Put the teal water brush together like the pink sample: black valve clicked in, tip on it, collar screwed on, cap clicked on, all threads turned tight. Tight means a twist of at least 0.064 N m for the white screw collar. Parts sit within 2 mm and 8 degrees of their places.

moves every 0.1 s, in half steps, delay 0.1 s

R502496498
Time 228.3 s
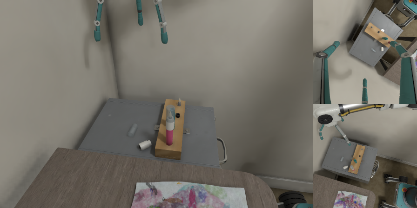C537 R487543386500600500489500401175t500404700i583548700m417548700e578476404

R501496492t500506500i495497500m505497500
R500496486t500512500i490494500m510494500
R500498482t500512500i490494500m510494500
Rt500511500i491495500m509495500
Rt500511500i490495500m510495500
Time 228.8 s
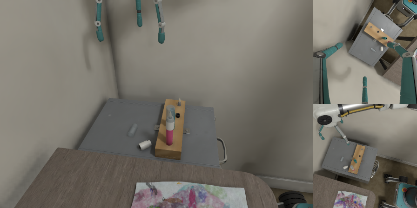C537 R487543385500600500489500401157t500416700i573542700m427542700e577476403

Rt500511500i491495500m509495500
Rt500511500i491495500m509495500
Rt500511500i491494500m509494500
Rt500511500i491494500m509494500
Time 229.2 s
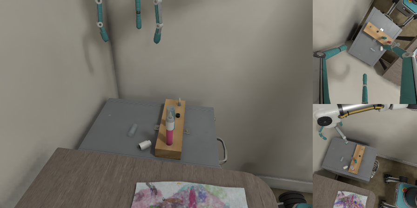C537 R487543384500600500489500401133t500428700i563537700m437537700e577476403

R502496498t500511500i490494500m510494500
Rt500511500i490495500m510495500
R502492496t500511500i490495500m510495500
Rt500512500i490494500m510494500
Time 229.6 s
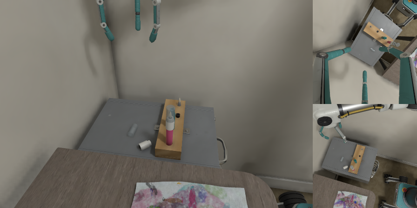C537 R487543384500600500489500401100t500445700i549528700m451528700e577476403

Rt500512500i490494500m510494500
Rt500512500i490494500m510494500
Rt500512500i489494500m511494500
Rt500512500i489494500m511494500
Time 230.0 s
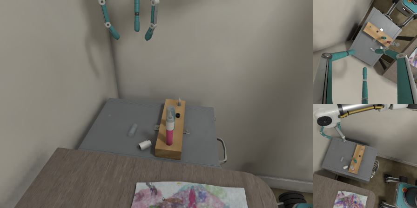C537 R487543384500600500489500401070t500461700i537521700m463521700e577476403

Rt500513500i489494500m511494500
Rt500513500i489494500m511494500
Rt500506500i489493500m511493500e499508492
Rt500505500i495497500m505497500e501524478
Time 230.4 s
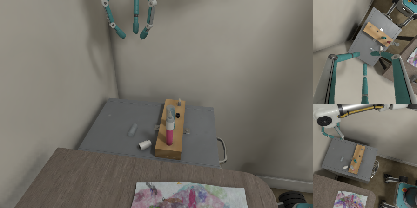C537 R487543384500600500489500401037t500478700i523513700m477513700e577476403

Rt500502499i499499499m501499499e501542460
Rt500509498i492496497m508496497e501550446
Rt500501500i498499500m502499500e500550437
Rt500504499i494496499m506496499e498546433
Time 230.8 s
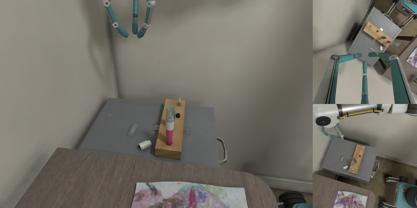C537 R487542384500600500489500401022t500484699i516509699m484509699e578481398

Rt500496501i502501501m498501501e496542431
Ri502501501m498501501e493536429
Re493526441
hold
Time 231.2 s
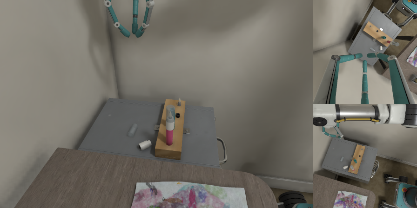C537 R487542384500600499489499401020t500483699i514508699m486508699e577488388

hold
hold
hold
hold
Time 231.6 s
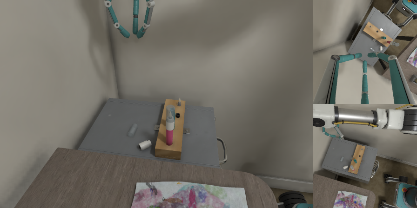C537 R487543384500600500489500401022t500483700i515508700m485508700e577490383

R521514493
R540532485500502500500
R563556478500504500500
R576570471500506500500
R587582466502506500500
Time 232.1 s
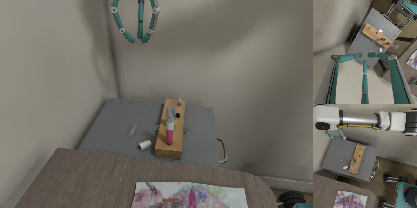C537 R492547382500600500488500401022t500483700i515508700m485508700e581495384

R589588467
R587594468500504500500
R580600472500504500500
R570608474500504500500
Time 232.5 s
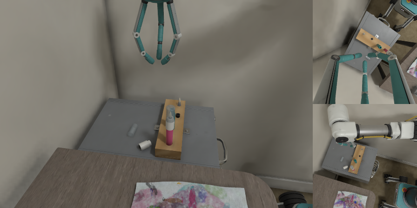C537 R505560378500600501485500401022t500483700i515508700m485508700e594507384

R561614475
R549618480500502500500
R540618483
R530606488
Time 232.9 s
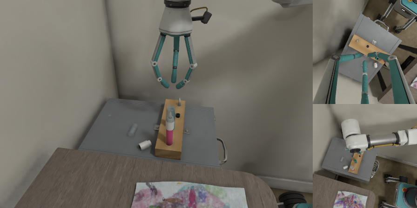C537 R515578374500600500484500401022t500483700i515508700m485509700e605515383

R523586493
R515554496
R508528497
hold
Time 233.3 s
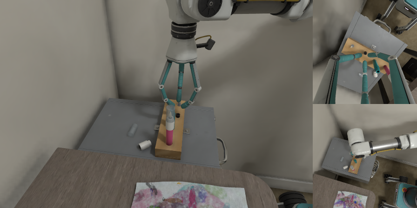C537 R518593373500600500483500401022t500483700i515508700m485509700e610517382

hold
hold
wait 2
R502518498
R502538496
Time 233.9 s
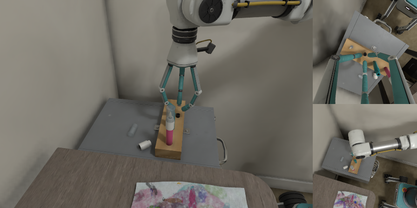C537 R519595373500600500483500401022t500483700i515508700m485509700e610518381

R502546496e496502483
R502540496
R500524498
R502512498
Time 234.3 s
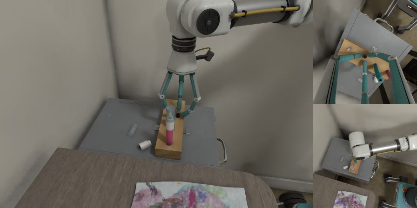C537 R519601373500600500483500401022t500483700i515508700m485509700e610518380

hold
Rt500503500i497499500m503498500
Rt500505500i495497500m505497500
Rt500505500
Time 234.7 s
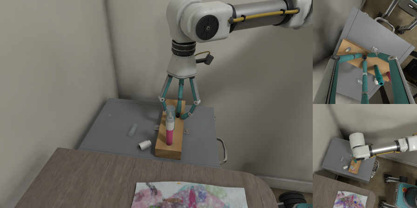C537 R519602373500600500483500401021t500483700i514508700m486508700e610518379

Rt500505500i495497500m505497500
Rt500505500i495497500m505497500
Rt500501500i499499500m502499500
Rt500505498i494496497m507496497
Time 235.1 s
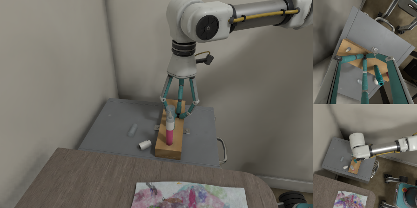C537 R519602373500600500483500401010t500489700i510505700m490506700e610518379

Ri493496496
hold
Ri494497498
Rt500504498i495498498m506496497
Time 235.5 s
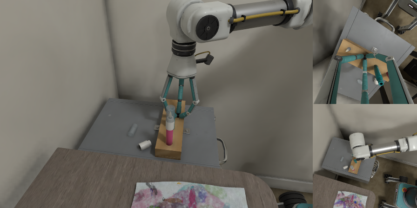C537 R519602373500600500483500401009t500489700i509505699m490506700e610518379

hold
hold
Rt500503499
hold
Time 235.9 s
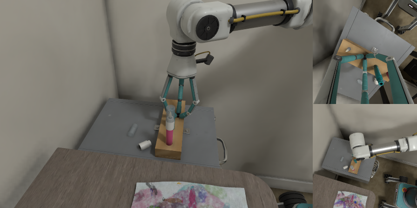C537 R519602373500600500483500401009t500489699i509505699m490506700e610518379

R500494498
R500470498
R500442498
R500406498
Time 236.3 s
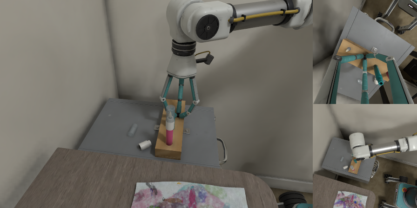C537 R519602372500600500483500401009t500489699i509505699m490505699e610518379

R499386494
R488388468i495499499
R477408443
R471442426
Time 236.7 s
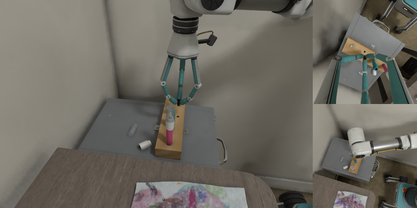C537 R518587372499600500483500401009t500489699i509505699m490505699e610517381

R471472426
R478488447
Ri494497498
hold
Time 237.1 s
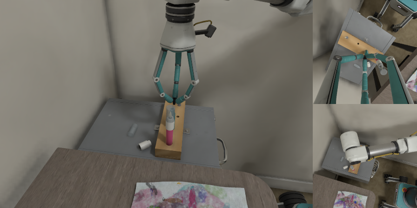C537 R514580361500600500483500401009t500489699i509506700m490505699e604516375

R501498494
hold
hold
hold
hold
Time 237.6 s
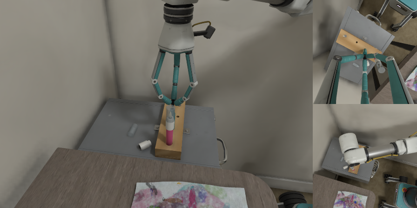C537 R513580360500600500483500401009t500489699i509506700m490505699e603516375

R500498498
R500500498t500504499m507497497
hold
Ri494496497
Rm507496498
hold
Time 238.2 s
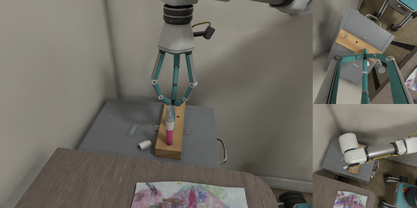C537 R513580360500600500483500401009t500489699i509505699m491506699e603516375

Rt500503499i494499498m506496498
hold
R502500498500500502500
R504504499497500506500
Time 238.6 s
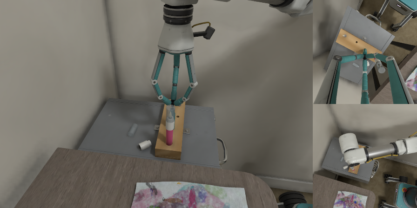C537 R513580360500600500483500401009t500489699i509505699m490506700e603516375

R504510499
R504514499497500506500
R502512498
hold
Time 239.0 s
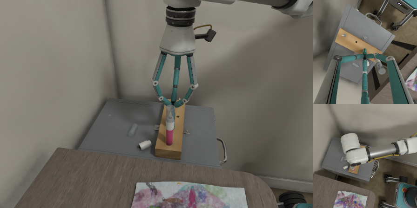C537 R513582360498600499483499401009t500489699i509505699m490505700e605517375

hold
hold
R502502498t500505499i493497498m508495497
R502506498t500507498i491496497m511494496
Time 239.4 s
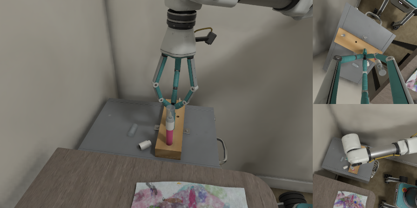C537 R513583360497600499483498401009t500489699i509505699m490505699e606517375

R502508498i491495497
R502510498i490495496m512493495
R504512499t500508497i489494496m513492494
R504512499t500509497i487494495m515491494
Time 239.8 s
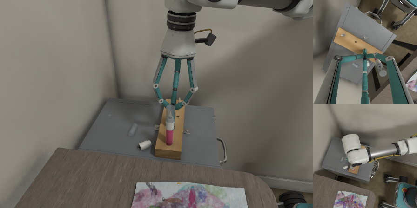C537 R513584360496600499483498401008t500490699i508504699m491505699e606517375

R504512499t500510497m515491494
R504508499i486495495
R502500498
R502494498
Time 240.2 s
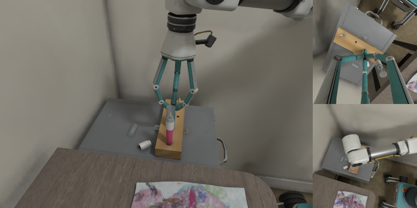C537 R513584360496600499483498401007t500490699i508504699m491506699e606517375

hold
hold
hold
Rt500505498i491497497m509494496
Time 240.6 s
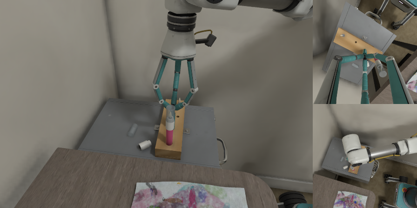C537 R513584360497600499483498401007t500490699i508505699m491506699e606517375

Rt500502499i497499499m503498499
Rt500499500i501500500m499500500
Rt500499500i501501500m499501500
Rt500498500i502501500m499501500
Rt500498500i502501500m498501500
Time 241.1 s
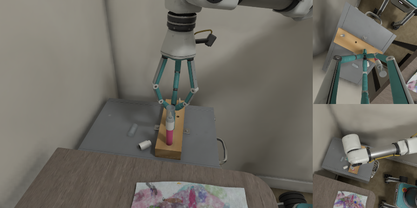C537 R513584360497600499483498401011t500489699i510505699m489507700e606517375

Rt500496500i504502500m497502500
R500496498t500496500
Ri503502500m498501500
hold
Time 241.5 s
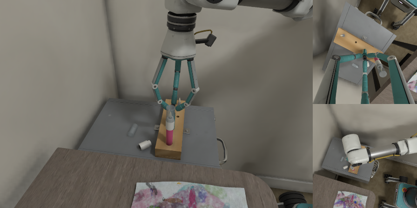C537 R513584360497600499483498401019t500484699i513507699m486508700e606517375

R500496498
R498484498500500496500
R496474498503500494500t500501501i498499501m503498500
R496474498503500494500t500504501i497498501m505497500
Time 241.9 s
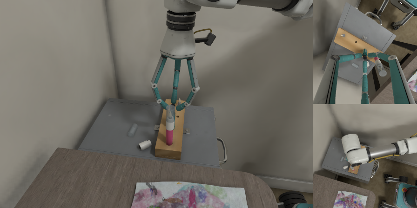C537 R513583360498600499483498401021t500483699i515508699m485509700e605517375

Rt500504500i496498500
Rt500506500i495497500m505497500
Rt500506500i495497500m505497500
Rt500505500i495497500m505497500
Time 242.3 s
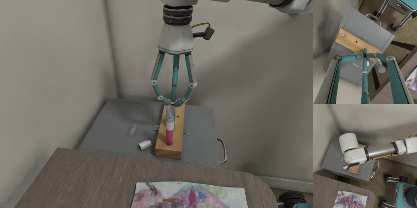C537 R513581360500600500483500401009t500489700i510506700m491505700e603516375

Rt500506500i495497500m505497500
Rt500505500i495497500m504498500
R502498498t500505498i494497497m506497497
R502504498t500506498i492496497m508495497
R502510498t500506498m508495497
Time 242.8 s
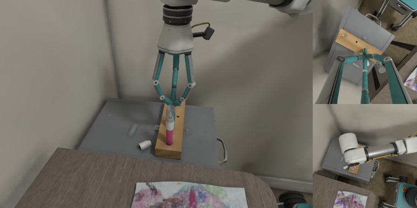C537 R513581360500600500483500401000t500494700i505503700m495503700e603516375

R504516499i493496497
R504518499t500506498
R506526499t500507497i491495496m509494496
R506530499500500498500
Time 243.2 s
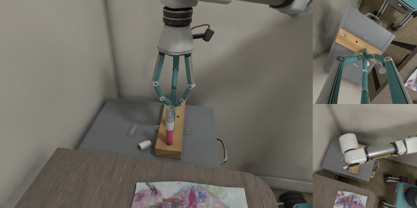C537 R512582360499600500483500401000t500495700i505503700m496503700e603516375

R506530497
R506530497i491495497
hold
hold
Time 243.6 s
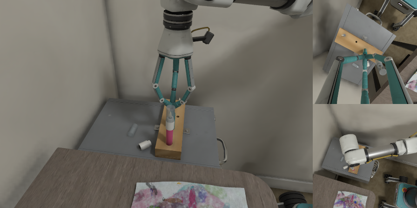C537 R512583359499600500483500401000t500494700i505502699m496502699e603516374

hold
R504512499
R504498502t500504499i495498499m504498499
R508490519t500496499i503503500m496503500
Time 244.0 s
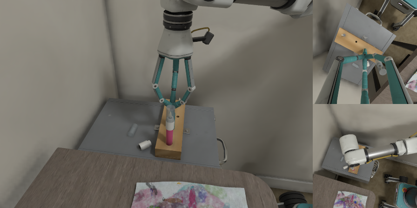C537 R512583359499600500483500401000t500494700i505502699m496502699e603516374

R515486542t500491500i508506501m491506501
R527492576t500491500i509505501m491505501
R534504601e538504553
R538526614t500498500
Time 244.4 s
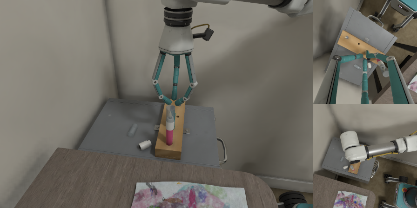C537 R514582365500600500483500401015t500486699i512507699m488507700e604516378

R537546611
R531556592
R524556569
R515540542
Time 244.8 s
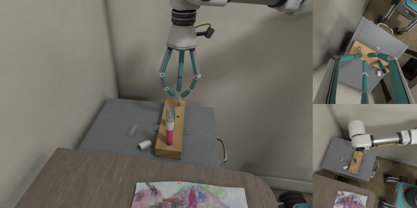C537 R519588382500600500483500401020t500484699i514508700m486508700e611516386

hold
R505508507
hold
hold
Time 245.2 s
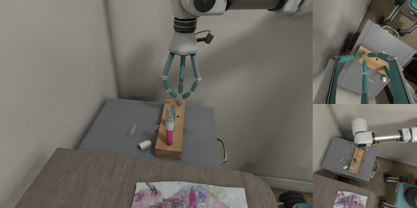C537 R521593387500600500483500401020t500484699i514508700m486508700e612516388

hold
hold
R500520498
R500540498
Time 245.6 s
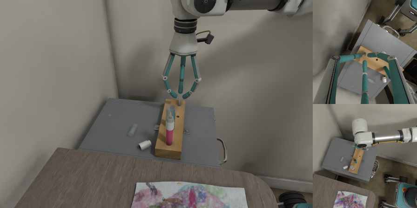C537 R521593387500600500483500401020t500484699i514508700m486508700e613516388

R500550498
R502544498
R502528498
hold
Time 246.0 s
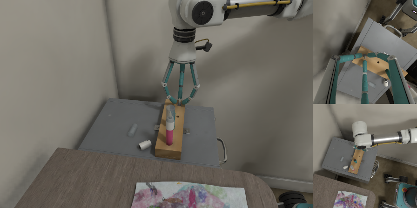C537 R521600387500600500483500401020t500484699i514508700m486508700e612517387

hold
Rt500502500i497499500m503498500
Rt500505500i495497500m505497500
Rm505497500
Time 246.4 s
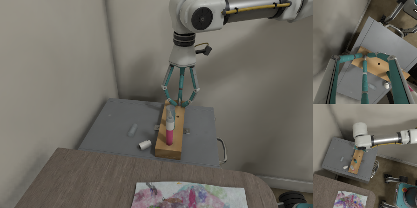C537 R521602387500600500483500401019t500484699i514508700m487507700e612517387

R502498498t500505500i495497500m505497500
Rt500505500i495497500m505497500
Rt500505500i495497500m505497500
Rt500503499i495497498m505497498
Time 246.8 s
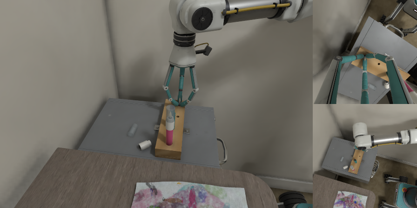C537 R521602387500600500483500401007t500490700i508505700m492504700e612517387

Rt500504498i493496496m507496496
hold
hold
hold
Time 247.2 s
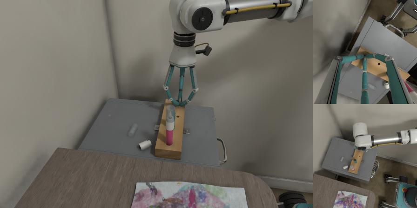C537 R521602387500600500483500401005t500490700i508504700m493504700e612517387

R500466498
R500434498
R500394498
R499374492
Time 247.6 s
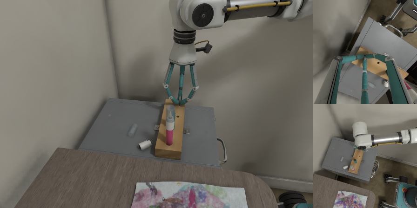C537 R521599387500600500483500401005t500490699i508504699m493504699e612517387

R490380463
R479404425
R469442389
R463472371
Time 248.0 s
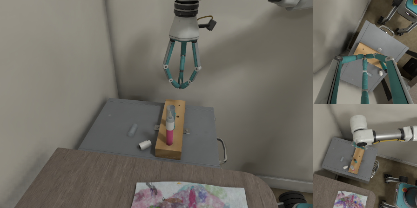C537 R520581383500600500483500401005t500490699i508504699m493504699e611516388

R465492375e455500426
R471498394
R480500429
R491498461
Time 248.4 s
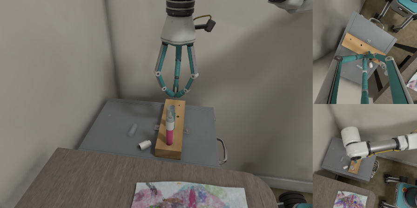C537 R514578364500600500483500401005t500490699i508504699m493504699e604516378

hold
hold
hold
hold
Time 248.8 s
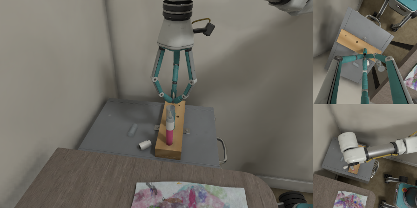C537 R513578360500600500483500401005t500490699i508504699m493504699e603516375

R500504496502500500500
R499510496504500500500
R499514494
R500514496504500500500
R502510496
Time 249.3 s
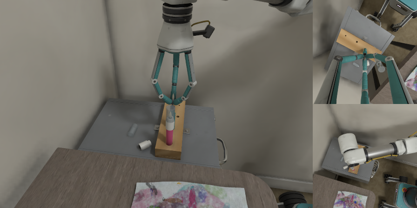C537 R512580359500600501483501401005t500490699i508504699m493504699e602516374

R502506498t500505498i495496498m505497498
hold
hold
hold
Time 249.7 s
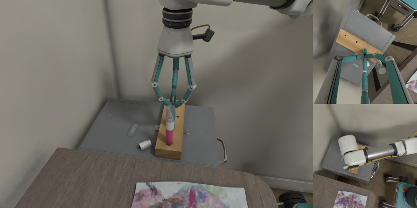C537 R513582359500600502483502401005t500490699i508504700m493504699e602516374

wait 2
R502500498
R502502498t500503499i495497499m504497499
Rt500501500i498499500m501499500
Rt500499500i501500500m499500500
Rt500499500m499501500
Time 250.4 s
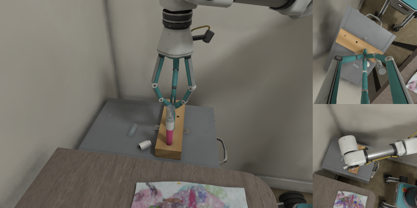C537 R513582359500600502483502401006t500490699i508504700m492504700e602516374

Rt500498499i502501499m499501499
Rt500498500i502501500m498501500
Rt500495500i505503500m495503500
Rt500497500
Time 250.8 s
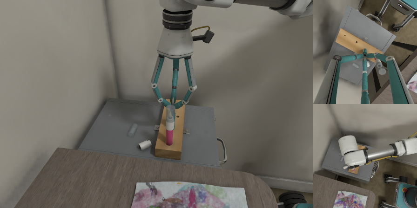C537 R513582359500600502483502401010t500488699i510505700m491505699e603516374

Rt500498500i502502500
hold
R500494498
R500470498
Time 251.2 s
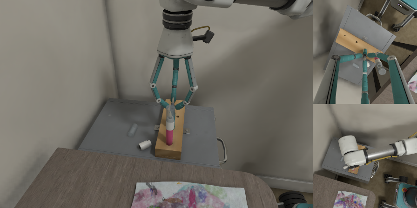C537 R513582359500600502483502401019t500484699i514508700m486508700e603516374

R500442498500506500500t500497501i502501500m497502500
R493424495500530500500t500491501i507504500m493504500
R483426490500560500500t500489500i510506500m490506500
R474448485500590500500m493504500
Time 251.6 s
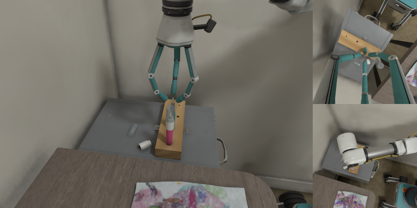C537 R512574359500600502476502403030t500478700i518510700m482510700e602515374

R468472482500608500500
R466492482500618500500
R466502480500622500500
R464508479500624502500
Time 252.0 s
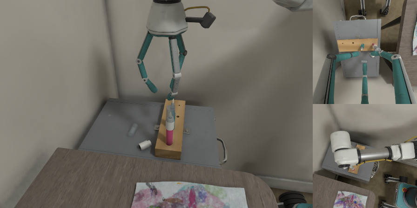C537 R507570357501600501428502431042t500473699i524514700m476513700e597514364

R466514480502624502500
R466520480502624502500
R466526482502624502500
R468536482500624502500
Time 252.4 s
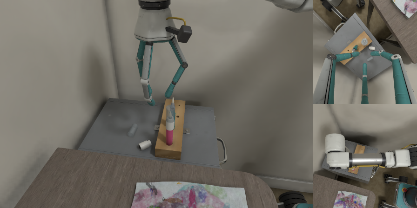C537 R501573354501600501400501491042t500473699i524514700m476513700e592511353

R468548482500624502500
R470566482500624502500
R472582482500620502500
R478588483502604502500
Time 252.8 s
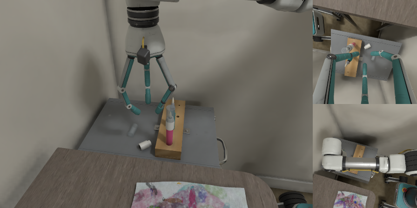C537 R496581351501600500416501555042t500473699i524514700m476513700e587506345

R484582486502582502500
R491558491502552502500
R497530496500528502500
hold
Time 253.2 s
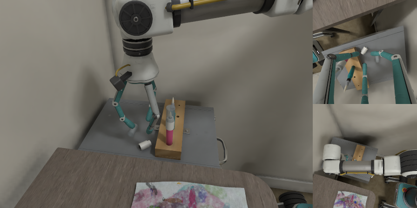C537 R493593350501600500446500584042t500473699i524514700m476513700e582500342

hold
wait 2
R502498500
R502508500e494504501
R502524498e492520497
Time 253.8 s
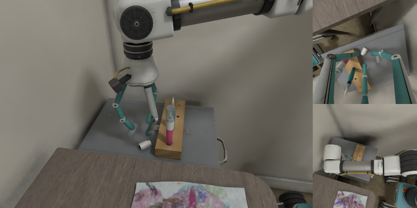C537 R493594350500600499449501586042t500473699i524514700m476513700e581500342

R502544498e493536495
R502556496e491546495
R502558498e493550495
R502548498e495554493
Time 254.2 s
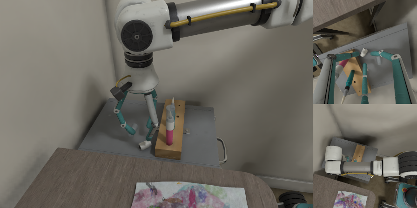C537 R493600350500600499449501586042t500473699i524514700m476513700e581505342

R502530498e497540494
Re497524496
hold
hold
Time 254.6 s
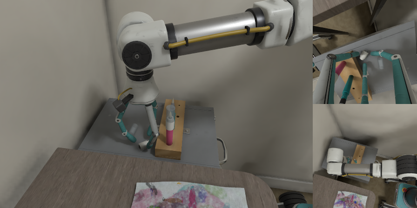C537 R493606350500600499449501586042t500473699i524514700m476513700e581512340

hold
R502508498502500500500
R502516498502498500500
R502522498
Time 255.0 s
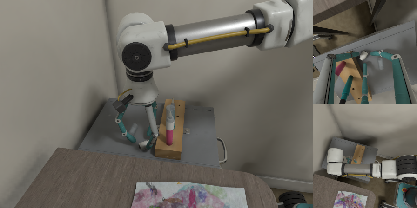C537 R493607350500600500449500586042t500473699i524514700m476513700e581512340

R502522498
R502516498
hold
hold
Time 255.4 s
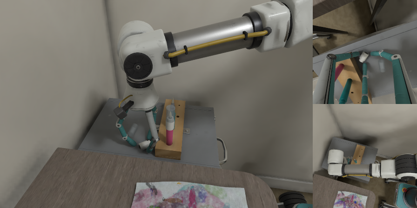C537 R493611349500600500448500586042t500473699i524514700m476513700e580511341

Rt500503500i497498500m503498500
Rt500505500i495497500m505497500
Rt500505500i495497500m505497500
Rt500505500i495497500m505497500
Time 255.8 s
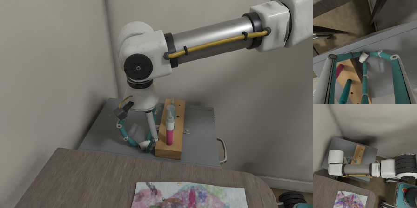C537 R493611350500600500448500586034t500477699i520512700m480511700e579511341

Rt500505500i495497500m505497500
Rt500505500i495497500m505497500
Rt500499500i500499500m505497500
Ri500499499m506496499
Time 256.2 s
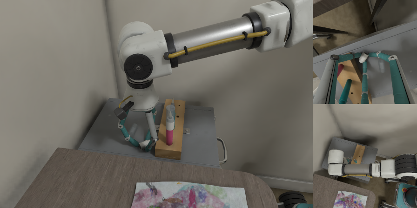C537 R493611350500600500448500586026t500480700i517511701m485509700e579511341

Rt500504499i496497498m503498498
Rt500510498i490494497m507495497
Rt500508498i492495498m505496498
Ri495496498
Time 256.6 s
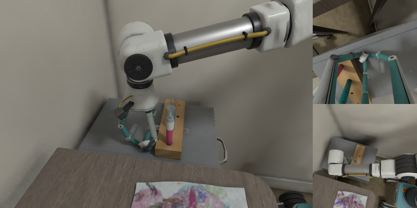C537 R493611350500600500448500586020t500480700i513509699m489508699e579511341

Ri498496499m505494498
Rt500507498
hold
hold
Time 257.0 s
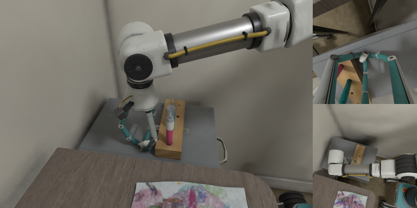C537 R493611350500600500448500586020t500480700i513508699m489508699e579511341

R502494498m503494498
R502482498e496478501
R502464498e494458501
R500444498e496442501
R502432498e498438500
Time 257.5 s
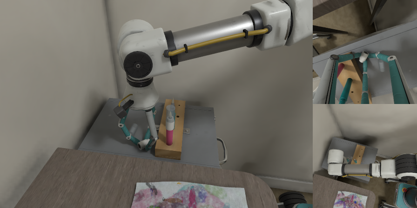C537 R493610350500600500448500586020t500480700i513508699m489508699e580510341

R502430498e498438500
R504436499e496438500
R502442498i498497499m503493498e494436501
R502446498e494438503
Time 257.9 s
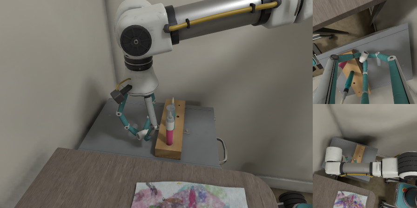C537 R493599350500600500448500586020t500480700i513508699m489508699e580501340

R502446498e494438503
R502446498e494438503
R504448499e494438503
R502458498e489434507
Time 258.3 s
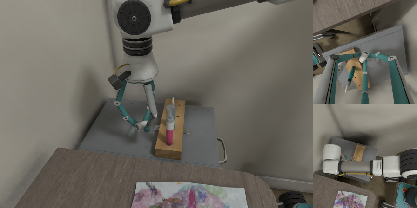C537 R493591350500600500448500586020t500480700i512509699m489507699e579492340

Re489450509
hold
hold
hold
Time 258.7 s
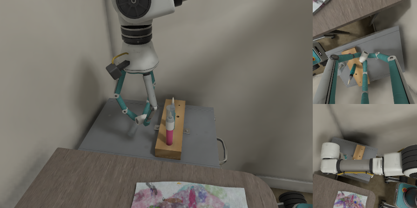C537 R493586349500600500448500586020t500480700i512509699m489507699e579484341

hold
R508486499502476498500
R512474499506450497500
R516460502511420493500
R520452502513400492500
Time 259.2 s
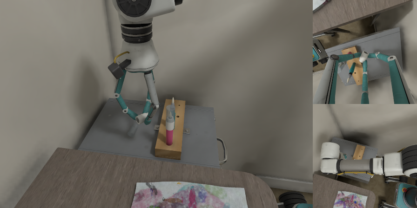C537 R493585350501600501440499580020t500480700i512509699m489507699e579485341

R522450503517388492500
R524450503519384492500
R528452501523382495500i499496499m503494498
R530454502527384497500
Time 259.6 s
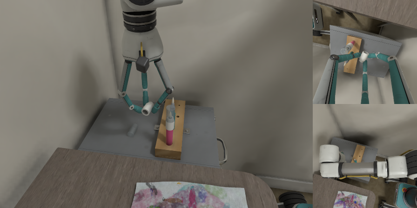C537 R496578351501599510407497536020t500480700i512509699m489507699e585490339

R532458500528388501500
R534462500531392508500
R536468502533398512500
R538474505534402518500
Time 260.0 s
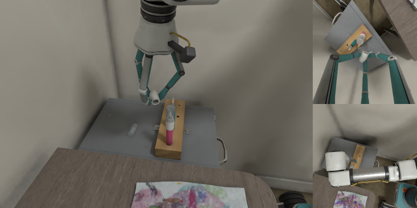C537 R499571353490597522403496476020t500480700i513508699m489507699e597500341

R540480505535410524500t500508498i498496499m504494498
R542486505534416532500
R542494505534426538500i497495499m505493498
R541498507533434544500t500509497i496495498
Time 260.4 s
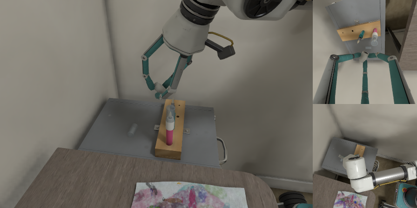C537 R503568355466589529428495431020t500480700i513508699m489507699e617512350

R541504507530444550500m505492497
R539508507527452556500i497495498
R537512507525458561500
R536516504522464563500m504493498
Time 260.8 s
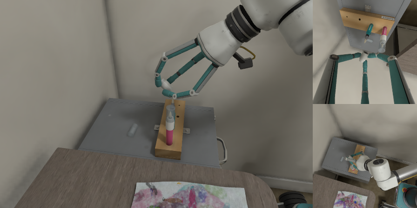C537 R507567357436572527455494411019t500480699i512508699m489507699e639516366

R532520502520470563500e583488565
R530524500517476560500e544484570
R529530497515480560500e503482577
R527534497515484562500
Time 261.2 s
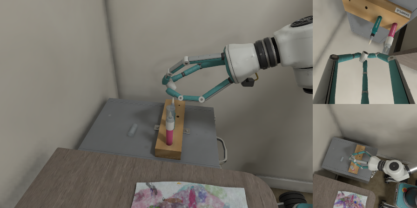C537 R510567359412543523472493404019t500480699i512508699m489507699e653515376

R523532497513486562500
R518524498509486556500
R512512497505488543500
hold
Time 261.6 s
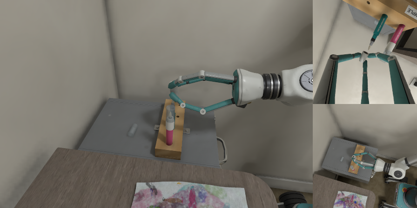C537 R513571359403511519480493402019t500480699i512508699m489507699e647513384

R504498497501496512500
hold
hold
hold
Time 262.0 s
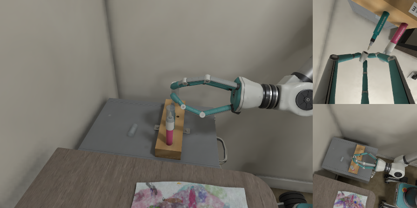C537 R514571358401500516484492402019t500480699i512508699m489507699e642513384

R500500498
R499514496503500506500
R497530496505500511500
R497544496505500511500
R497546496
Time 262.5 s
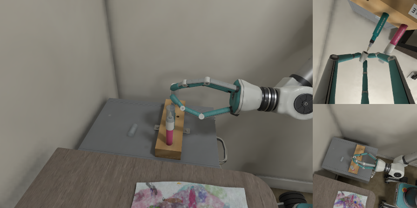C537 R514573358401498516485492402019t500480699i512508699m489507699e640513382

R500536496
hold
hold
hold
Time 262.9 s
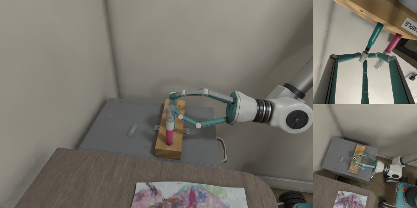C537 R513579358401494516485493401019t500480699i512508699m489507699e633514376

hold
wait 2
R500500498
R500504498
R500506498
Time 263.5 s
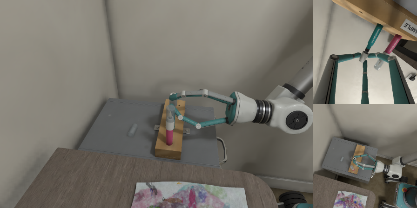C537 R513579358401495516485493401019t500480699i512508699m489507699e633514376

R500508498
R502508498
R502506498
hold
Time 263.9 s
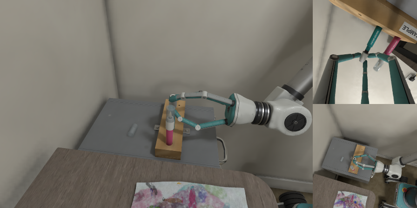C537 R513581358401495516485493401019t500480699i512508699m489507699e632514375

hold
hold
hold
R500504498
R500512498
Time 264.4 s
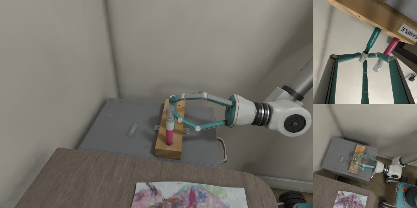C537 R513581358401495516485493401019t500480699i512508699m489507699e631514374

R500518498
R500520498t500507498i498496499m504494498
Rt500502500i499499500m501498500
Rt500499500i501500500m499500500
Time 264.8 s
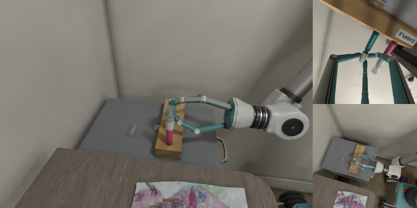C537 R513584358401495515485493401019t500480699i512508699m489507699e628514371

Rt500499500i501501500m499501500
Rt500499500i502501500m498501500
Rt500498500i503501500m498501500
Rt500495500i506503500m493503500
R502498498t500493499i508504500m490505500
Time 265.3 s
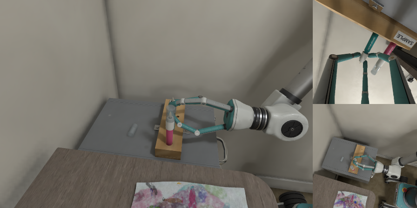C537 R513585358401495516485493401025t500477700i515510699m487509699e627514370

Rt500497500
Ri504502500m495502500
R502498498500500498500
R500494500497500488500i501500501
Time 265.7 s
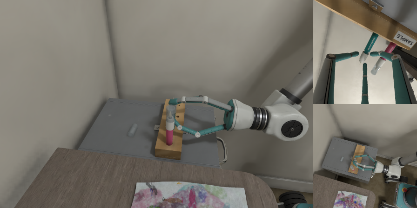C537 R513585358401495516485493401041t500472700i522514699m477514699e627514370

R500488502495502471500
R502482502493502455500
R502476498491500442500t500502500i498499500m501499500
R500472496489498440500t500505499i494497498m505497499
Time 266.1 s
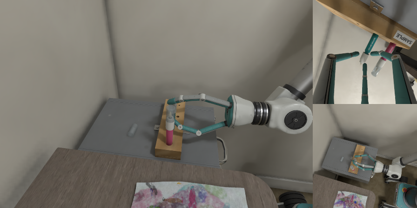C537 R513585359402507517482493402042t500472700i524514700m477513699e636514377

R497470494489496442500t500502500i499499500m501499501
R495468495490496448500e573510463
R494470497492496453500m498501501e548510457
R496474500493498457500e517504478
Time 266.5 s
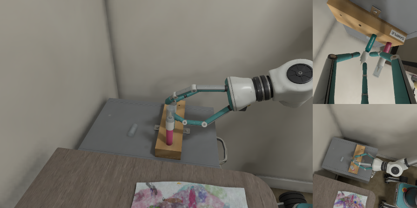C537 R513584359409539516480494402037t500475700i521512699m478512700e651515379

R496480498491498455500
R494484499491500444500
R494486497490498434500
R495490493489498428500
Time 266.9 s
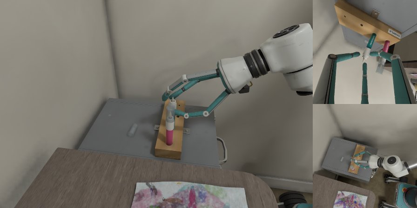C537 R512581360421560514479494402038t500475700i522512700m478512700e651515379

R497490492487496424500t500504500i497498500m504498500
R495488493487496424500t500503499i496498499m505498499
R491486495487498424500t500507498i490495497m510495497
R488486499487498424500t500501500i498499500m502499500
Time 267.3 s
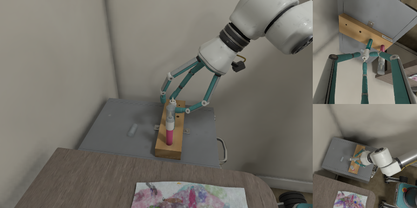C537 R512582360449585509478497403032t500478699i520511700m481511700e634511385

R488486499487498428500t500504500i496497499m505497499
R490486501488498436500t500499501i503502501m497502501
R492488499490500448500i502501501
R496492500494500465500
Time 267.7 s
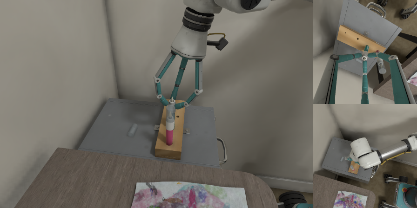C537 R512581360484599503478499403022t500482699i515508698m486508698e612505382

R500494498
hold
hold
hold
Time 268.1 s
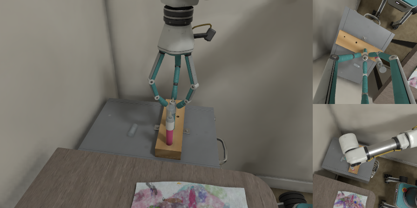C537 R513581360500600500478500402027t500480699i518510700m483510699e602501380

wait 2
Rt500502500i498499500m501499500
Ri497498499m502499500
Rt500507498i491495497m508495498
R500496500t500501500i499499500m502499500
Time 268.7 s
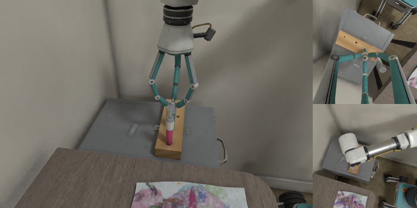C537 R513581360500600500478500403023t500482699i515509699m484509699e602501379

Rt500504499i495497499m504497499
R500498500t500508498i490494497m509494497
R502500498500506500500t500515495i482490493m518490493
R502504498500546500500i483491493m518490493
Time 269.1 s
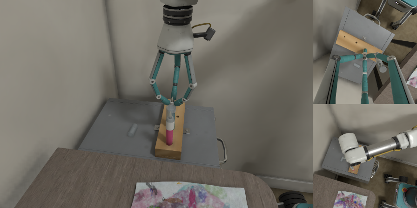C537 R513581360500600500478500403012t500487698i510505698m489506698e602501380

R502510498500594500500
R502510498500634500500
R502510498500654500500i483493493
R504508499500662498500m516489493
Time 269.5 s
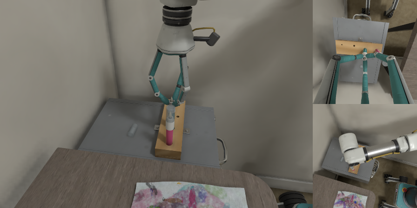C537 R512581360499600500436499423010t500488697i510504697m490507698e603503375

R504508499500666498500
R506508499500668498500
R506508499502668498500i483495493
R506508499502668498500
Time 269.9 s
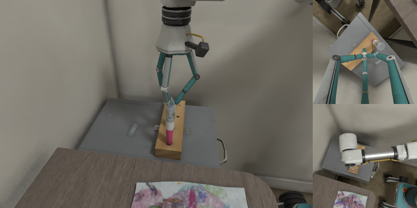C537 R512581360500600499400500501010t500488697i510504697m490507698e604505363

R506508499500668498500i482495493m515488493
R506508499500668498500
R506508499500668498500
R506506499500668498500
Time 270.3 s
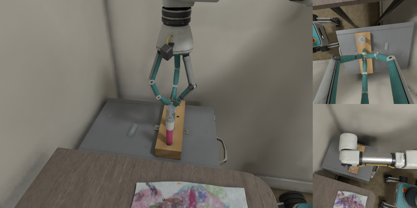C537 R512581360500600499438500579010t500488697i509505697m489506698e603505351

R504506499502668498500
R504506497502666500500e490488452
R504506497502662500500t500509497i487495495m513491495e495492473
R506502499500622500500t500503499i495498498m505497498
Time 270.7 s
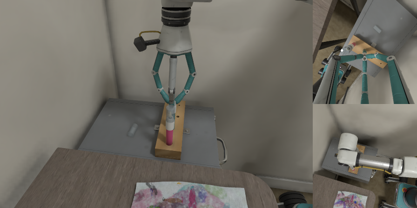C537 R512581360500600500522500597011t500488697i509505697m489506698e601502340

R506498499500570500500t500499500i501500500m500501500
R504496499500490500500t500499500i501501500m499500500
R504494499502422500500m499500500e508512537
R502488500502376500500
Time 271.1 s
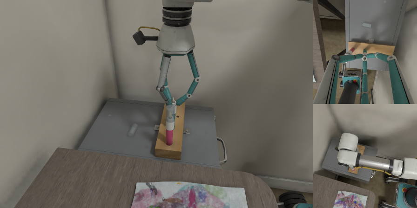C537 R513581360500600499552501586014t500487698i511506698m487507698e601502339

R502484500500352500500
R500484500500344500500
R502490498500340500500m501499500
R502494496500340500500e507508575
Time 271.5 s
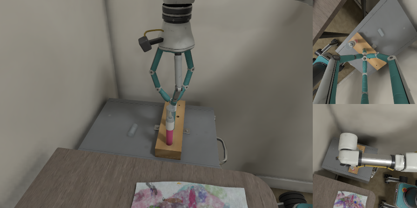C537 R513579360500600500478500598015t500487698i511506698m487508698e603504347

R502498496500340500500
R504498499498340498500
R502498498498340498500
R502498498498340500500m502499500
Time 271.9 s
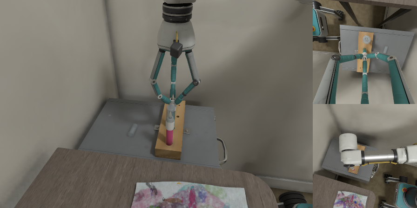C537 R512579360500600501417500556015t500487698i511506698m487507698e604506358

R502498498498340500500
R502498498500340500500m502499499
R504498499500340500500i499499500
R502498498500340500500
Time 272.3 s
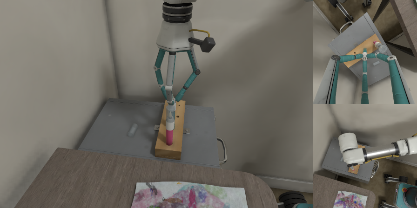C537 R513579360500600501407500463014t500487698i511506698m487507698e603504370

R502496498500340500500
R502498498498338500500t500501499m501498499
R502496498500338500500
R504498499500340500500i499500499
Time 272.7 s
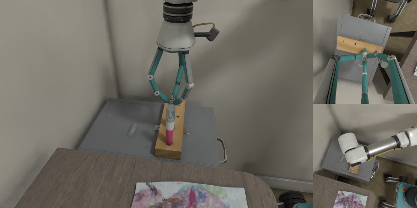C537 R512579360499600501468500405014t500487697i511506698m487507698e602500381

R504498499500340500500
R502498498500340498500t500501500i499500499
R502498498500340498500t500496502i501501501m500501501
R502502500500340500500t500502500i494497499m507497499
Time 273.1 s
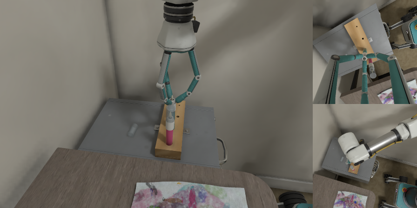C537 R513579360499600500551501414014t500486697i511506697m487507698e599495391

R502508500498344500500t500509497i487492495m515493495
R502508500498382500500t500514495i483490493m518490493
R502506500500430500500t500495503i509505504m493505503
Rt500493504i511506505m491506504
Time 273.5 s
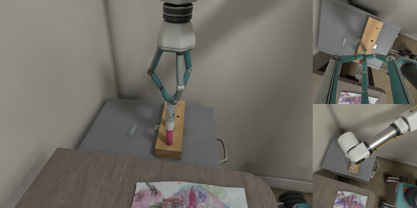C537 R512580360500600500596500472005t500490697i506503696m493504696e595488397

Rt500491504i512507505m490507504
R504508499t500490504i505503501m495503502
Rt500489504i499500499m501499500
R500498498500500500500t500488504i497498499
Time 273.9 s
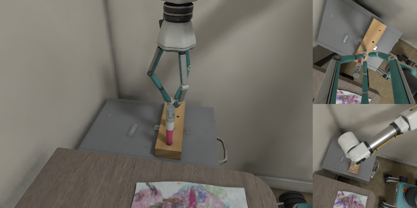C537 R512579360499600500598501481021t500489698i517510700m483510700e594487398

Rt500487504
Rt500487504
R500498498t500501500
Rt500506498
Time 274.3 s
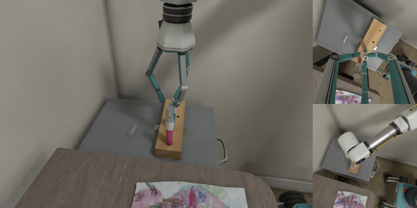C537 R512580360499600500598501481026t500476702i514508700m485508700e594487398

Rt500507498
hold
hold
hold
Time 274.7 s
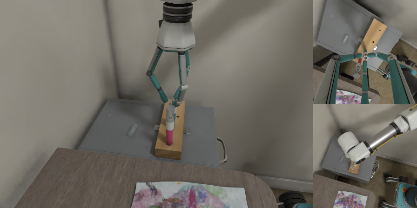C537 R512580360499600500598501481021t500483700i514508700m485508700e594487398

hold
hold
hold
hold
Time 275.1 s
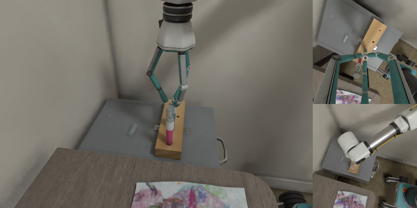C537 R512580360499600500598501481021t500483700i514508700m485508700e594487398

hold
R504502499
R504506497t500504500i497498500m504498500
R506508497t500506500i495497500m506497500
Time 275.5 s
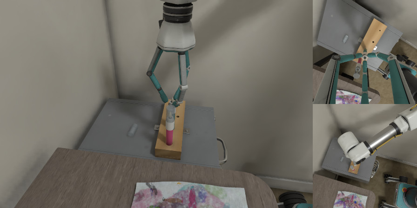C537 R512580360499600500598501481020t500484700i514508700m485508700e594487398

R504506497500508500500t500506500i495497500
R502508498500550500500t500502499i498499499m503498499
R502512498500598500500t500508497i491495496m510494496
R502512498500636500500t500514494i483490492m517489492
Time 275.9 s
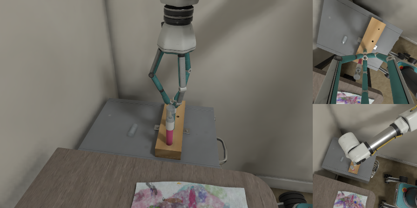C537 R513581360499600500595501469013t500488700i512506700m489507700e595488397

R502510498500656500500t500517493i477488490m521487490
R504510500500664498500i479488491m520489491
R504510500500668498500
R504508500502668498500i480487492m521490491
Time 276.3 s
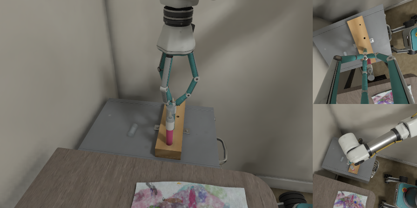C537 R512581360499600500544500410010t500490699i510507699m490505699e598494392

R504508499502668498500
R504508499502668498500
R504508499502668498500
R504508500502668498500
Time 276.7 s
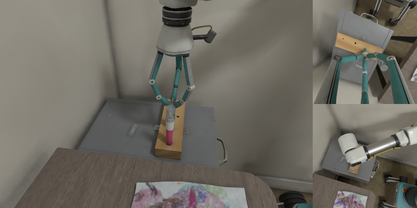C537 R512581360500600500457500410010t500490699i511506699m491506699e600499383

R506508501502670498500
R506508501502670498500
R506508501502670498500
R506508499500668498500
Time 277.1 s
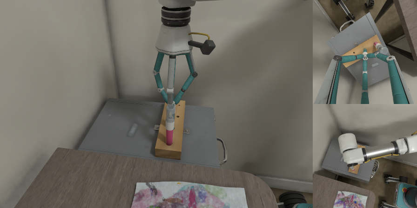C537 R512581360501600500403501477010t500490699i511506699m491506699e602503372

R504508499500668500500
R506508499500668498500
R506508499500668498500
R506508499500668498500
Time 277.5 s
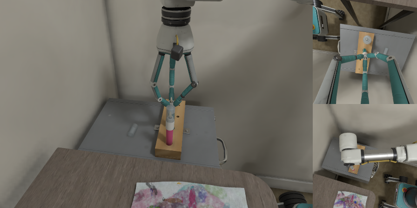C537 R512581360500600499421501561010t500490698i511506699m491506699e603505360

R506508497500668498500
R504508497500668498500
R504506497500660498500t500511497i483491494m516492494
R504504497500618498500t500504499i494497498m505497498
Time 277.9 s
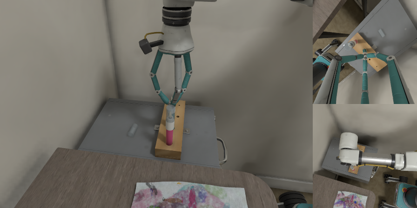C537 R512581360500600499498501600010t500490698i512506699m491506699e602504348

R504500497502562498500t500499500i501500500m499500500
R504496499502484500500i501501500m499501500e504504513
R502494498502416500500t500498499i502501500m498501500
R502488498500370500500t500498500m498501500
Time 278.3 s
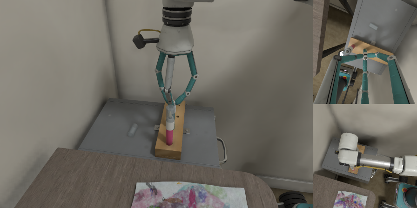C537 R513581360500600499526501596014t500488699i514507699m489507699e602503342

R502484498500348500500t500497500i502501500m497502500
R502486498500340500500
R502492498500336500500t500497500i501501500m497501500
R502496498498334500500e502500583
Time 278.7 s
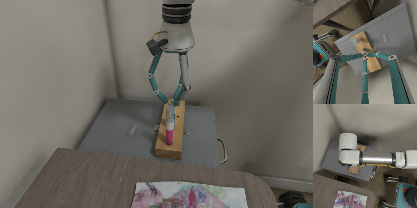C537 R513580360501600500450500587020t500485699i515508699m486509699e603505351

R502498496498334500500t500498501
R502498498498336500500
R502498498500336500500
R502498498500336500500
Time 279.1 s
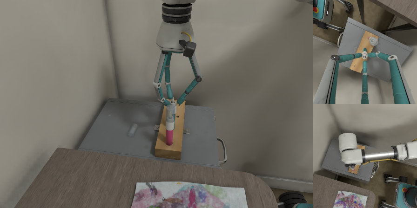C537 R513580360501600500401501516022t500482700i515509699m485509699e604505363

R502498496500336500500
R504498499500336498500
R502496498500336498500
R504498499500336498500
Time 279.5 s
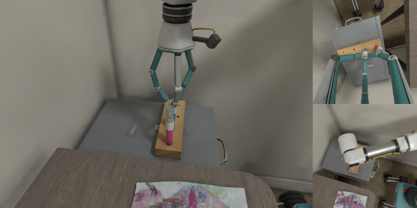C537 R513579360500600501425501434022t500482700i515509699m485509699e603503375

R502498498498336500500
R504498499498336500500
R502498498498336500500t500501500i499500500m501499500
R504504499500334500500t500505498i494497498m505497498
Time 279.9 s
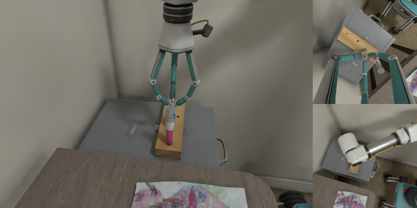C537 R513580360499600501504501400022t500482700i515509699m485509699e600498386

R502508498500342500500t500501500i499500500m501500500
R502508500500384500500
Ri502501501
R502500498500472500500
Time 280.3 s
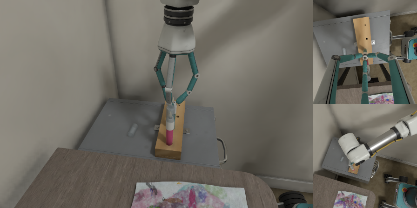C537 R513581360499600501572501431019t500484700i514508699m487508699e597492394

R502498498500490500500
R502498498
hold
hold
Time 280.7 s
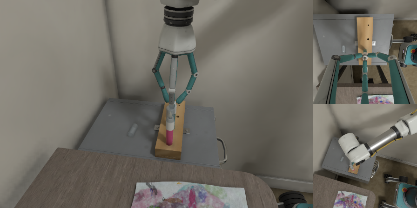C537 R513581360499600500577501437020t500484700i514508699m486508699e597491394

Rt500503500i498499500m501499500
R502500498500508500500t500505500i496498500m503498500
R502506498500550500500t500505500i496498500
R500510498500598500500t500505500i496498500m503498500
R502510496500636500500t500504498i496497498m504497498
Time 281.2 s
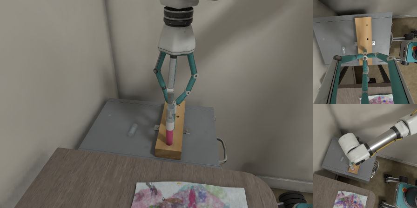C537 R513581360499600500569501428014t500488700i512507700m488508699e597492394

R502510496500656500500t500509496i487493495m512492495
R504508499500664500500t500515494i480489492m519488492
R502508498500668500500t500516494i479490492m519488492
R504508499500668498500m518490492
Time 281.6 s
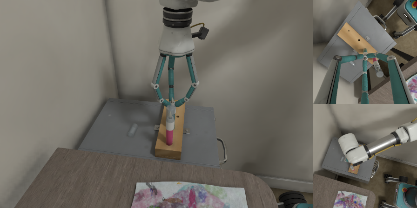C537 R512582360499600500495500400010t500490699i511506698m490506698e599497387

R504508499500668498500
R504508500502668498500t500514495
R504508499502668498500i479491492
R506508501502668498500
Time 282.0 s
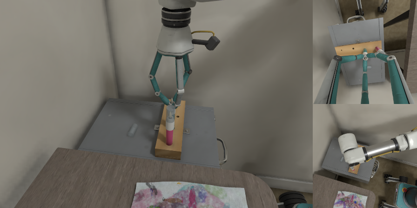C537 R512582360500600500419500441010t500490698i512506698m490506698e602502377

R506508499502668498500
R506506499502668498500
R506506499502668498500
R506506499502668498500
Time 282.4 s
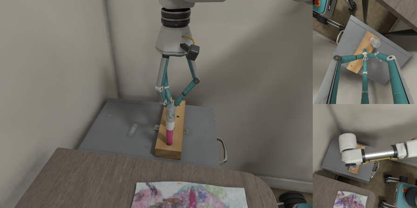C537 R512582360501600499403501526010t500490698i512506699m491506698e603504365

R506506499500668498500
R506506499500668498500i478492492
R506506499500668498500
R506506497502668498500
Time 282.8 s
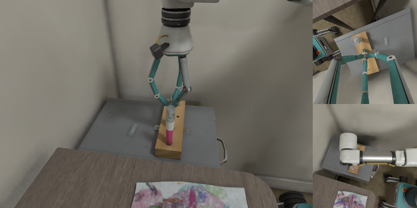C537 R512582360500600499460501591010t500490698i512506699m491506698e603505353

R506506497502668498500e492488437
R504506497502668498500
R504506497500660500500t500510497i483494494m513492495
R504502497500618500500t500503499i494498499m505497499e492488465
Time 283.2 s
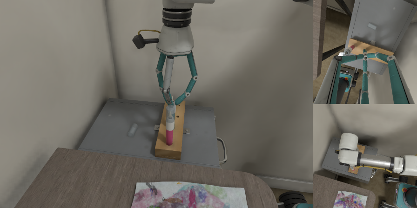C537 R512582360500600499546501589010t500490698i512506699m491507698e602503343

R504498497500562500500t500499500i501500500m499500500e501498494
R504496499500482500500t500499500i501501500m499501500e507510529
R502494500500416500500t500498500i502501500m498501500
R502488500500370500500t500498500i502501500m498501500
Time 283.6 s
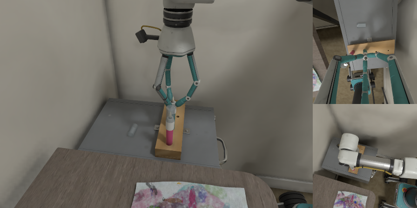C537 R513582360500600499569501572014t500489699i513507699m489507698e601503340

R502484498500348500500t500498500i502501500e508512569
R502486498500340500500t500497500i501501500e507510573
R502492498500338500500t500497500m499500500e505506577
R502494498500336500500t500497501m498500501e503502577
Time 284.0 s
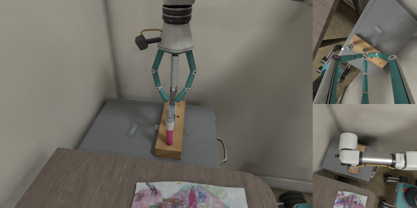C537 R513580360500600500497500600019t500485699i515508699m487508698e603505349

R502496496500336500500
R502496496498336500500m498501501
R502498498498336500500t500499500i500501500
R502498498498336500500
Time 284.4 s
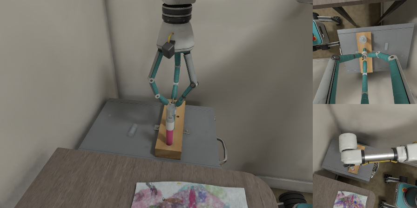C537 R513580360501600500421500561022t500483700i515508699m485509699e604505361

R502498498500336500500
R502498498500336500500
R504498499500338500500
R502498498500338498500
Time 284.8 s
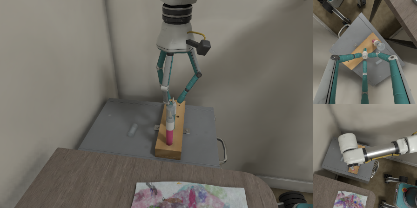C537 R513580360500600501402501478023t500482700i515509699m485509700e603503372

R502498498500336498500
R502498498500336498500
R504498499498336500500
R504498499498336500500
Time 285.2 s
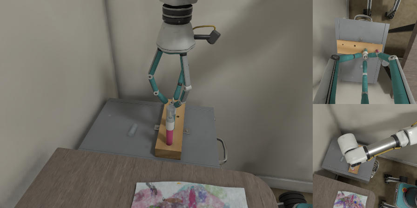C537 R513580360500600502455501411023t500482700i515509699m485509700e601499383

R504500499498336500500t500502500i499499501m501499500
R502504500500336500500t500505499i495497499m506497498
R502508498500344500500t500501500i499499500m501499500
R502508498500386500500
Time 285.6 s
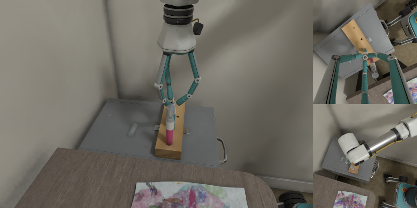C537 R513580360499600501540501408016t500485699i512507699m488507699e598493392

R502504498500434500500
hold
R502498500500490500500
hold
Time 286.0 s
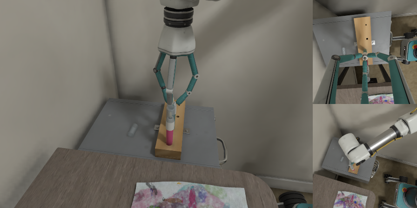C537 R513582360499600500572501430019t500484699i514508699m486508699e596490395

hold
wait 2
Rt500503500i498499500m502499500
R502500496500508500500t500505500i496498500m504498500
R500506496500550500500t500505500m504498500
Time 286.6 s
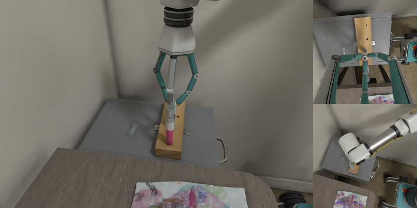C537 R513582360499600500572501431019t500484700i513508699m486508699e596490395

R500510496500598500500t500505500i496498500m501500500
R502510498500636500500t500505498i493496497m507495497
R504510499500656500500t500510496i485492494m514490494
R504510499500664500500t500515493i479489490m521486490
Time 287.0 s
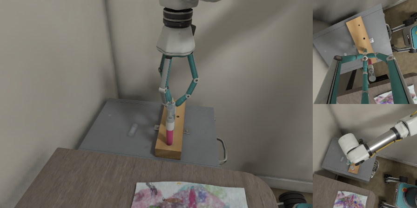C537 R512582360499600500541501409013t500489700i512506699m489508699e597493392

R504508499500666498500t500515494i480490492m519487492
R504508500500668498500m519488492
R504508500500668498500
R504508500502668498500i480491492
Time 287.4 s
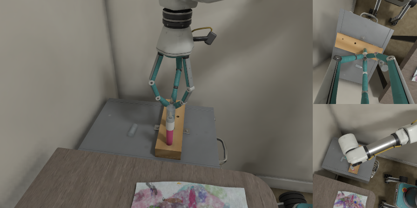C537 R512582360500600500456500410010t500490698i510505698m490506698e600498384

R506508499502668498500
R506508499500668498500
R506508499500668498500
R506508499500668498500
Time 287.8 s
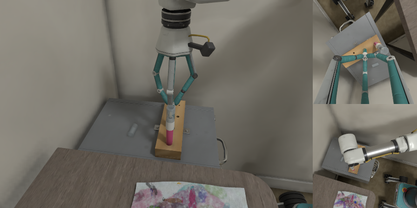C537 R512582360500600500403500478010t500490698i510505699m490507698e602503373

R506508499500668498500e505512430
R506508499500668498500
R506508499500668498500t500513495i479491491m518486492
R506506499500668498500
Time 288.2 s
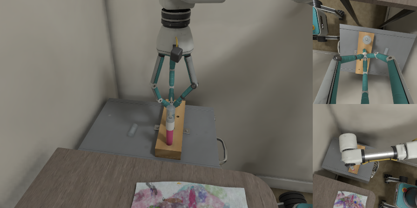C537 R512582360500600499422501562010t500490698i510505699m490507698e603505362

R506506497500668498500
R504506497500668498500
R504506497500668498500e492492433
R504506497500668500500i479492491
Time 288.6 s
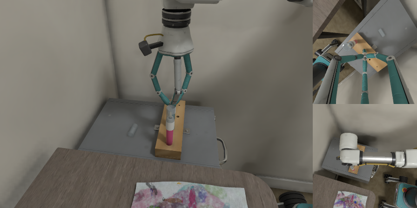C537 R512582360500600499499501600010t500489698i510505699m490506698e603505350

R504506497502660500500t500511497i484494494m514490495
R504502497502620500500t500504499i495498498m505497498
R504498497502562500500t500499500i501500500m500501500
R502496498500482500500t500499500i502500500m499501500
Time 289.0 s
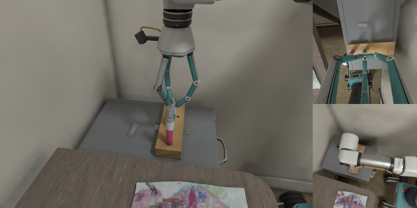C537 R513582360499600499574501568011t500489699i509506699m489506698e601503341

R502492498500414500500t500498500i502501500m498501500e507508539
R502488500500368500500t500498500i502501500
R502484500500346500500m499501500
R502486498500338500500t500498500i502501500
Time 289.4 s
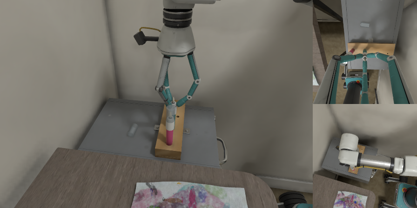C537 R513582360500600499554501584016t500486699i512507699m487508698e602504344

R502492496500334500500t500498500i502501500
R502496496500334500500t500497501i502502501m499501501e502504579
R502498498498334500500
R502498498498334500500m499500501
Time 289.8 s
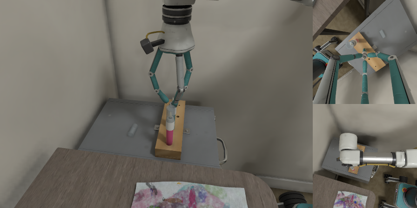C537 R513580360500600500470500595020t500484699i515508699m486508699e604505354

R502496498498334500500m499500500
R502496498500334500500
R502498498500334500500
R502498498500334500500
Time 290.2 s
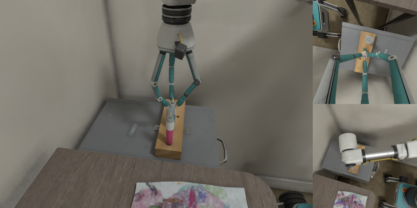C537 R513580360501600500407500536023t500483700i515509700m485509699e603505366

R502498498500334498500
R502498498498334498500
R502498498498334498500
R504498499498334500500
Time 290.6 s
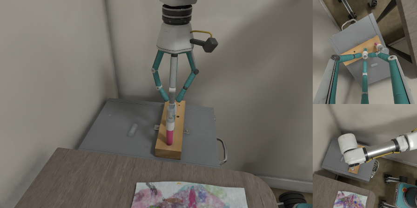C537 R513580360500600501413501450023t500483700i515509700m484509699e602502377

R504500499500334500500t500501500i499499500m501499500
R504504499500334500500t500505499i494496498m505497499
R502508498500342500500t500501500i499499500m501499500
R502508500500384500500
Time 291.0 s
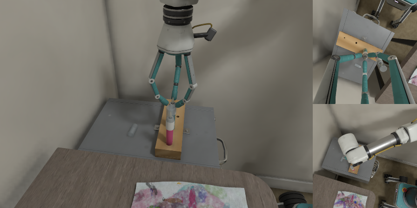C537 R513581360500600501484501401019t500484699i514508699m486508699e599497387

R502504500500432500500
hold
hold
R502498498500496500500
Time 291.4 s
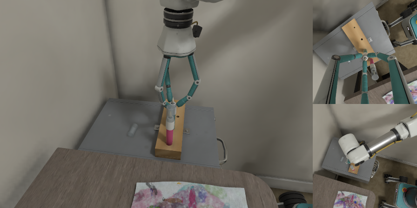C537 R513582360499600501534501406019t500484700i514508700m486508699e598493392

hold
hold
hold
hold
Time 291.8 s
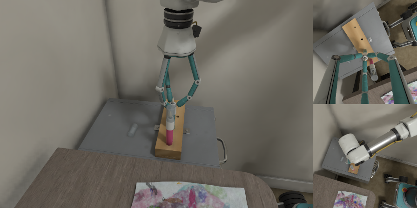C537 R513582360499600501535501406019t500484700i514508700m486508699e598493392

hold
hold
hold
hold
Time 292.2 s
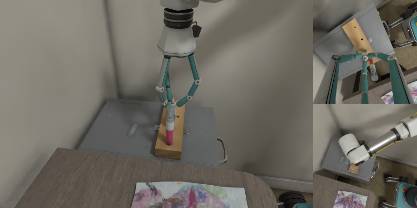C537 R513582360499600501535501406019t500484700i514508700m486508699e598493392

hold
Rt500505500i496498500m504498500
R500500498500508500500i495497500
R500504498500544500500t500505500i495497500m504498500
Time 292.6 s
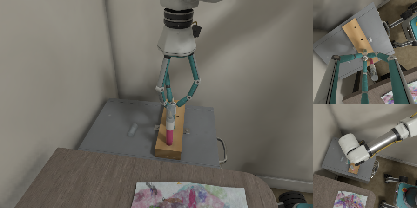C537 R513582360499600501535501406018t500485700i513507700m487507699e598493392

R500510498500588500500t500503499i496498498m503498499
R502512496500622500500t500509496i488494495m511493495
R504510497500640500500t500514494i481491492m519488492
R504508499500648500500t500516494i479491492m521487491
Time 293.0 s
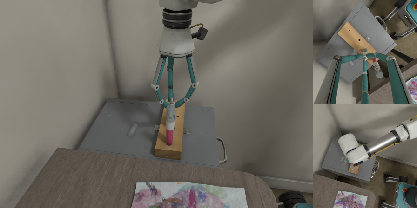C537 R512582360499600501501501400012t500489699i511505699m489507699e598495388

R504508500500650498500m520487491
R504508500500650498500i479492492m519486492
R504508500500650498500
R504508500502652498500i478493492
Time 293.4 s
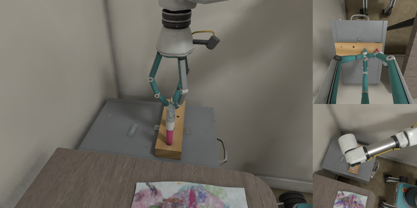C537 R512582360500600500430500428010t500490698i511504699m490507699e601500380

R506508501502652498500
R506508499502652498500
R506508499502650498500i478494492m518485492e508514438
R506508499502650498500e505512440
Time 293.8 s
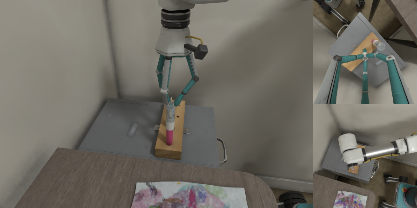C537 R512582360501600500400501501010t500490698i511504699m490508699e602503370

R506508499500644498500t500511496i483496494m513488494e503508442
R506504499500608500500t500504499i494498498m505496498
R506500499500558498500t500499500i501500500m500501500
R506498499502488500500t500499500i502500500m499501500
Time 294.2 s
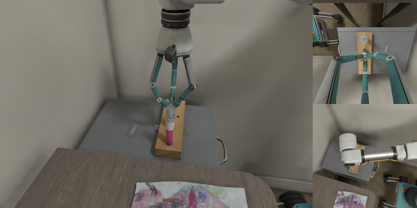C537 R512582360500600499427501569010t500490698i511504699m490508698e603505362

R504494499502432500500t500498500i502501500m498501500
R502490498502394500500t500498500i502502500m498501500
R502484498500376500500t500497500i502502500m498501500
R502486496500370500500t500497500
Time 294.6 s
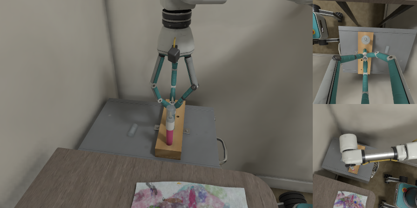C537 R513582360501600500415500553016t500487699i513505699m487509699e604505364

R504492499500368500500t500499500i500501500m500499500
R502500498500368500500t500499501i500501501m500498501
R502506498500374498500
R502506498500408498500
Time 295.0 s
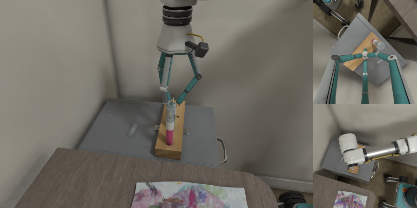C537 R513581360500600501401500486019t500485699i514507699m486509699e603503373

R502504498500446498500i500501500
R502500498
hold
hold
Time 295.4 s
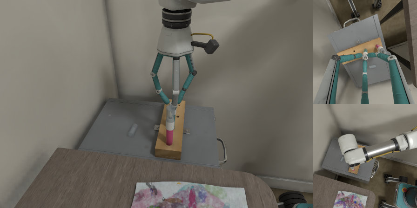C537 R513582360501600501414501449020t500484700i514508700m486508700e602501378

hold
hold
hold
hold
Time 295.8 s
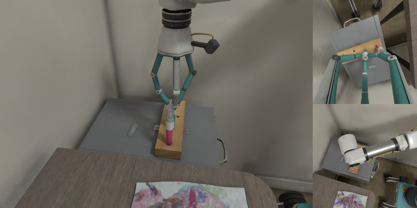C537 R513582360501600501415501448020t500484700i515508700m486508700e602501378

hold
hold
hold
R500492498500450502500t500499500m499500500
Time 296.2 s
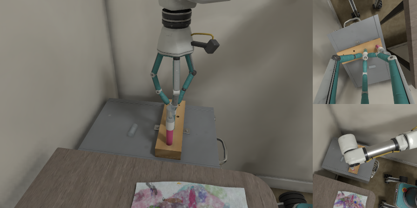C537 R513582360501600501415501448020t500484700i515508700m486508700e602501378

R500490498500400502500
R500492498500360500500
R504502499500352500500t500504500i497499500m503498500
R504504499500388498500t500506500i495498500m505497500
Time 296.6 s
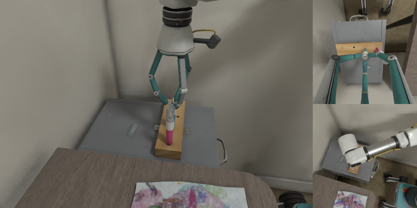C537 R513581360500600501441501419021t500483700i515508700m485508700e601499382

R504506499498442500500i496497500
R500506498498520500500t500506500i500499500m501500500
R500512500500586500500t500506498i493495497m508496497
R502512498500632500500t500511495i484491493m516491493
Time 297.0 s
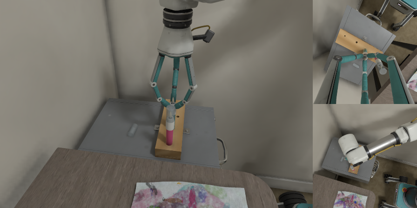C537 R513582360500600501480501402013t500488700i512507700m488506700e599497387

R504510497500656500500t500515493i476487490m521486490
R504510499500664498500i477491491m519488491
R504510500500668498500m518489492
R506510501500668498500
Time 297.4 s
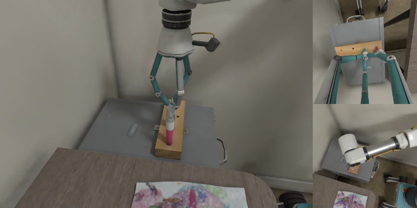C537 R512582359500600500419500441010t500490698i512506699m491505698e601501378

R508508499502660498500t500510497i483492494m514491495e510518437
R508506499502620498500t500503499i494498498m505497498
R508502499502572498500t500499500i500501500m499500500
Rt500499500i500502500m498500500
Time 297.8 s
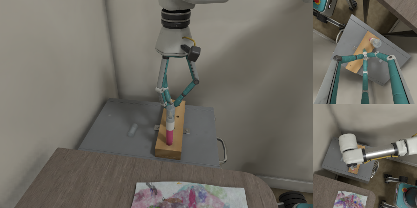C537 R512582360500600500402500519010t500490698i513505699m492507698e603504369

Rt500498500i501502500m497500500
R504500499t500498500i501502500m497500500
Rt500493500i504504500m494502500
Rt500491501i506505501m492504501
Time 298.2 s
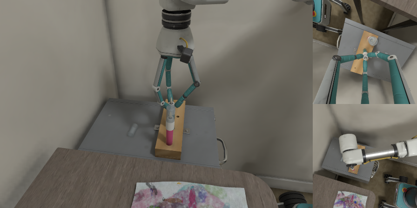C537 R513583360501600500406501533015t500487699i515507699m489507698e603504367

Rm494503501
Ri501501501
Ri499500500
R500502498
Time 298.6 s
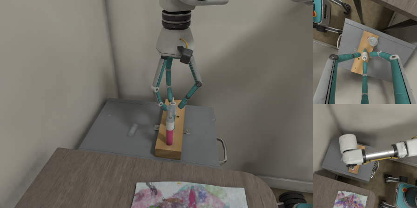C537 R513583360501600500406501533031t500479699i520511700m482511699e603504367

R500506498
R500510496
R502510496t500503500i497498500m502499500
R502506496t500505500i495497500m504498500
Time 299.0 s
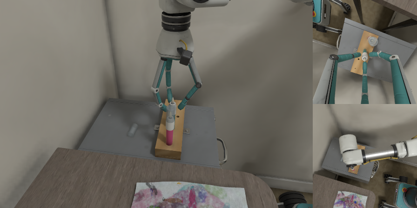C537 R513584360501600500406501533030t500479699i519511700m482511699e603504367

Rt500505500i495497500
Rt500505500i495497500m504498500
Rt500505500i495497500m504498500
Rt500501500i499499500m500499500
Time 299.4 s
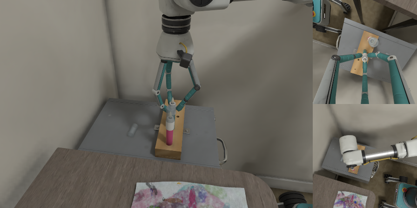C537 R513585359501600500406501533020t500484700i514508700m485509699e603504367

Rt500506498i491495496m508495497
Rt500512495i483491492m516491493
R500500500t500517493i479488490m521488491
R498500504i480488491
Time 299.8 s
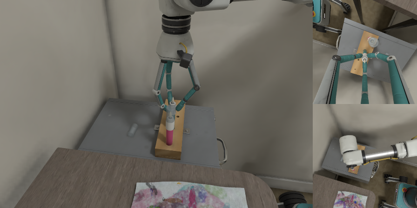C537 R513585359501600500406501533017t500486699i512507699m486508699e603504367

R493502511t500515495
R490504515t500514495
R490506515m521488491
Rm520489492
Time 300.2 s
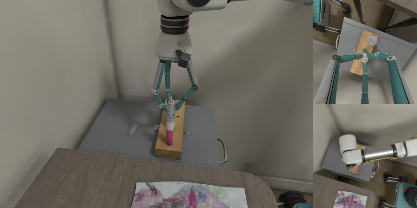C537 R512585360501600500406501533016t500486699i512507699m487507699e602504367

Ri480491493m519491493
Rm518493493
hold
hold
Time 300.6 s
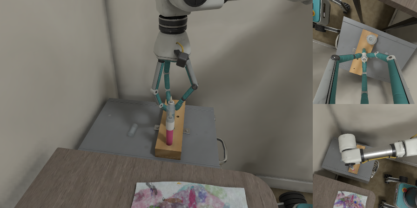C537 R511585361501600500406501533016t500484699i512505699m488505698e601503367

R497504508502514500500
R499504506502528500500
R499504506502538500500
R499504506502544500500t500518494i480493492m516492493
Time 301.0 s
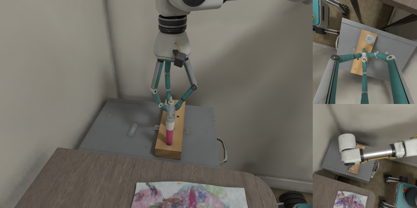C537 R511585361501600499409502541016t500484699i513504699m488506698e601503367

R499504506502546502500
R499504506502546502500i479494492m514490494
R498504504502546502500
R498504504502544500500i477496492m513488494
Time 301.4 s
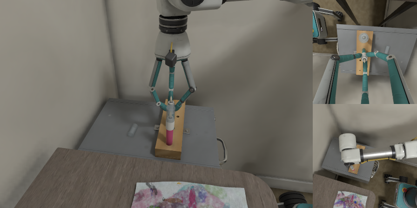C537 R512585361501600499421501561016t500484699i514503699m490507698e601504364

R498504504502538500500
R498504504502530500500
R498502504502522500500i478497492m512487494
R500498498500494500500
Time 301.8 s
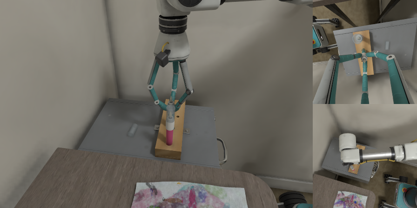C537 R511586361501600499433502575016t500484699i513502698m489507698e601504361

Ri477498493
Ri479496493m515487493
hold
hold
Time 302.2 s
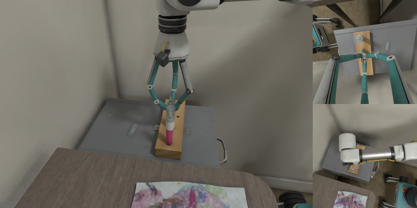C537 R511585361502600499431502572016t500485698i511506698m487506698e601504361

R500502504500506500500i480493493m516486493
R497504506500512500500
R497506506502522500500
R497504506502530500500
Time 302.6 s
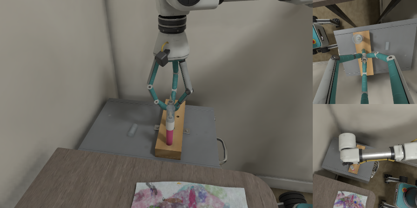C537 R511586361502600498433502574016t500485698i512505698m487506698e601504361

R497504506502536500500
R497504506502538500500i480496493
R500504504502532500500
R500498498500490500500
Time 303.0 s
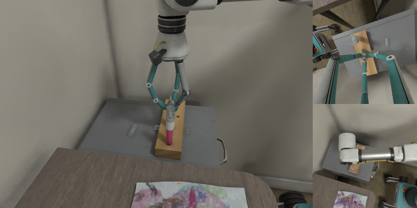C537 R511586361502600498447502584016t500484699i512504698m487506698e601504359

hold
Rm514485493
hold
hold
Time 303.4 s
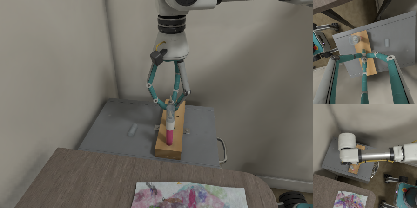C537 R511585361502600498441503581016t500484698i511505698m487506698e601504359

R504498497
R509498493
R509496491
R509496491t500513496i486495495m512490495
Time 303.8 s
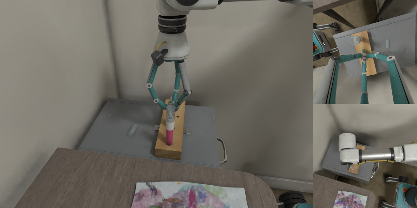C537 R512585361502600498441503581016t500485698i510507698m486505698e601504359

R507496493t500504499i497496499m506497499
Rt500498500i504497500m503502499
Rt500497500i504498500m502502499
R502498496t500498500i503500500m500501499
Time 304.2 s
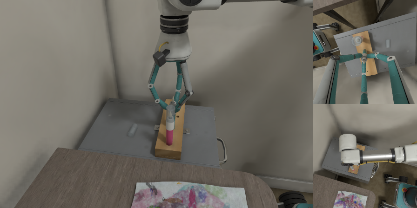C537 R512585360502600498441502581019t500483699i512507699m484506699e602505359

Rt500498500i502501500m499501500
Rm499501500
Ri503502500m499501500
R502494498i503502500m499502500
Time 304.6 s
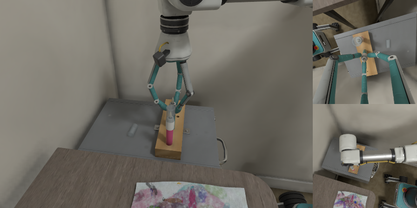C537 R512585360502600498441502581023t500481699i514508699m483507698e602505359

R502472498t500499501i503502501m499502501
R500444498500498500500t500496501i504503501m497504501
R490412499500488500500t500494501i505503501m495504501
R478398501500472500500
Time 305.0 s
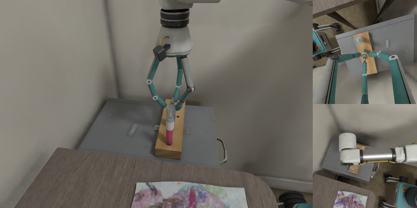C537 R512581360502600498441503580031t500478700i519511700m481510699e603505359

R451414504500444502500t500498500
R427442505502418502500
R408468507502398502500
R400484508502390502500
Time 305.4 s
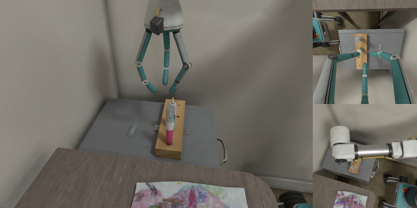C537 R504569360501600499419502559037t500475700i521512700m478512700e597501362

R402496508500386504500
R408508509500388504500
R422518509500402504500
R441522507500420504500
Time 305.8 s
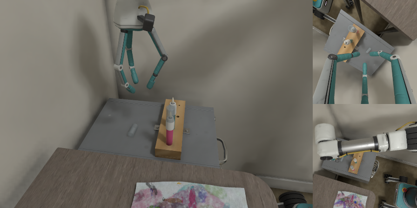C537 R489569361501600500400501502037t500475700i521512700m478512700e582488365

R463516506500448504500
R483508504500470502500
hold
hold
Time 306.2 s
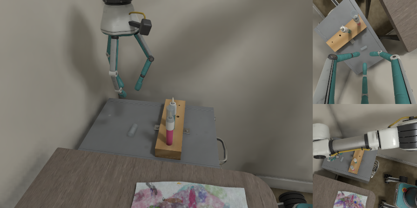C537 R483572362500600499403500474037t500475700i521512700m478512700e573478362

hold
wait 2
R504504499e498504500
R504516499e499516496
R504534499e497534492
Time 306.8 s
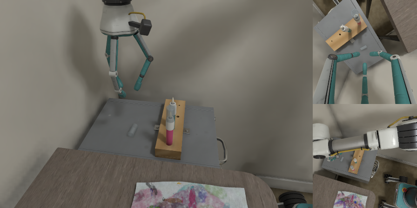C537 R482572362500600499404500472037t500475700i521512700m478512700e572477362

R504550497e496546487
R504564497e492550483
R504570499e492550483
R502564498e492552487
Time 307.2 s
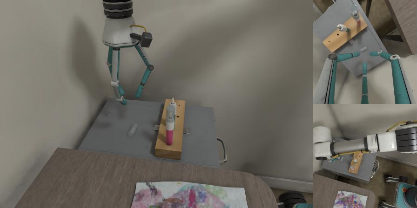C537 R483580362500600499404500473037t500475700i521512700m478512700e572484360

R502562498e493556491
R502558496e497562496
R504560499e499564496
R504560499e499564496
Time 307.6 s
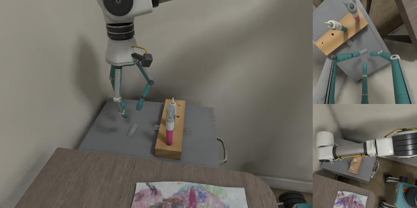C537 R483590362500600499404500473037t500475700i521512700m478512700e571494359

R504558499e498564498
R502556498e498564498
R502554498e498568500
R502548498e502574500
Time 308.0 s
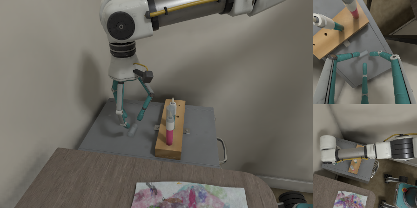C537 R483600362500600499404500473037t500475700i521512700m478512700e572505359

R502536498e504568500
Re502544500
hold
hold
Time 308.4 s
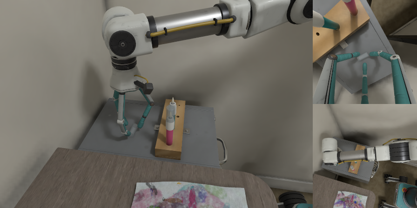C537 R483607362500600499404500473037t500475700i521512700m478512700e573516359

hold
hold
R504506499502502500500
R506514499502504500500
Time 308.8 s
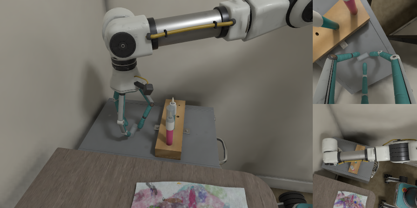C537 R483607362500600499404500473037t500475700i521512700m478512700e573517359

R506520499
R504522499
hold
hold
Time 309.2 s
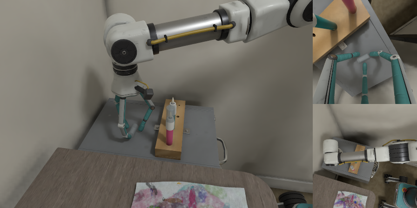C537 R483610362500600500403500474037t500475700i521512700m478512700e573516358

hold
R504498499t500504500i497498500m503499500
Rt500506500i495497500m505498500
R504498499t500506500i495497500
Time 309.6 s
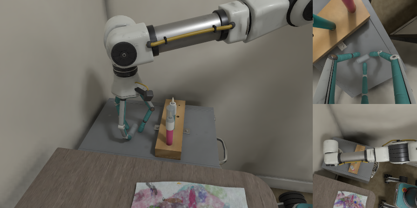C537 R483611362500600500403500474034t500477700i520511700m479512700e572516358

Rt500506500i495497500m504497500
Rt500506500i495497500m504497500
Rt500502500i495497500m504497500
Rt500504498i494497498m505497498
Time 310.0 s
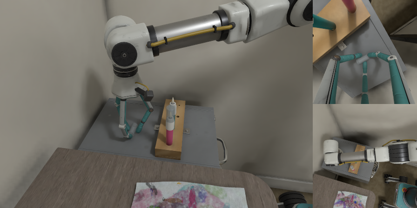C537 R483611362500600500403500474023t500483700i515509700m483510700e572516358

Rt500508497i490494496m510494496
hold
hold
R502468496500502500500
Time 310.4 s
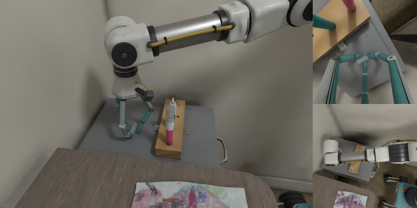C537 R483611362500600500403500474020t500484699i513508700m485509699e572516358

R504436497500506502500
R512398497496522503500t500508497i491495496m509494496
R526374499491540505500m509493496
R536360500485558506500
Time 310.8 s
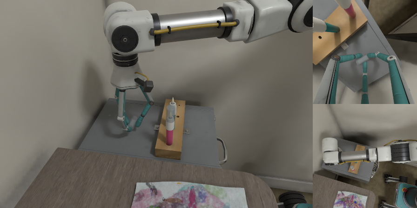C537 R483602362499600499402498480020t500485699i513508699m485509699e575519359

R544356499483568510500
R553356498478576515500
R561364499473580521500
R568382500470578529500
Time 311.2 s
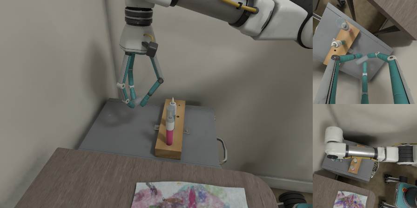C537 R489580361490599491402492516020t500484699i513508699m484509699e584528360

R573408499467574538500
R573440499468564546500
R571468499469552553500
R567490498471542557500e669568450
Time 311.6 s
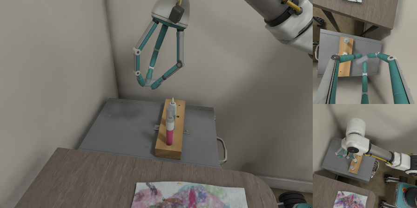C537 R497567360468593483416481550020t500485699i513508699m484509699e599539351

R563504498472532561500e686560458
R557512497476524566500e697548472
R553518496478518568500e703536485
R547522496479514570500i492494497m510493497e696520492
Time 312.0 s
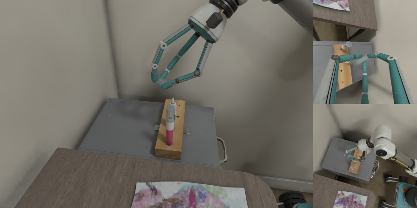C537 R505566359434572478439465571020t500485699i513508699m484509699e626549343

R545524497480510568500e680506498
R536522498482506562500
R530520502485506553500
R520514502492504535500
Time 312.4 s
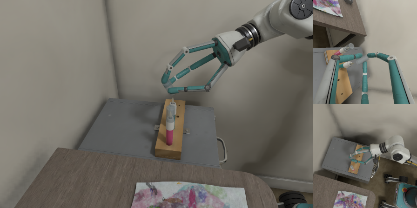C537 R510568359413542476456455578020t500484699i513507699m484509699e655552342

hold
hold
hold
hold
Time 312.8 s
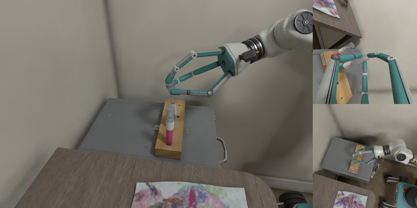C537 R511568359408531476463452580020t500484699i513507699m484509699e664551344

hold
R499502496498500502500
R497510494496500503500
R497518494
R497524496498500504500
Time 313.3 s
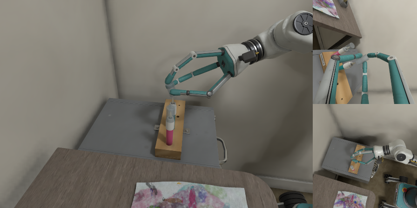C537 R511569359408530476463453580020t500484699i513507699m484509699e664551345

R499524496498500504500
R500524498
R500520498
R500514498500500502500
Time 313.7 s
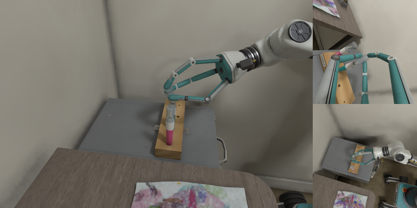C537 R510573358407528475464454581020t500484699i513507699m484509699e664551346

hold
R502504498
R504500499
R508498499
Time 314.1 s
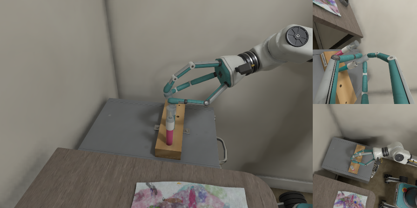C537 R510575358407528475464454581020t500484699i513507699m484509699e665551348

R510498499
R512498501500500502500i493494497m510492496
R512502499496500514500
R512506499495500526500
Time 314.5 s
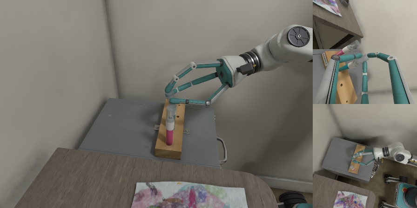C537 R511575359407527475464454581020t500484699i513507699m484509699e666551348

R512508499492500531500
R512510503492500529500e531486623
R512512503493500525500e519484623
R510516503493500521500
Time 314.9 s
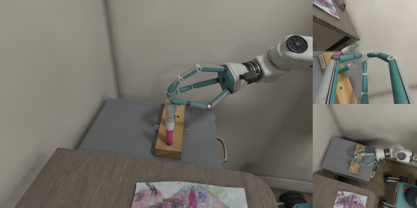C537 R513575358404513474471452583020t500484699i514507699m485509699e671550361

R507514505493502521500i492496497e493500523
R504510502493502521500e484508468
Ri488498497m506489496e486510452
hold
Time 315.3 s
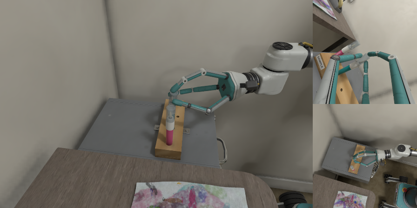C537 R514576359403501475477452585021t500485699i517506699m488512699e671549369

hold
Rt500507498m506488497
hold
hold
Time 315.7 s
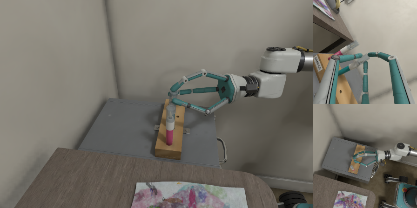C537 R513576359403496475480452585021t500485699i516508699m486511699e670550365

R503500494510498501500
R501500492522498505500i488497497
R501498490531498508500
R501498490535500508500
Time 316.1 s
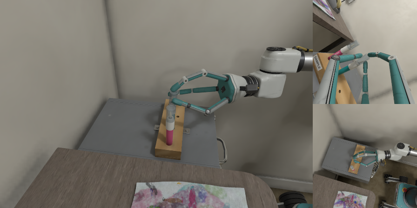C537 R514576359403496475480448583021t500485699i515508699m486510699e670550365

R503496490539500509500
R503498492537500509500
R503496494527500507500
R500498498514500504500
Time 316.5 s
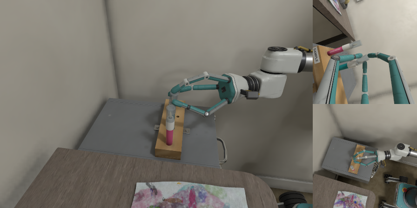C537 R514576358404497474483432571020t500485699i513509699m484509699e670550362

R500498502494500499500t500507499i492495497
R499500506479500493500t500504499i496496498m507495497
R499502506467500492500
R499504506461500489500m508494497
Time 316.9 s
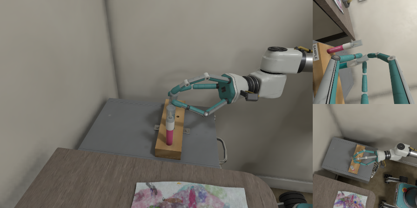C537 R514576358404496474483431570021t500484699i513508699m484508699e670550361

R500504504463500491500t500506499i493497498m508493497
R500504500467500492500t500507498i491496497
Ri489495497m508491496
R502504498t500507498m508490496
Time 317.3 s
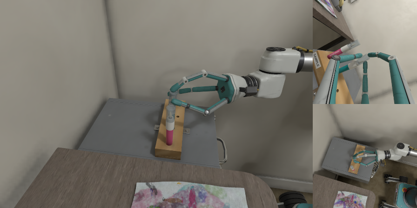C537 R513576359403496474480447582021t500485699i515508699m486510699e670550363

R502504498494500497500i488496496m508489496
Rm507489496
hold
hold
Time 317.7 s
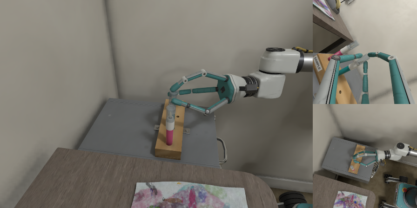C537 R513576359403496475480452585021t500485699i515508699m486511699e670550363

R502500498
R502498496500500498500
R502494496i488497497m506488497
R500492496
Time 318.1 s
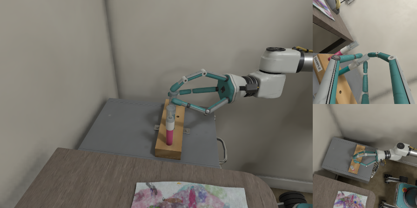C537 R513576359403496475480452585020t500485699i515508699m486510699e670550364

hold
hold
R502498498i491495497m509491496
Rt500506499i494496498m508493497
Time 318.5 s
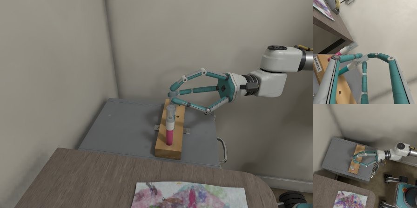C537 R513575359403497475479452585020t500484699i512509699m483508699e671550365

Rt500504499i495497499m507495498
Ri495497498m507494497
R500498498504500500500t500505498
R501496494518500504500m507494497e500500500
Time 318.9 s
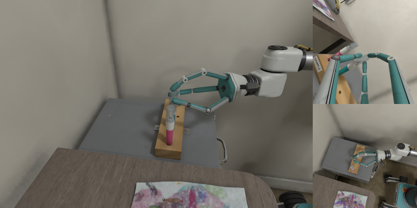C537 R514575359403497475479452585021t500484700i513508699m484508699e671550365

R503496488535500508500
R504496486549500512500
R504498484553500515500i496496499m507495498
R503498490545500512500
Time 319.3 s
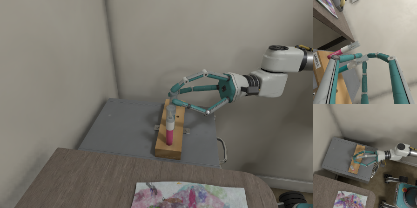C537 R514575358403497474481440578021t500484699i513508699m484508699e671550364

R503500494531500508500
R500500500518500504500
R500500504
R499498506490500499500
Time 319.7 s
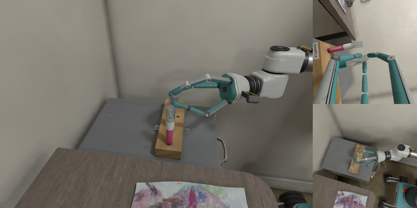C537 R514575357404497474485424564021t500484699i513508699m484508699e671550361

R499500508476500495500
R499500508465500492500
R499504508461500489500
R499504506463500489500
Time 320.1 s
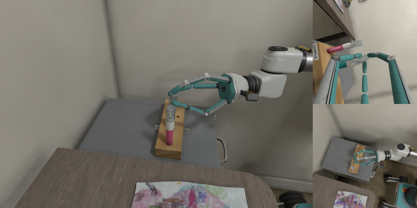C537 R514576358404497474483430570021t500484699i513507699m484509699e670550362

R500502502469500492500
R500500500478500495500
hold
hold
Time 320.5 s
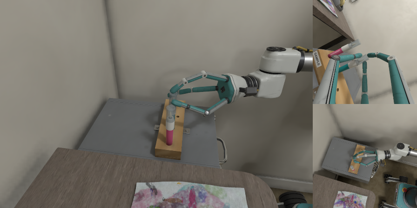C537 R513576359403497474480445581021t500484699i513507699m484509699e670550363

hold
hold
R502500498t500514495i485490493m517489493
Rt500515495i483489493m518489493
Rt500505499i495497498m506496498
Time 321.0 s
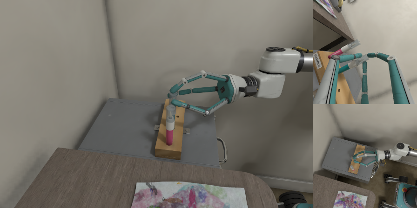C537 R513577359403497474480447582020t500484699i513507699m484508699e670550363

R502500498t500498501i502501501m499500501
R502506498t500497500m497500500
R502510498t500498500i502501500m498500500
R502518498e493502495
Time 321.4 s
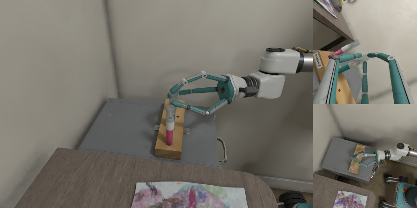C537 R513577359403497474480447582023t500482700i514508700m483509699e670550363

R502522498
R504526499i497498499
R504528499i494496499
R504528497i490494498
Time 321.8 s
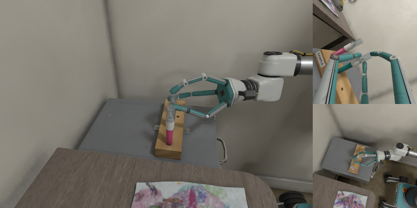C537 R514579359403496474480447582030t500481699i521512701m482509699e669550361

R504530499i492495497m501500500
R506530499t500505498i485491494m506497498
R506530499t500512496i474484491m514492495
Rt500520493i459475485m524485490
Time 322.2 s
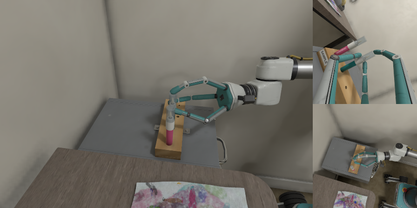C537 R514583359403496474481447582038t500482699i533520703m484510699e667551359

Rt500529488i441465473m536476480
Rt500536483i430459462m546468471
Ri434461466m544470472
Rt500532485i438461468m540470475
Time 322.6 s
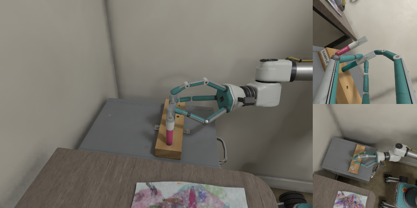C537 R514584359404495474481447583032t500488697i532521702m490512697e666551358

Rt500531486i439462470m538471477
R504516502t500530486i440462470m537471477
R502500502
R500482502
R498466502
R496460501t500523491i457473482m529477485
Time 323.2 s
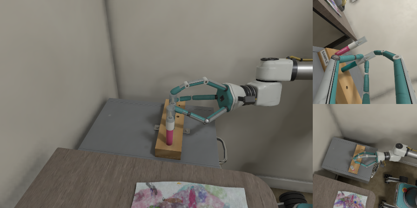C537 R514582359403496474480447583029t500488696i529519702m490513697e667551359

R496468500t500508497i490494497m510492496
Rt500499500i511506501m500500501
Rt500499500i513508502m499500500
hold
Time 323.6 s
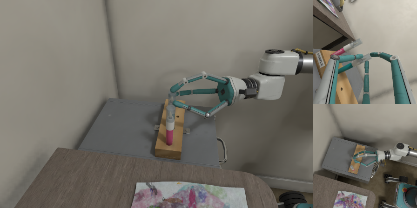C537 R514578359403497474480447582025t500487696i521515700m489514698e670550363

Ri503502501m501499499
R504496500t500498500i502501500m499500499
R524488505t500497500m498501499
R549478512t500497500i500500499e549486514
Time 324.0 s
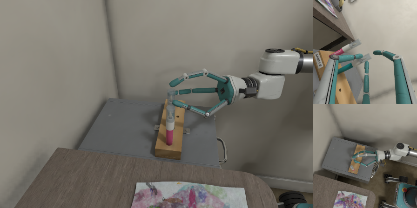C537 R513577359403497474480447582035t500485696i531521702m487515698e670550363

R572462517t500494501i497497499m495501501e576476523
R584444518t500492502i495495499m493500502
R582436518t500493503i494494499m493499502
R571436515t500495502m495498501
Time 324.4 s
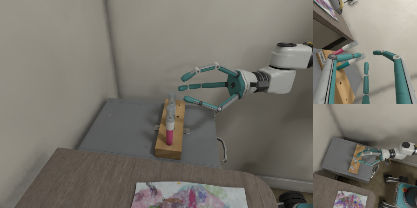C537 R522573362403497475480447582041t500478698i529519701m482516698e679547366

R547454510i497497499
R526472503m498499500
Rt500499500
hold
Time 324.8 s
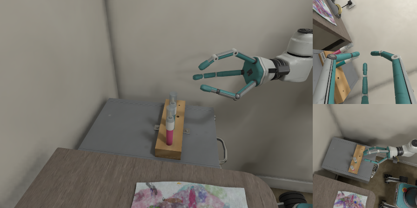C537 R531565364403497474480447582042t500473699i524514700m477514699e689542370

hold
hold
hold
hold
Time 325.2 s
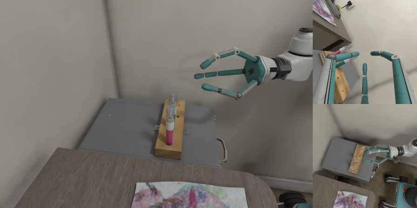C537 R532565364403497474480447582042t500473699i524514700m477513699e690542369

hold
hold
hold
hold
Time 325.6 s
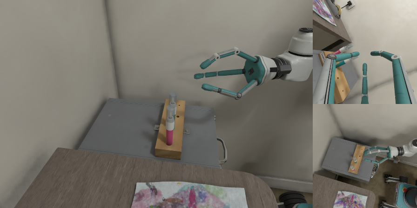C537 R532565364403497474480447582042t500473699i524514700m477513699e690542369

hold
hold
hold
hold
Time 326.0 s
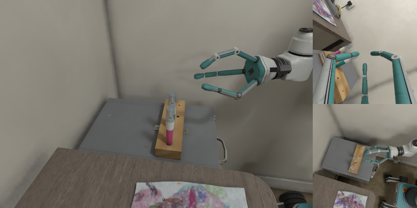C537 R532565364403497474480447582042t500473699i524514700m477513699e690542369

hold
hold
hold
hold
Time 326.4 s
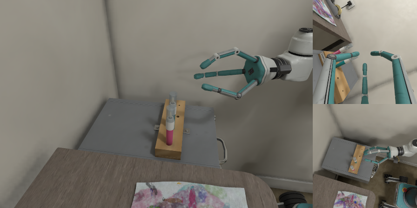C537 R532565364403497474480447582042t500473699i524514700m477513699e689542369

hold
hold
hold
hold
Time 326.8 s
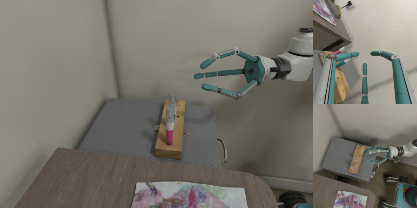C537 R532565364403497474480447582042t500473699i524514700m477513699e689542369

hold
hold
hold
hold
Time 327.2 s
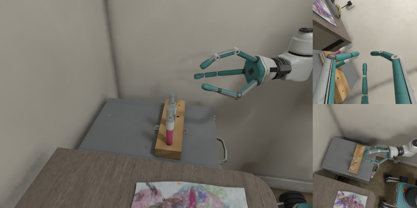C537 R532565364403497474480447582042t500473699i524514700m477513699e689542369

hold
hold
hold
hold
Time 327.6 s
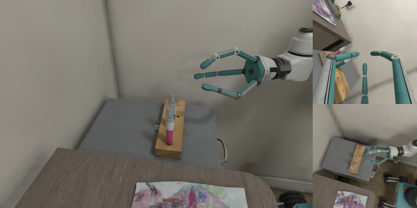C537 R532565364403497474480447582042t500473699i524514700m477513699e689542369

done
